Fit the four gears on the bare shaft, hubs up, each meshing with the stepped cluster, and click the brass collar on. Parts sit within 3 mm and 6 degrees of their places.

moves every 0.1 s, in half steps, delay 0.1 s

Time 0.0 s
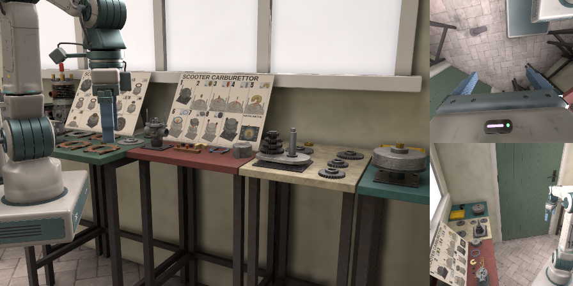C513 R446542436501600500482500598110e382461492

hold
B502500497
B507500488
B514500476
B520499463
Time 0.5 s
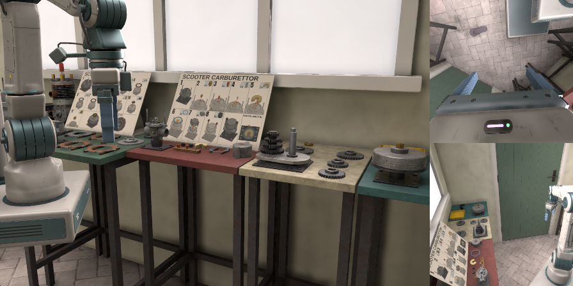C513 R447542435501600500484501599110e383461492

R500500498 B526499453
B532498444
B537498437
B540497431
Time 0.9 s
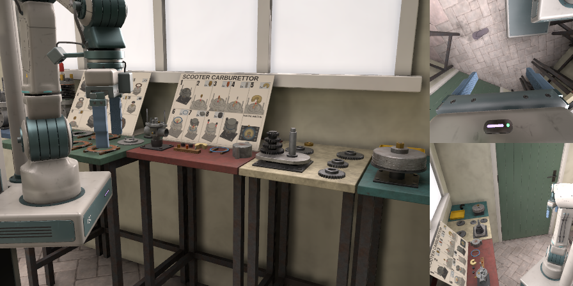C513 R449542424501600499499501600110e394461491

B542497427
B544497424
B545497424
B544497424
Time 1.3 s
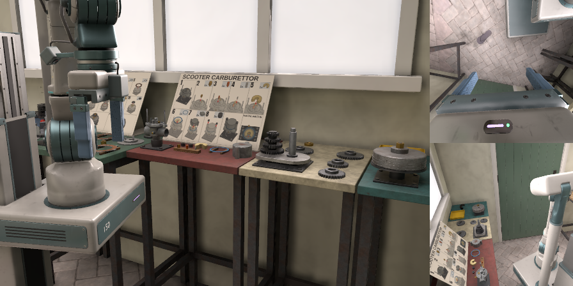C513 R449542407500600499522500598110e410461485

R498500500 B543497427
B540497431
B536497438
B532498446
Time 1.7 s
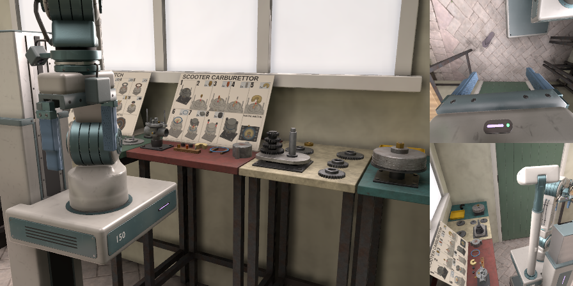C513 R446542391500600499543500590110e426461476

R500500500 B527498457
B521499466
B514499476
B507499488
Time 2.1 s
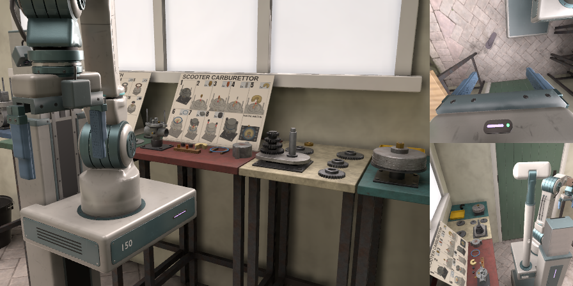C513 R443542382500600499554500584110e434461468

R501500502 B502499498
B501499507
B503499515
B505499523
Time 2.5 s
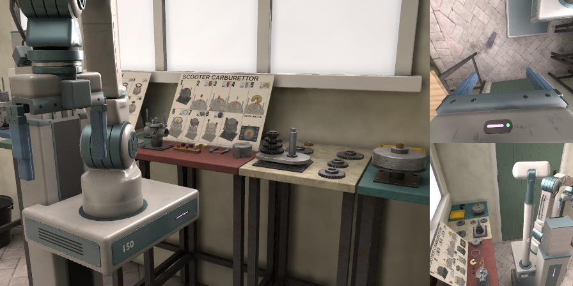C513 R445542382500600499554500584110e436461467

B507499531
B509500539
B511500547
R502500500 B513500554
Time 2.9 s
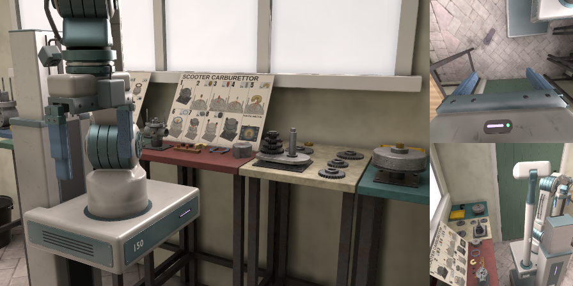C513 R457542383500600499546500589110e440461466

B514500560
B515500567
B516500572
R502500500 B518501577
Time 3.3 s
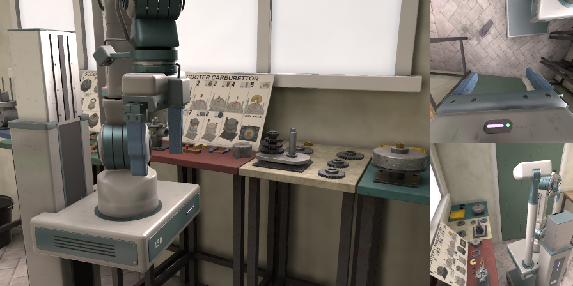C513 R479542388500600499530500596110e447461467

B519501582
B519501586
B520501587
B520501589
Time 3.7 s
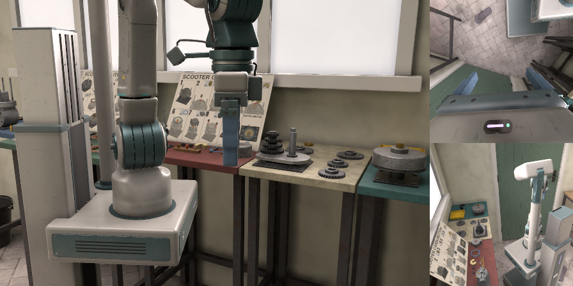C513 R507543400500600500507500600110e457461469

B520502590
B520502591
B521502588
B520502586
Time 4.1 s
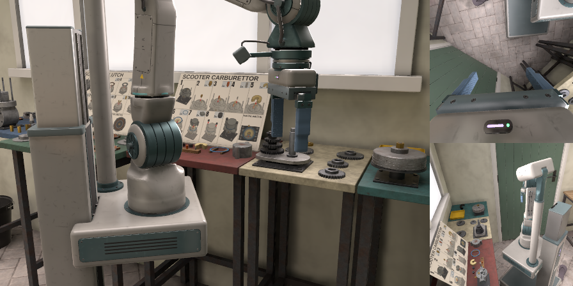C513 R533542420501600500481500598110e467461475

B519502584
B518502580
B518502575
B517502570
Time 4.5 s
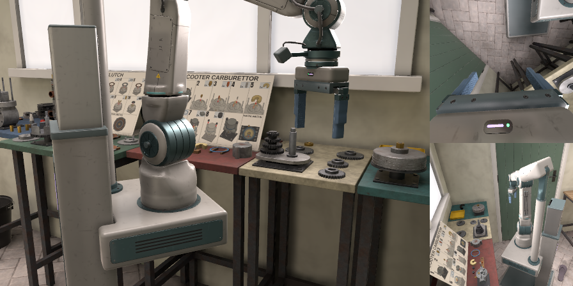C513 R552543445501600500459500591110e475461482

B516501565
B514501558
B512501552
B510501545
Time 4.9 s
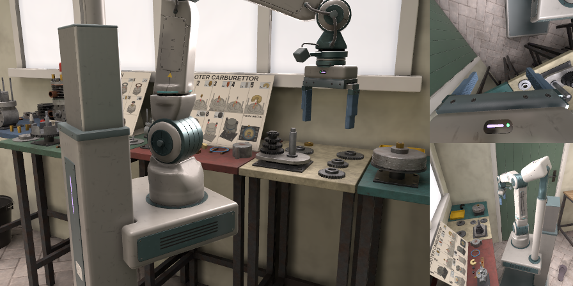C513 R563543467501600500442500582110e480461489

R500498498 B509501537
B508501529
R500500498 B506501521
B503501513
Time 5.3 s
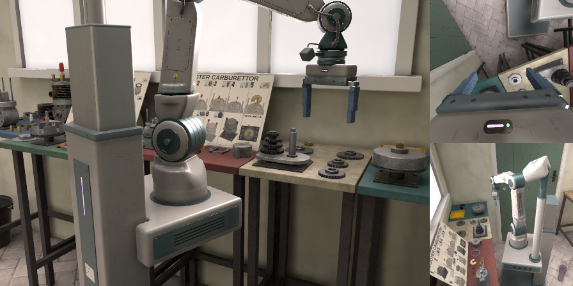C513 R567542480501600500434501575110e483461494

R499500498 B501501505
hold
hold
R507504514500502500460 B500500500
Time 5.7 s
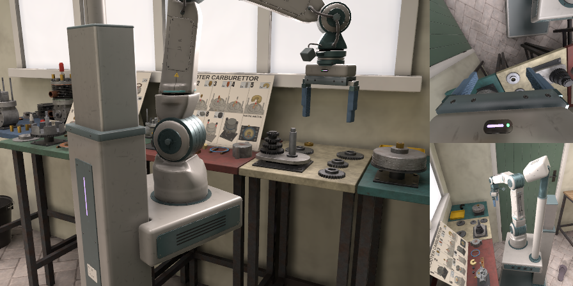C513 R567542482501600500433500574110e483461495

R517510533500506500460
R530520555500512500460
R538530571500518500481
R540542580500522500500
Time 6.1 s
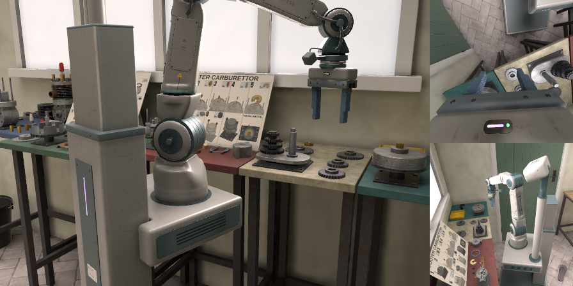C513 R572546491501600500438500578058e486461495

R539550582500524500500
R540554580500526500500
R541556576500528500500
R541558576500528500500
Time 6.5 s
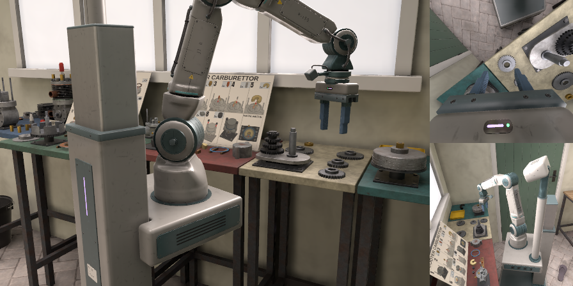C513 R580557508500600500454500589058e499464495

R540556578500528500500
R538556578500526498500
R539554576500524498500
R536548571502520500500
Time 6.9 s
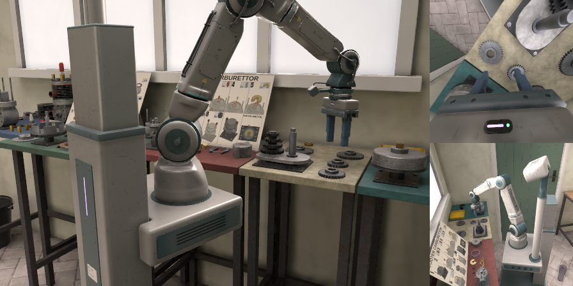C513 R589569525500600499472501596058e514469498

R530542561500514500500
R521528540500508498500
R511514523
R506504510
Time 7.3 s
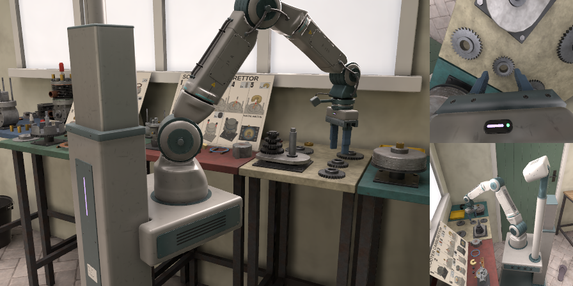C513 R595577537500600500482500598058e525475504

hold
hold
hold
R498518500e510506494
R498534501500500500493
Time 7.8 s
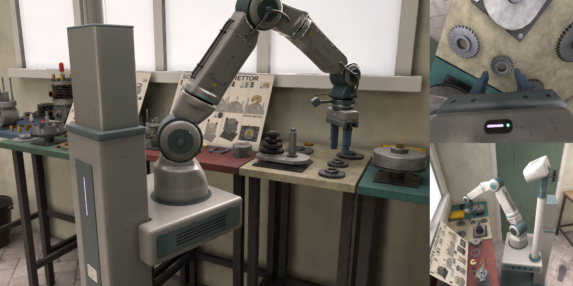C513 R596577537500600500482500598058e526476505

R498538501
R498528501
R500518500
R500512498
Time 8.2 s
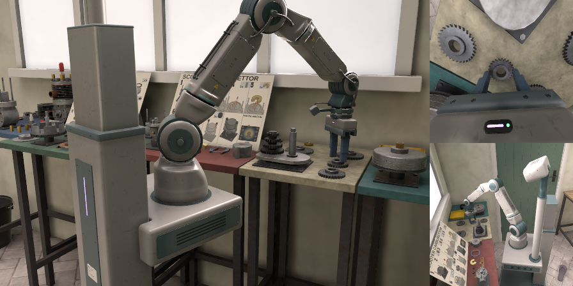C513 R595584538500600500481500598051e529478505

R500506500
hold
hold
R500500500500500500460
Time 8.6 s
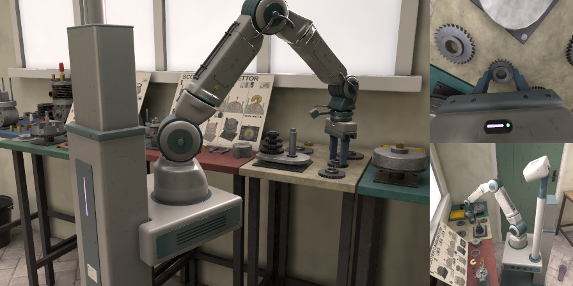C513 R595586538500600500482500598051e530479505

R500500500500500500460
R500500500500500500463
hold
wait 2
R498474500
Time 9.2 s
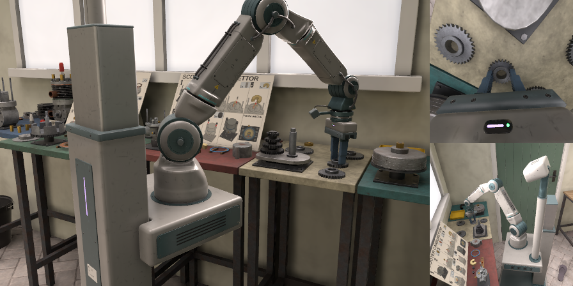C513 R595586538500600500482500598037e530479505

R492446500500498500500
R477422500500496500500
R461410500500496500500
R446408501500496500500
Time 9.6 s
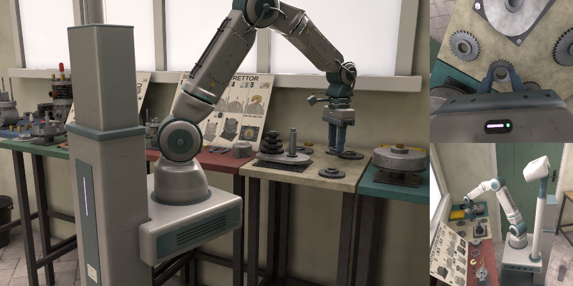C513 R592574538500600500480500598037e524475504

R435414502500494500500
R429426505500494502500
R421434503500494502500
R415450503500494500500
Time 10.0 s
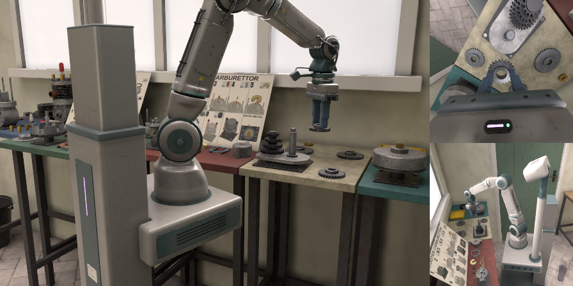C513 R577556538500600500476500597037e506466502

R417470504500496500500
R435494502
R458510502500498502500
R481510501
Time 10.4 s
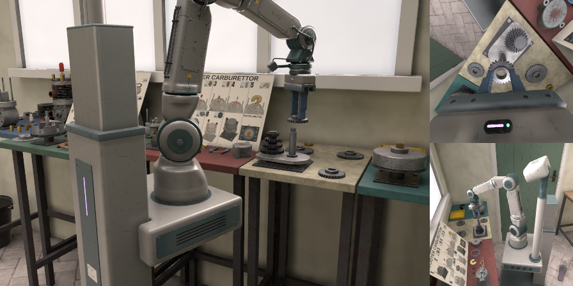C513 R561551539500600500473500596037e489462501

hold
hold
R498512501
R495526503500502500500
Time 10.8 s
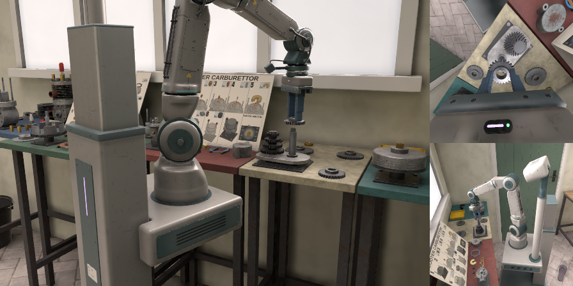C513 R560553539500600500473500596037e488462501

R496530501
R498522500
R500518500
R500518500
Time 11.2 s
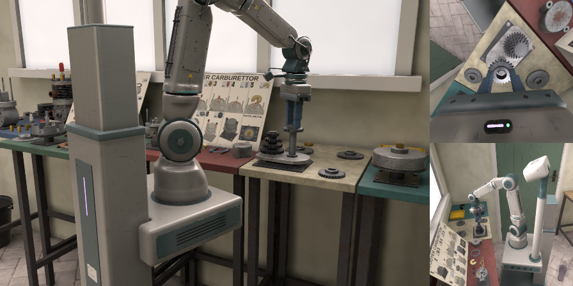C513 R559559539500600500474500596037e490462501

R500518500
R500518500
R500518500
R500518500
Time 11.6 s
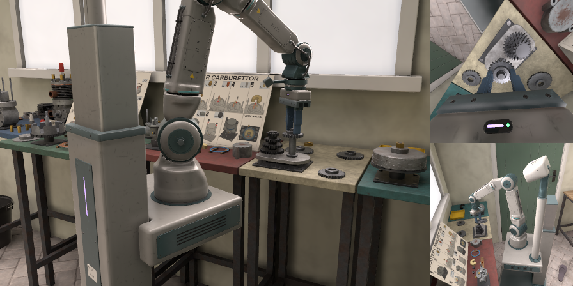C513 R559563540499600500474500596037e492462502

R498516500
R500518500
R500526500
R498532500
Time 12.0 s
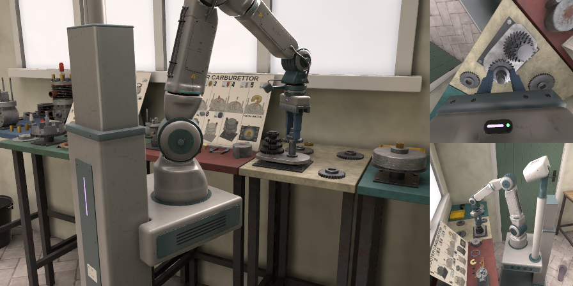C513 R559567540500600500474500596037e494463502

R498532500
R498532500
R498526500
R498518500
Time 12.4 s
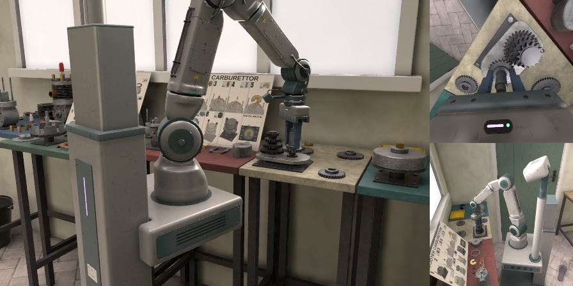C513 R559575540500600500474500596037e498464503

R498512500
R498510500
hold
hold
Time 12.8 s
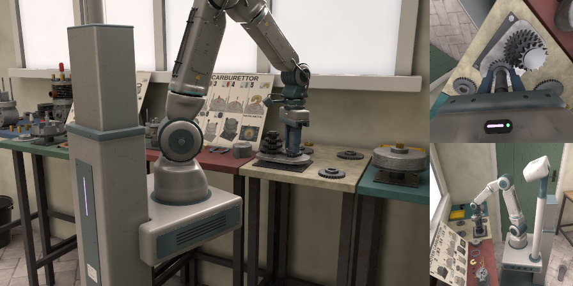C513 R559577540500600500474500596037e500464503

R500498500
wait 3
R500500500500500500510
hold
hold
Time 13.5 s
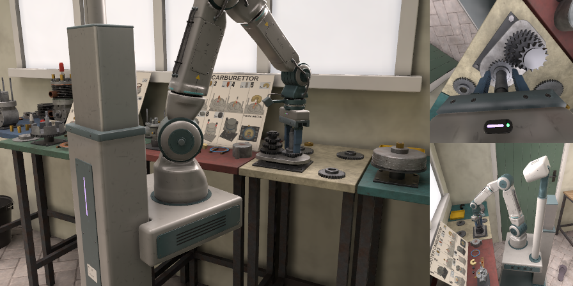C513 R559577540500600500474500596047e500464503

hold
R500496500
R500484500
R498466500500500500511
R500440500
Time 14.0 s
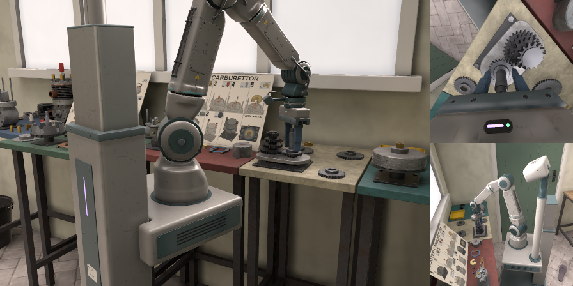C513 R559575540499600500474500596047e499464503

R504426499
R514434495
R529454491
R548480483
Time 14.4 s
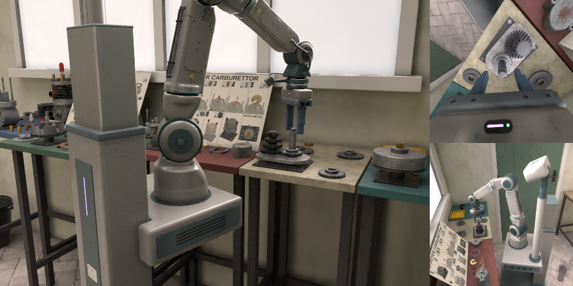C513 R561561539500600500474500596058e492463502

R561506472
R568530459
R564546448
R554556439
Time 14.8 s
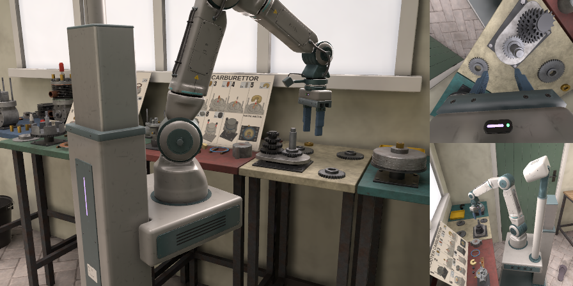C513 R574563532499600500474500596058e501464501

R539558434
R525554434
R512544443
R506528460
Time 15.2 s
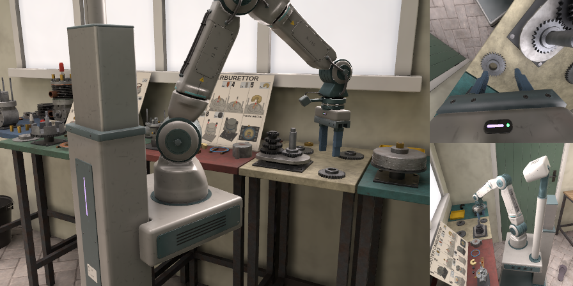C513 R582575518499600500474500596058e511468499

R501516478
hold
hold
hold
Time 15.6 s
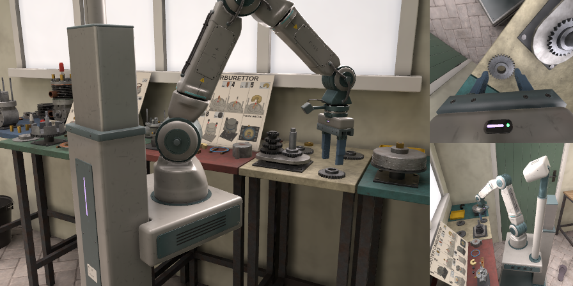C513 R582578513500600500474500596058e513469497

R500500500
hold
R500512500
R502524500500500500493
R502530500
R500528498
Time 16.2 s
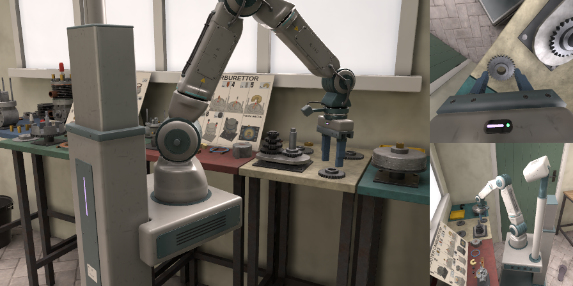C513 R583581514500600500474500596053e515469497

R500520498
R500514500
hold
hold
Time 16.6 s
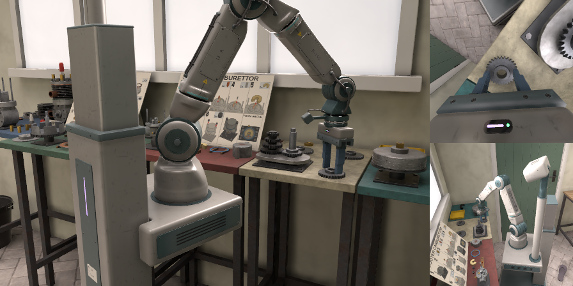C513 R583586513500600500474500596051e518471498

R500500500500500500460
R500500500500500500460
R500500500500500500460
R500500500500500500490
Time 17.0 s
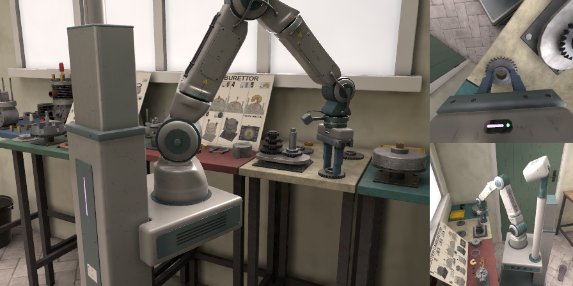C513 R583586513500600500474500596037e518471498

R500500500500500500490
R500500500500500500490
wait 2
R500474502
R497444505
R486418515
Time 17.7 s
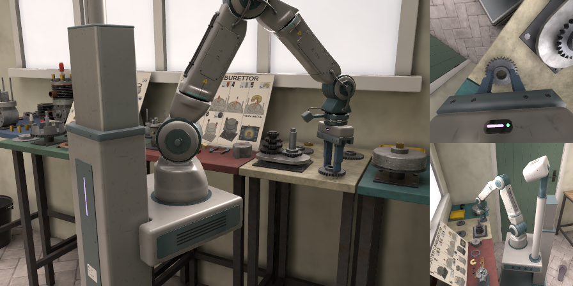C513 R583583514499600500474500596038e517470498

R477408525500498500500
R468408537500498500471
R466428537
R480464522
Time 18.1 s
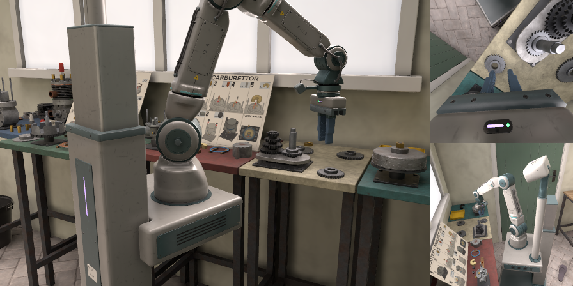C513 R577563520500600500473500596027e503465499

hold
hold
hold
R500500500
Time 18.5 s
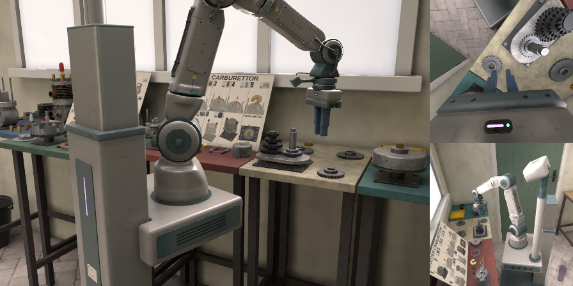C513 R576561522500600500473500596003e500464499

R502504499500500500540
R511518488500500500540
R520538476500500500540
R526562469500500500531
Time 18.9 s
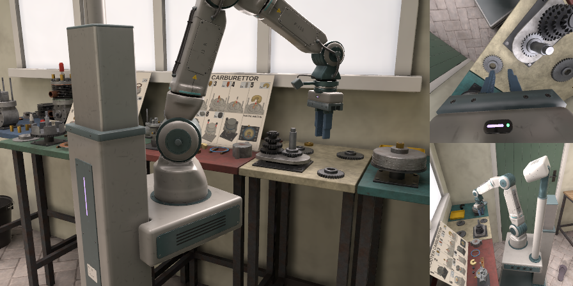C513 R577563520500600500473500596040e501464499

R526572471
R520562476
R512540484
R506518493
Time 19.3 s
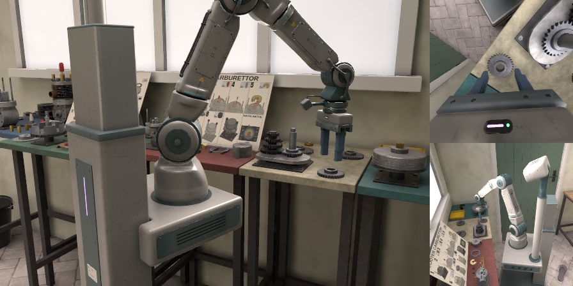C513 R582577514499600500473500596059e511468498

hold
R500500500
hold
R500502500
R500514500
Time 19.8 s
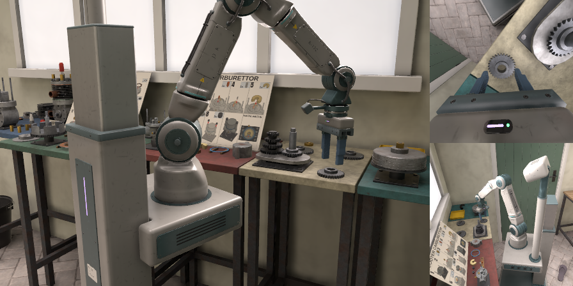C513 R583579514500600500473500596059e513469498

R498526501500500500493
R498530501
R498526500
R500518500
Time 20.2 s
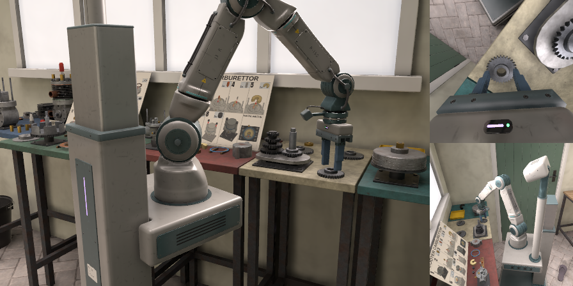C513 R582584514500600500473500596052e515470498

R500510500
R500506500
hold
hold
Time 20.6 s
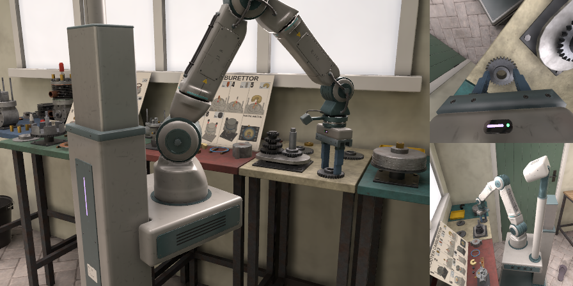C513 R582586514500600500473500596052e517471498

R500498500500500500460
R500498500500500500460
R500500500500500500460
R500500500500500500490
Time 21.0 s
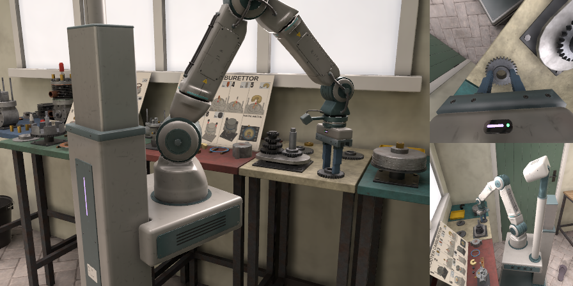C513 R582586514500600500473500596037e517471498

R500500500500500500490
R500500500500500500490
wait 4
R500474502
R497446505
R486420513
R477406525
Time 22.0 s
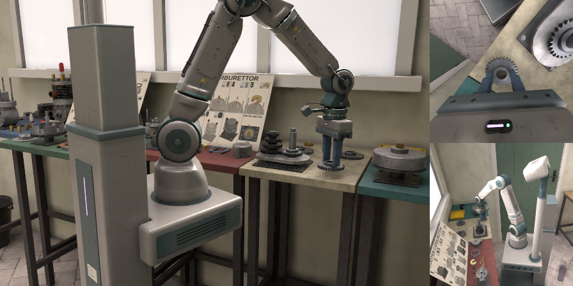C513 R582578515500600500473500596037e514469498

R468404537500502498500
R460412546
R452424554500502500500
R446438561500502502500
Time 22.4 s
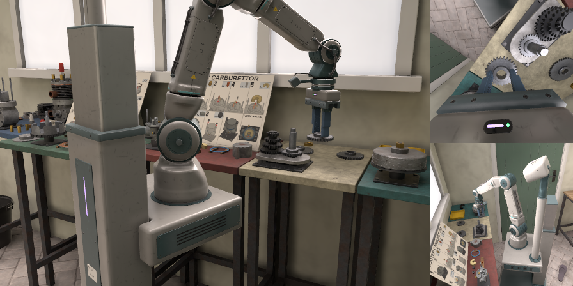C513 R574559523501600500474500597037e499464500

R443462564
R445486563
R457502549
R472508530
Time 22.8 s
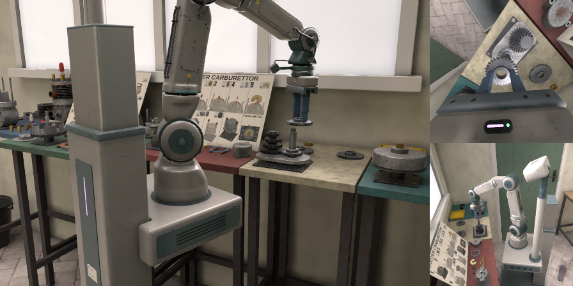C513 R562552537500600500475500597037e489462501

R488508514
hold
hold
hold
R500506498500502500500
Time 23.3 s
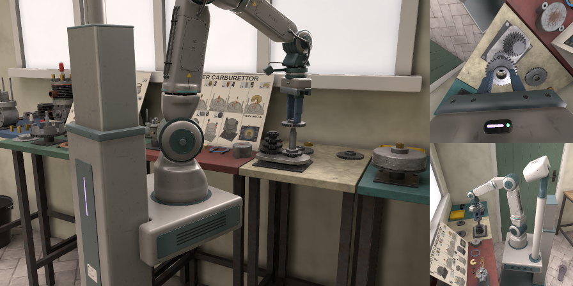C513 R559554540500600500475500597037e488462501

R500516498
R500520500
R498520500
R498518500
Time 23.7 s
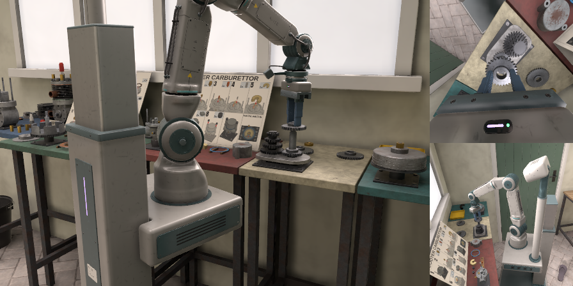C513 R560557540500600500475500597037e489462502

R500518500
R500518500
R500518500
R500516500
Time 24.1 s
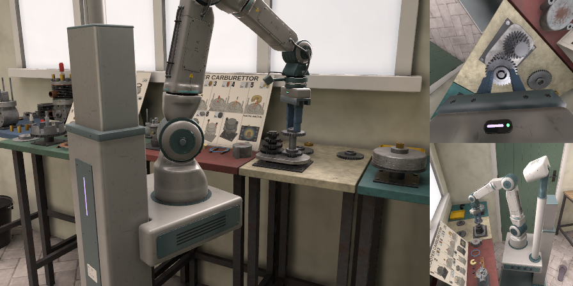C513 R559561540500600500475500597037e491462502

R500516500
R500516500
R500518500
R500522500
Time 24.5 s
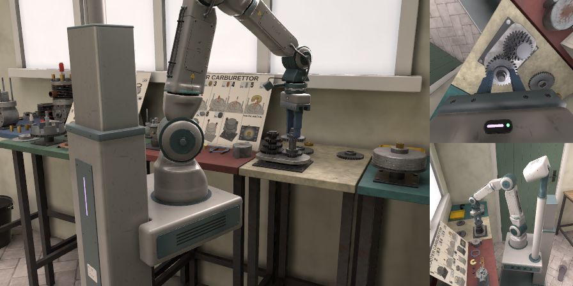C513 R559566540500600500475500597037e493463503

R500526500
R500522500
R500514500
R500510500
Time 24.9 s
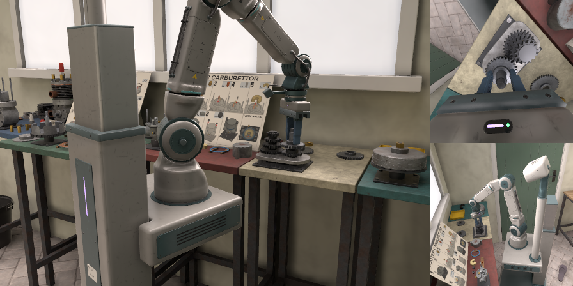C513 R559571540500600500475500597037e496463503

R500508500
hold
hold
R500498500
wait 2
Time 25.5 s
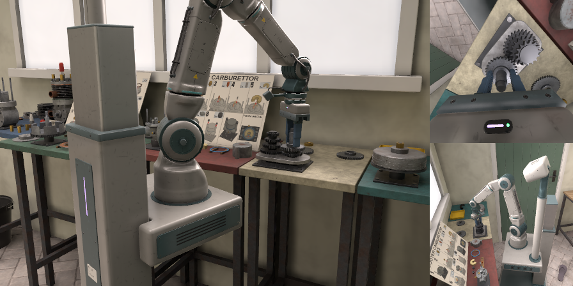C513 R559572540500600500475500597037e497464504

hold
R500500500500500500510
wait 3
R500494500
R500478500
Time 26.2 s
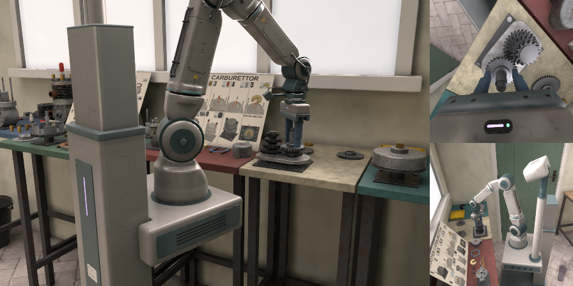C513 R559572540500600500475500597047e497464504

R504464501500500500511
R513460505
R533470515
R564492526500500500489
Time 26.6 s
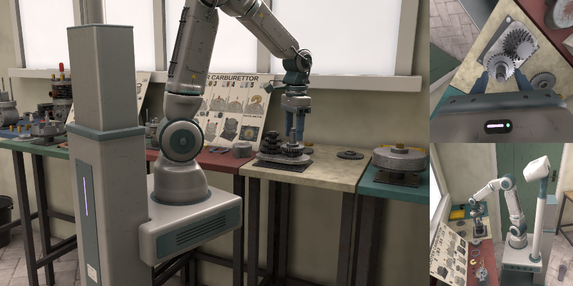C513 R561566540500600500475500597058e495463503

R586510536
R595520540500500500511
R597522543
R597526543
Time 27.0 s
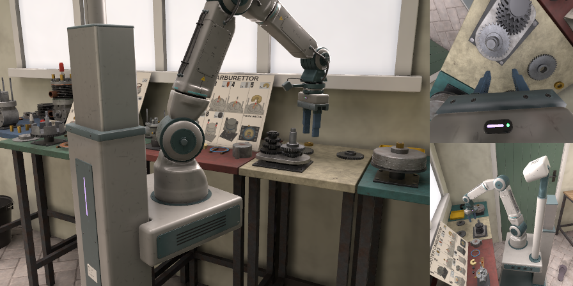C513 R577566547500600500475500597047e510468507

R597530543
R595530540
R591530539
R584530535
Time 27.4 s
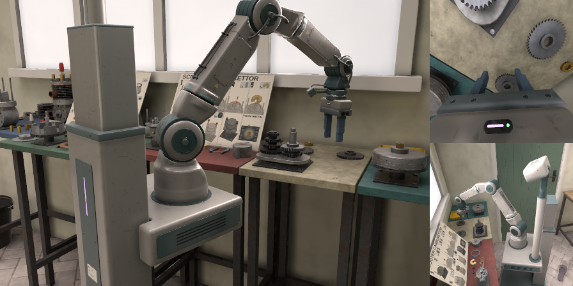C513 R598572557499600500475500597059e529480515

R568526532
R546518522
R526510511
hold
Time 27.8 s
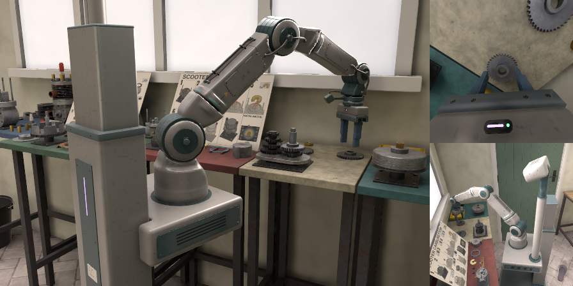C513 R613578563499600500475500597059e541492521

hold
hold
hold
R500512500
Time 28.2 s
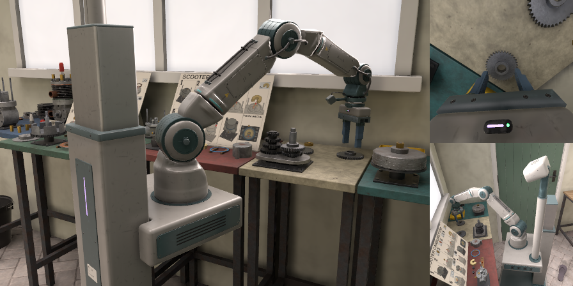C513 R614578563500600500475500597059e542493521

R498526501500500500493
R498532501
R498528500
R499520498
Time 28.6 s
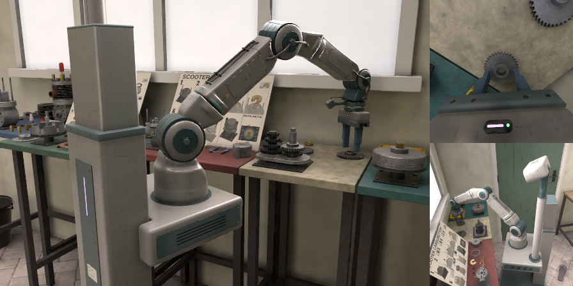C513 R614583564500600500475500597052e543494522

R500512500
hold
hold
R500498500500500500460
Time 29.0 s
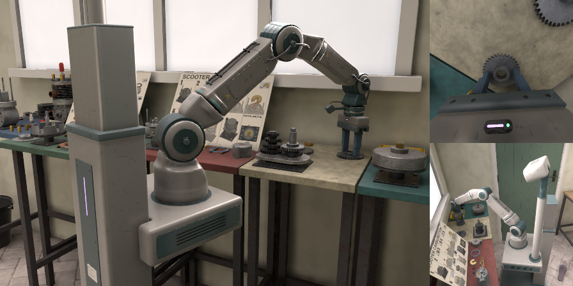C513 R614586564500600500475500597052e544495522

R500500500500500500460e504500493
R500500500500500500463
hold
hold
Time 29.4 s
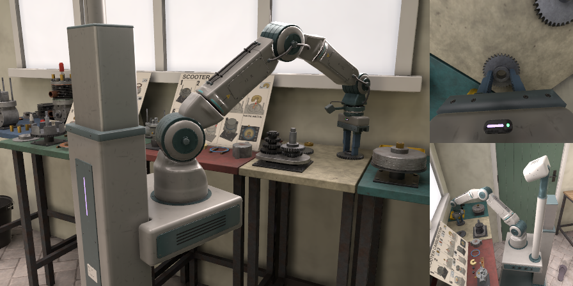C513 R614586564500600500475500597037e544495521

hold
R497480497
R489460495
R470440486
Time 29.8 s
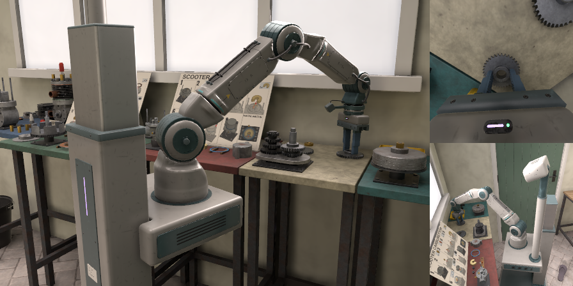C513 R614584563500600500475500597037e544495521

R451430480500502500500
R437430472
R428436468
R424442467
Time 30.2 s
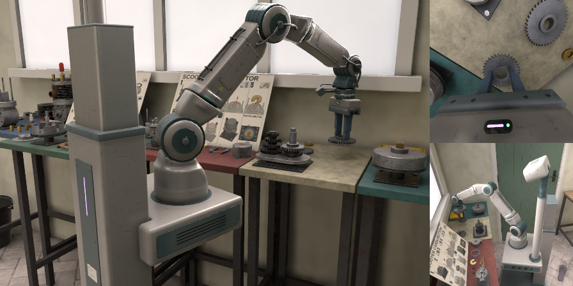C513 R602570558500600500476500597037e534483516

R422446466500502500500
R420450466
R418452465
R417456463500502500500
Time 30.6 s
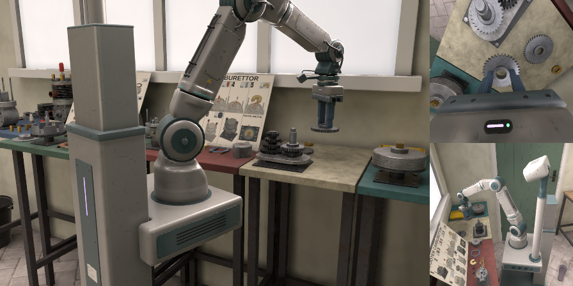C513 R585559551500600500477500597037e516471510

R417462463
R417472463
R420484466
R439498472
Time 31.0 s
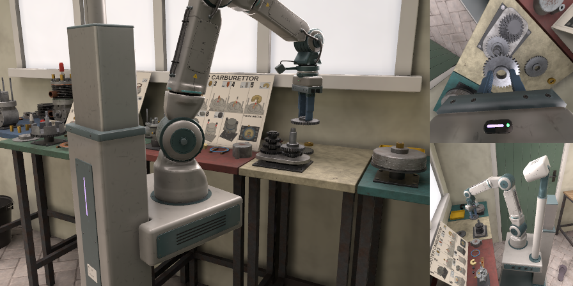C513 R567552543501600500478500598037e497463504

R461508484500502502500
R482508491
hold
hold
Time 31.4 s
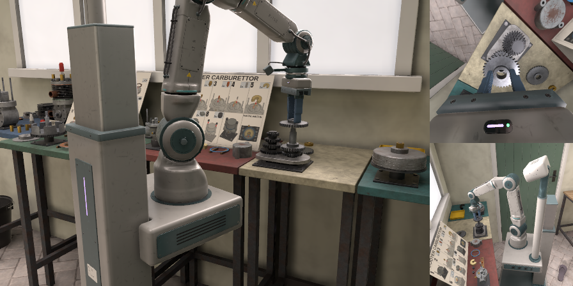C513 R559554539500600500479500598037e488462502

hold
R500506500
R500516500500498500500
R500520500
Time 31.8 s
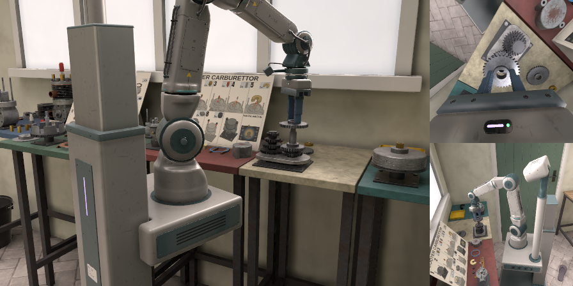C513 R560555539500600500479500598037e488462502

R500518500
R498516500
R500514500
R500514500
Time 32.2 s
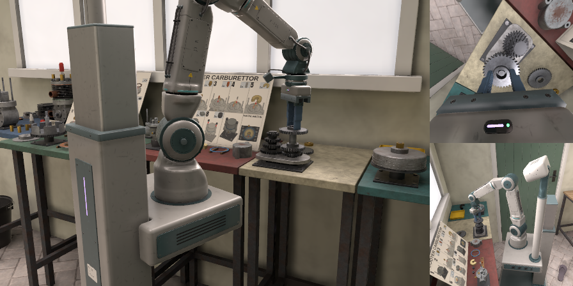C513 R559560540500600500478500598037e490462502

R500514500
R500514500
R500514500
R500514500
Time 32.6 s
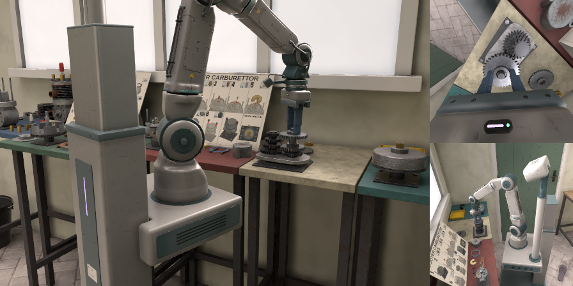C513 R560563540500600500478500598037e492462503

R500512500
R500512500
R500514500
R500512500
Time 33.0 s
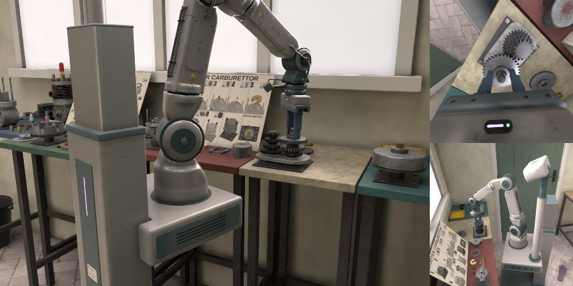C513 R560567540500600500478500598037e493463503

R500506500
R500502500
hold
hold
R500498500
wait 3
R500500500500500500510
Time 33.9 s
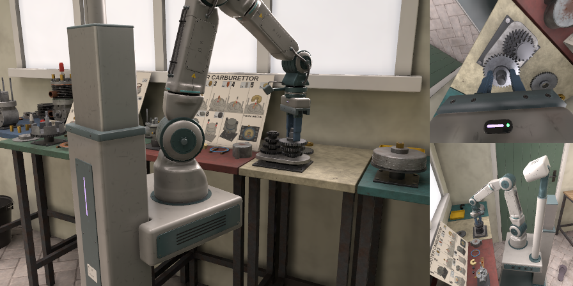C513 R560568540500600500478500598037e494463503

hold
hold
hold
R500492500500500500511
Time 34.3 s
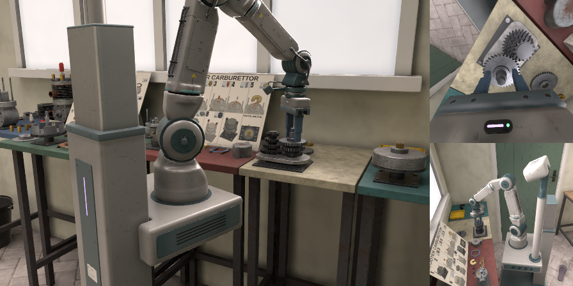C513 R560568540500600500478500598047e494463503

R500472500
R507458506
R518458517
R534472535
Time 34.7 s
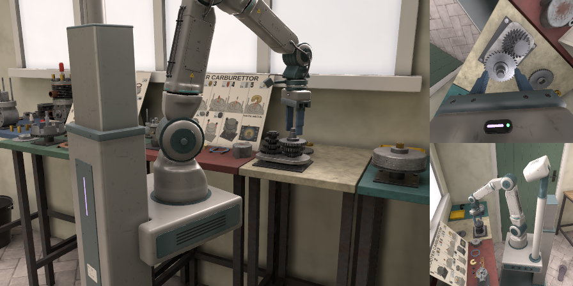C513 R561561541500600500478500598058e492462503

R548494555
R554516573
R551534583
R542546589
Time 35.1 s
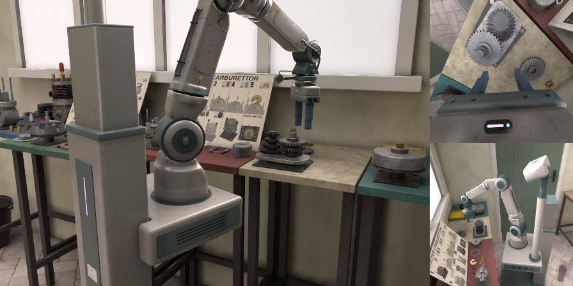C513 R571562554500600500478500598058e503465508

R529554590
R515554588
R502550581
R495542569
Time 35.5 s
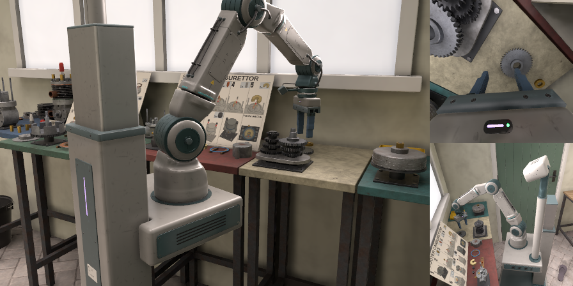C513 R576573573499600500478500598058e518474519

R495528546
R496516524
hold
hold
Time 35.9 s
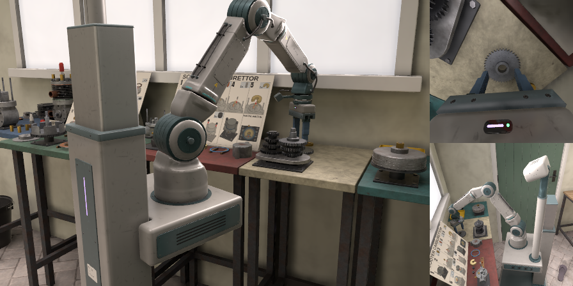C513 R575578582500600500478500598058e522478526

hold
hold
R500514502
R500528502500500500493
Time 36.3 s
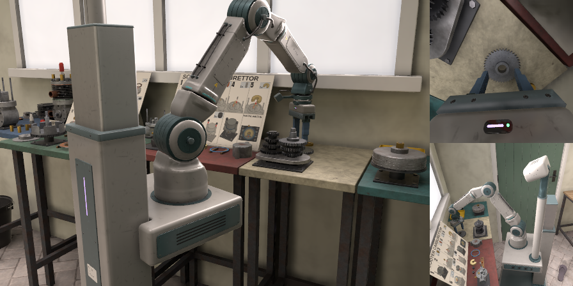C513 R575579582500600500478500598058e522478526

R500532502
R500526502
R498518500
R500512500
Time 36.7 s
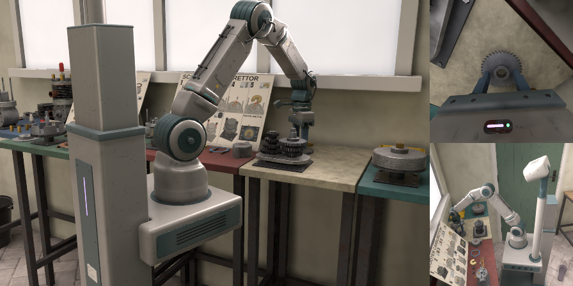C513 R575585582500600500478500598051e524480527

hold
hold
R500498500500500500460
R500500500500500500460
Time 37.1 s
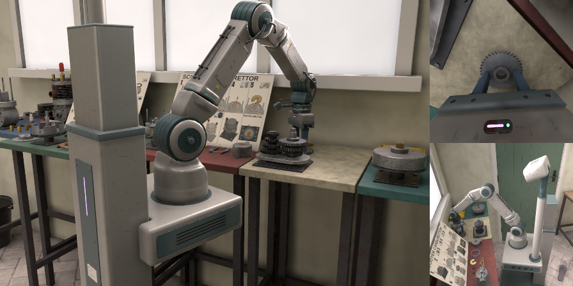C513 R575586582500600500478500598051e524481528

R500500500500500500460
hold
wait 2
R499476496
R496450491
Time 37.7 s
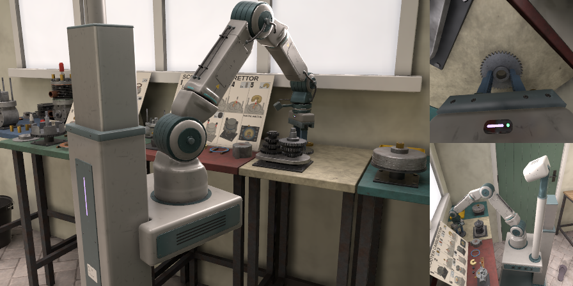C513 R575586582500600500478500598038e524481528

R491424477500502498500
R485412461
R481412446500502500500
R479418437500504500500
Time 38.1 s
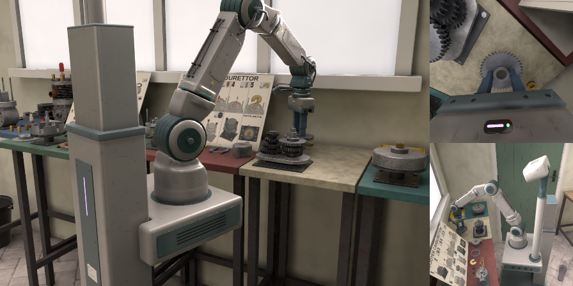C513 R573570576500600500479500598038e517474522

R476428430
R473436425500502500500
R471448419500504502500
R468462414
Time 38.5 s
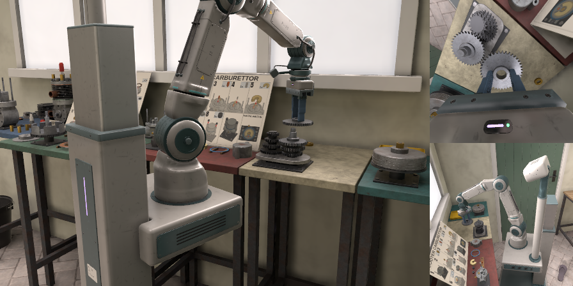C513 R567555560500600500481500598038e503466511

R468480414500502500500
R472496421500502500500
R481504444
R488506466
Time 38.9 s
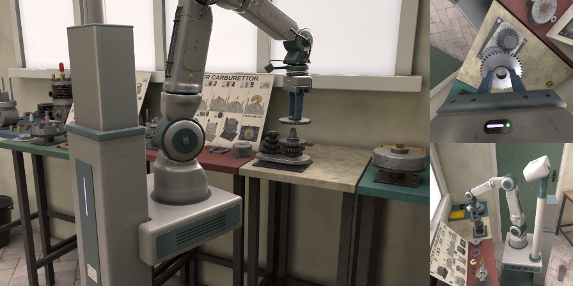C513 R561553543500600501483499599038e490462503

R493504486
R499500496
hold
hold
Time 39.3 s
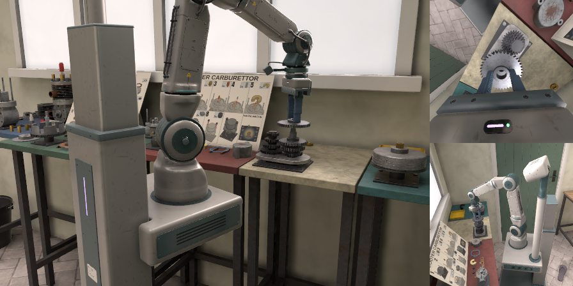C513 R560554540500600500483500599038e488462502

R500506500
R500514500500502500500
R500518500
R498516500
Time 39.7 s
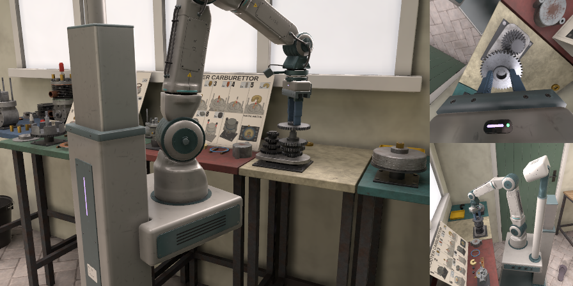C513 R560556540500600500484500599038e488462502

R498514500
R500510500
R502510500
R500510498
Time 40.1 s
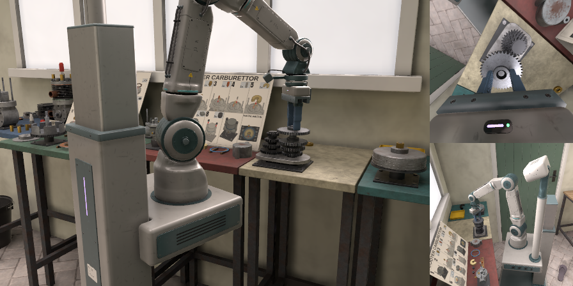C513 R559560540499600500484500599038e490462503

R500512500
R500512500
R500510500
R500506500
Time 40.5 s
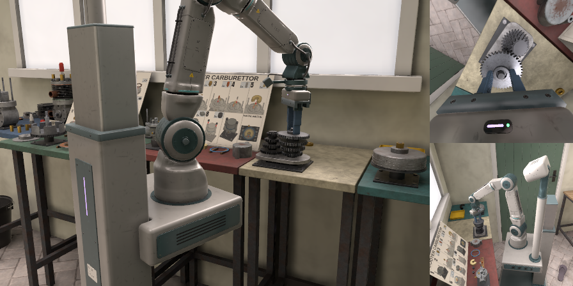C513 R559563540500600500484500599038e491462503

hold
hold
R500496500
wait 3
R500500500500500500510
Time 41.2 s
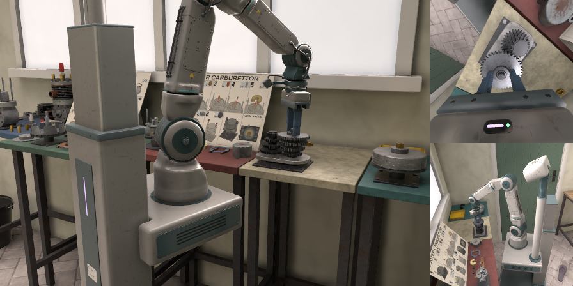C513 R559563540500600500484500599038e492462503

hold
hold
hold
R500492500500500500511
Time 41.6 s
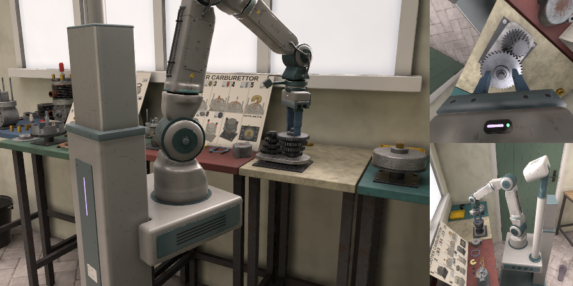C513 R560563540500600500484500599048e492462503

R501476502500498498500
R506464510501496496500
R514468526501494494500
R525484549504490491500
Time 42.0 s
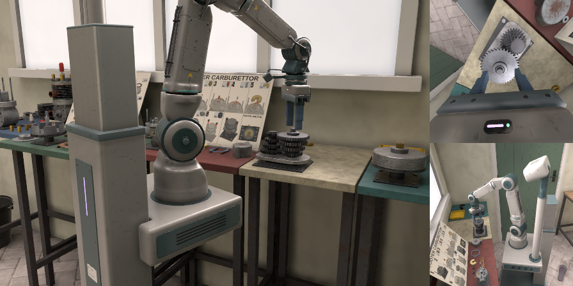C513 R560558541502600501482500598059e490462503

R533506572507484487500
R540522588508480484500
R544532596509478480500
R544536596512476476500
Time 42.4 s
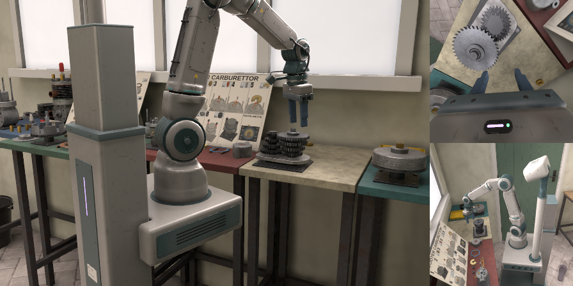C513 R568560558512599506469497595059e496463507

R544538596512474476500
R545540594512474476500
R544542596512476476500
R542540595512476476500
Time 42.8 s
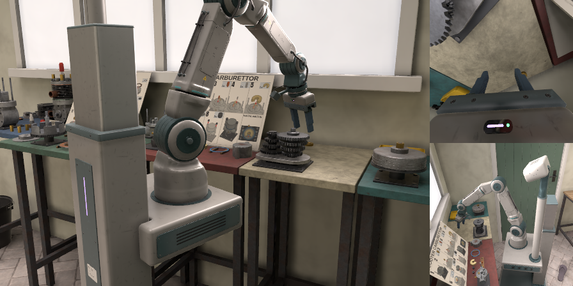C513 R578568579526595518451497587059e506468515

R542538595512476478500
R541536591509480482500
R537532581508484485500
R529526565505490489500
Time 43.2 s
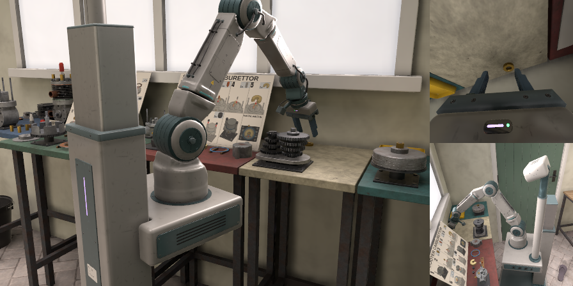C513 R587576599536589529438499578059e516475525

R519516540504496493500
R509506523
hold
R502502500
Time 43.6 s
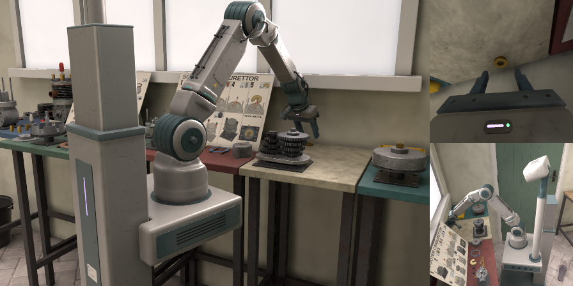C513 R590579607538586533435500576059e520480532

hold
hold
R500516500
R502532500500500500493
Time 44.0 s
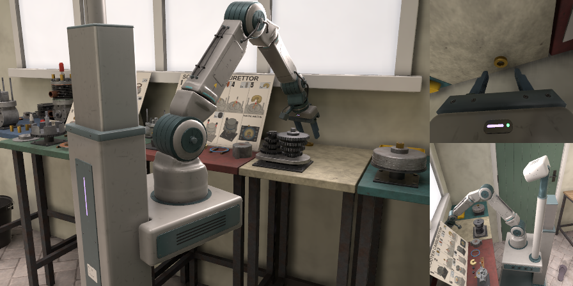C513 R590580607538586533435500576059e520480533

R502536500
R500528500
R500520500
R500512500
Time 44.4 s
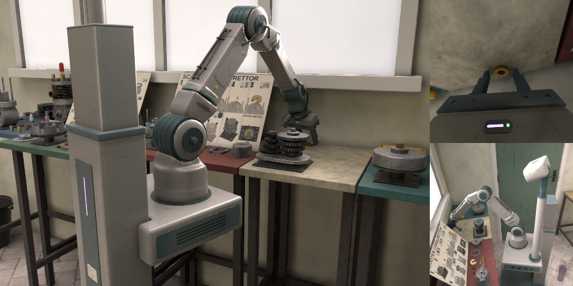C513 R591587607538586533435500576052e522483535

R500504500
R500504500500500502460
R500504500500500502460
R500504502500498500460
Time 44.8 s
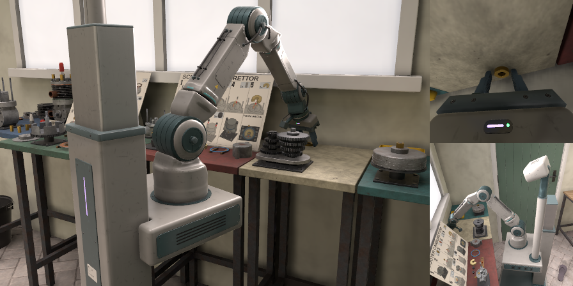C513 R591587607538587533435500576033e522483536

R500504502500500500490
R500504500500500500490
R500504500500500500490
hold
hold
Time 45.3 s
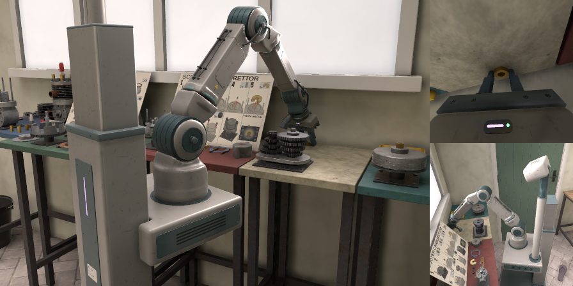C513 R591587607538586533435500576032e522483536

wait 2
R495484495
R492464484
R482446456
R470442431
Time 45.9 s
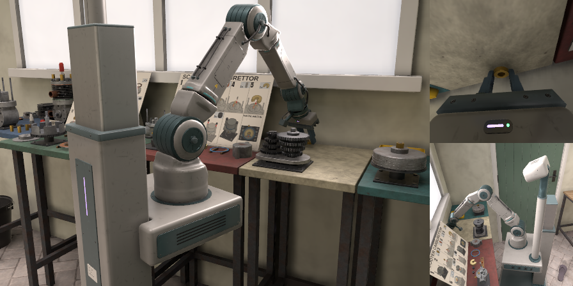C513 R590584606538586533435500576032e521481533

R461442416
R458446411
R459450409
R459452407
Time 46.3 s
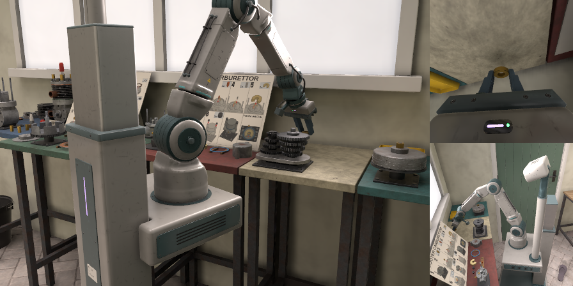C513 R582572589539586533435500576032e510470518

R457456407
R458458405
R458460405
R456464404
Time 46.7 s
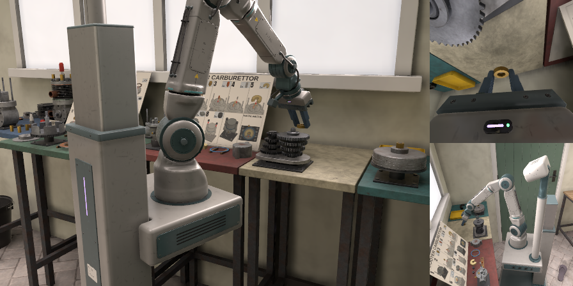C513 R573562568539586533435500576032e493463504

R456468404
R457474407
R467488424
R476500447
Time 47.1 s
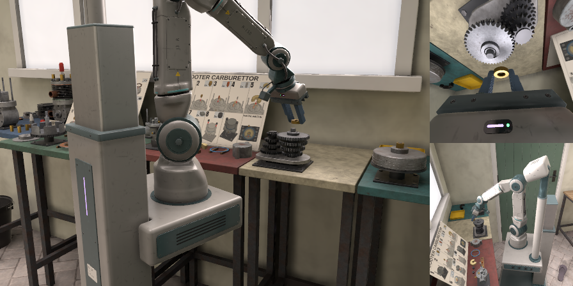C513 R563555547539586533435500576032e470461499

R488504472
hold
hold
hold
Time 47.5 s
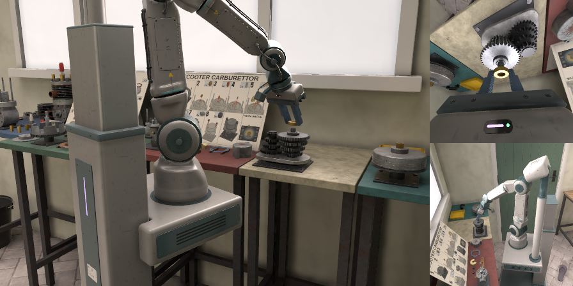C513 R560555540538586533435500576032e465461498

R500506500
R500512500
R500516500
R500514500
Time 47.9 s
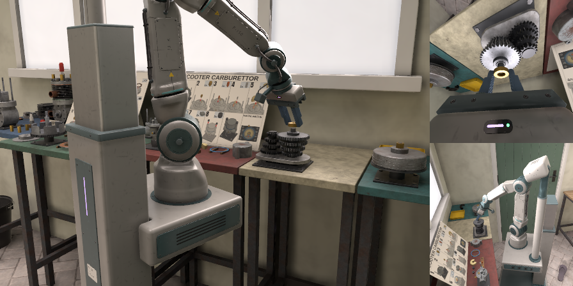C513 R560556540538586533435500576032e466461498

R500514500
R500516500
R500518500
R500518500
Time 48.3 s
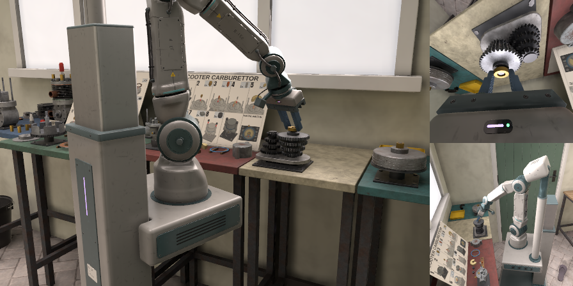C513 R560560540538586533435500576032e468461498

R500518500
R500518500497500503500
hold
hold
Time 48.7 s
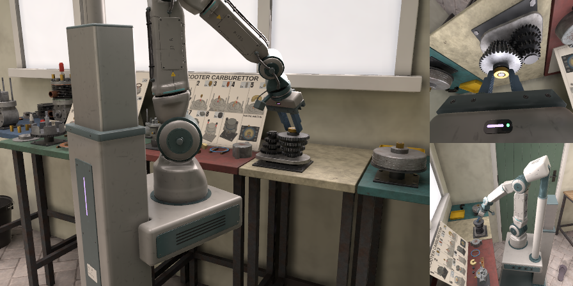C513 R560560540539586533435500576032e468461498

R500508500498500501514
R500502500497500505500
R500496502490498514500
R500488500482498522500
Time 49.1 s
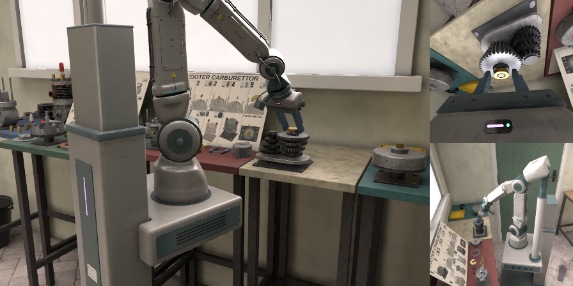C513 R560561540538587532435500576046e469461498

R499488498477500525500
R499490498477502525500
R499492498477500525500
R500494498477500527500
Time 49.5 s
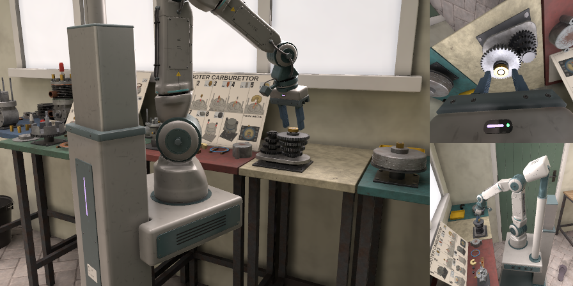C513 R560558540521596519435500576046e476461500

R500496498477500527500
R500498500480500524500
R500500500486500513500
R500502500495500505500
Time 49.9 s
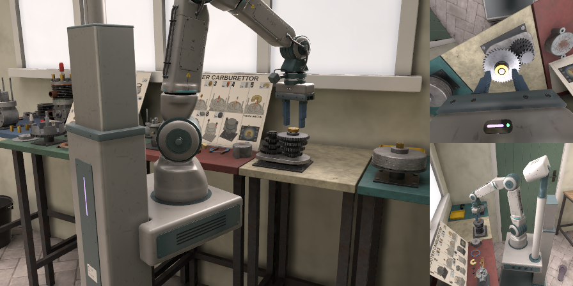C513 R560557540502600502435500576046e488462501

hold
hold
R500500500500500500473
hold
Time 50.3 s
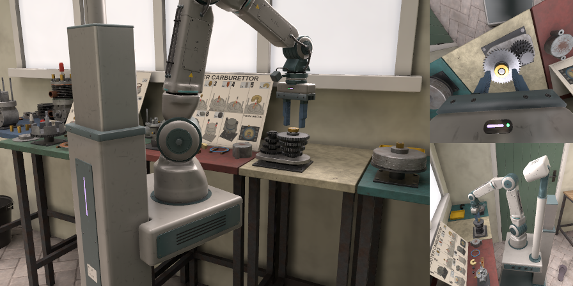C513 R560558540500600500435500576046e490462501

hold
hold
hold
R500508500
R500516500
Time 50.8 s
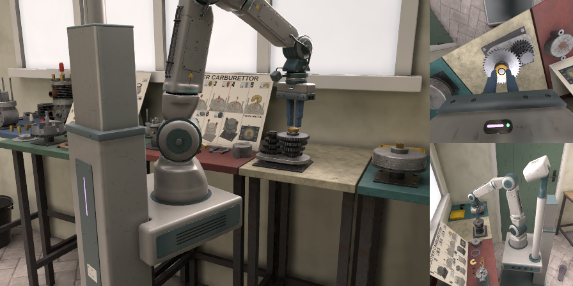C513 R560558540500600500435500576019e490462501

R500518500
R500518500
R500520500
hold
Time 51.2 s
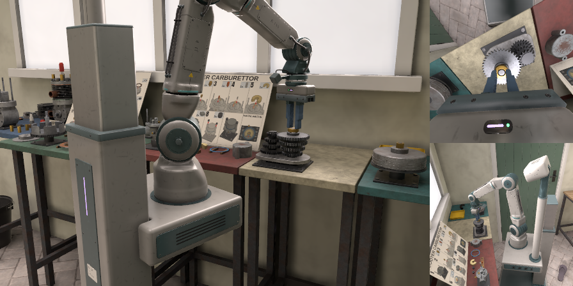C513 R560559540501600500435500576019e491462501

hold
R500506500
R500496500500500500525
R500494500
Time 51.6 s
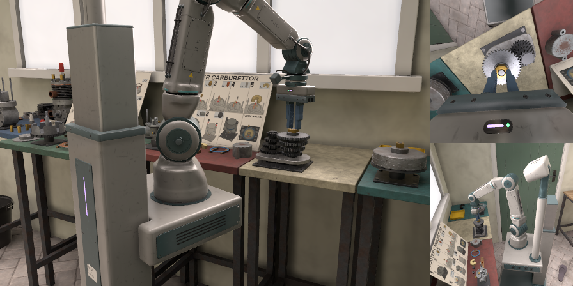C513 R560559540500600500435500576019e491462501

hold
hold
R500500500
R500508500
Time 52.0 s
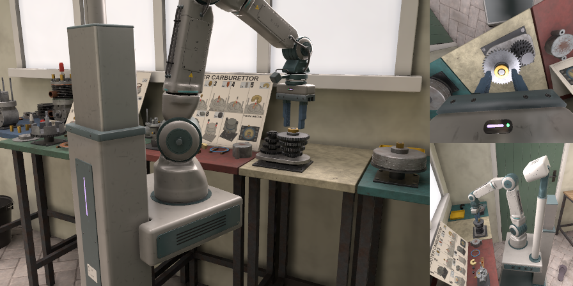C513 R560558540500600500435500576044e490462501

R500516500500500500460
R500512500500500502460
R500504498500500500467
hold
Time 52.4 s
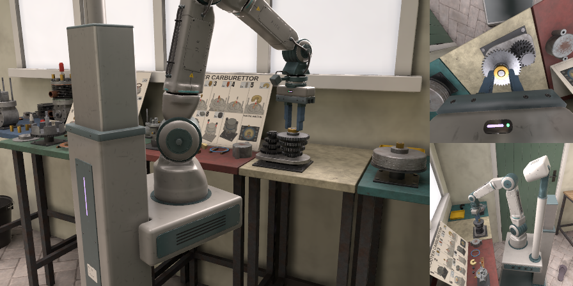C513 R560560540500600500435500576032e491462501

hold
hold
R500500498
hold
hold
R500498498
R500496498
hold
hold
R500500500
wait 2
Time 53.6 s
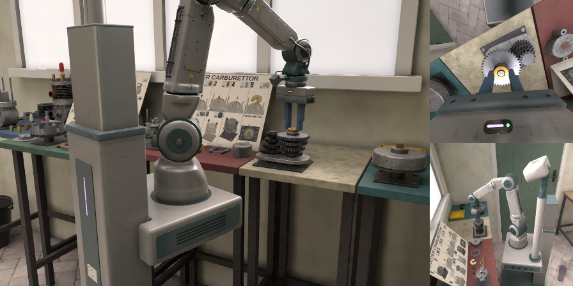C513 R560560540500600500435500576032e491462501

hold
R500500500500500500517
hold
hold
hold
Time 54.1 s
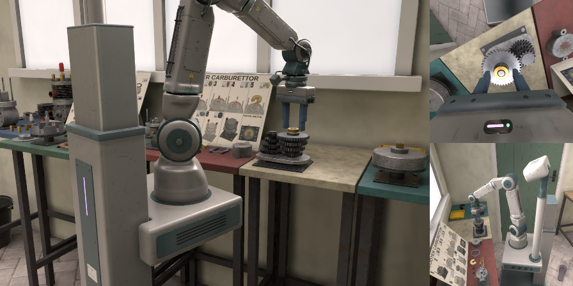C513 R560560540500600500435500576049e491462501

R500492498
R500472498
R500448500500500500517
R502426500
R500416500
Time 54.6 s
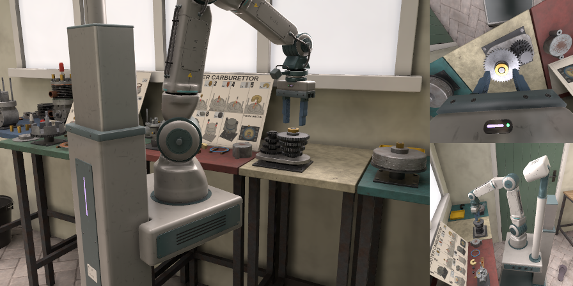C513 R560554540500600500435500576054e488462501

R500416500
R500428500
R502446500
R500466500
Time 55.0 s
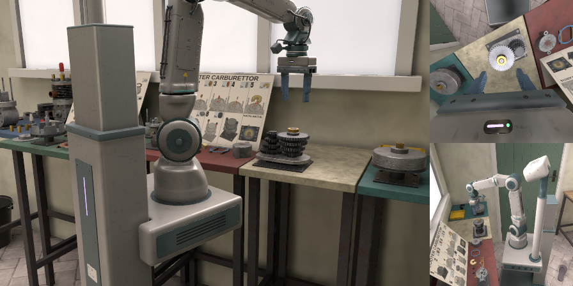C513 R560536540501600500435500576066e483461500

R500486500
hold
hold
hold
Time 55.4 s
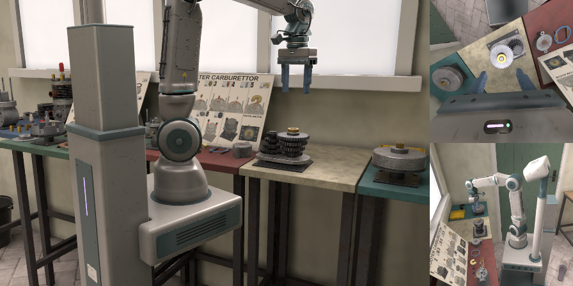C513 R560532540500600500435500576066e482461500

hold
hold
hold
hold
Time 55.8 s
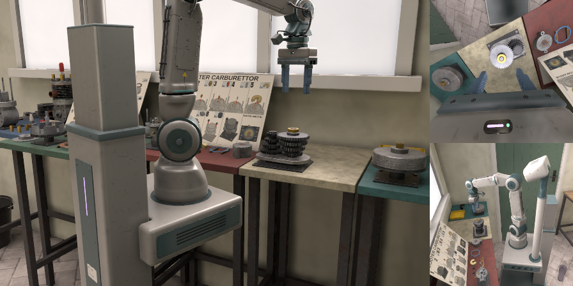C513 R560532540500600500435500576066e482461500

hold
hold
hold
hold
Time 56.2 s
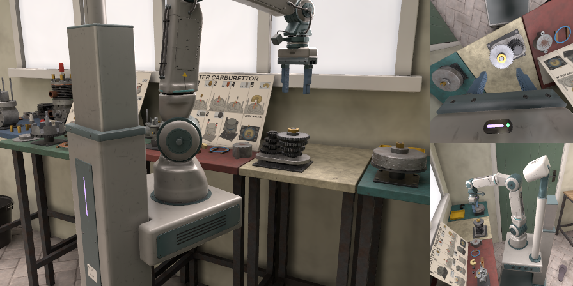C513 R560532540500600500435500576066e482461500

done
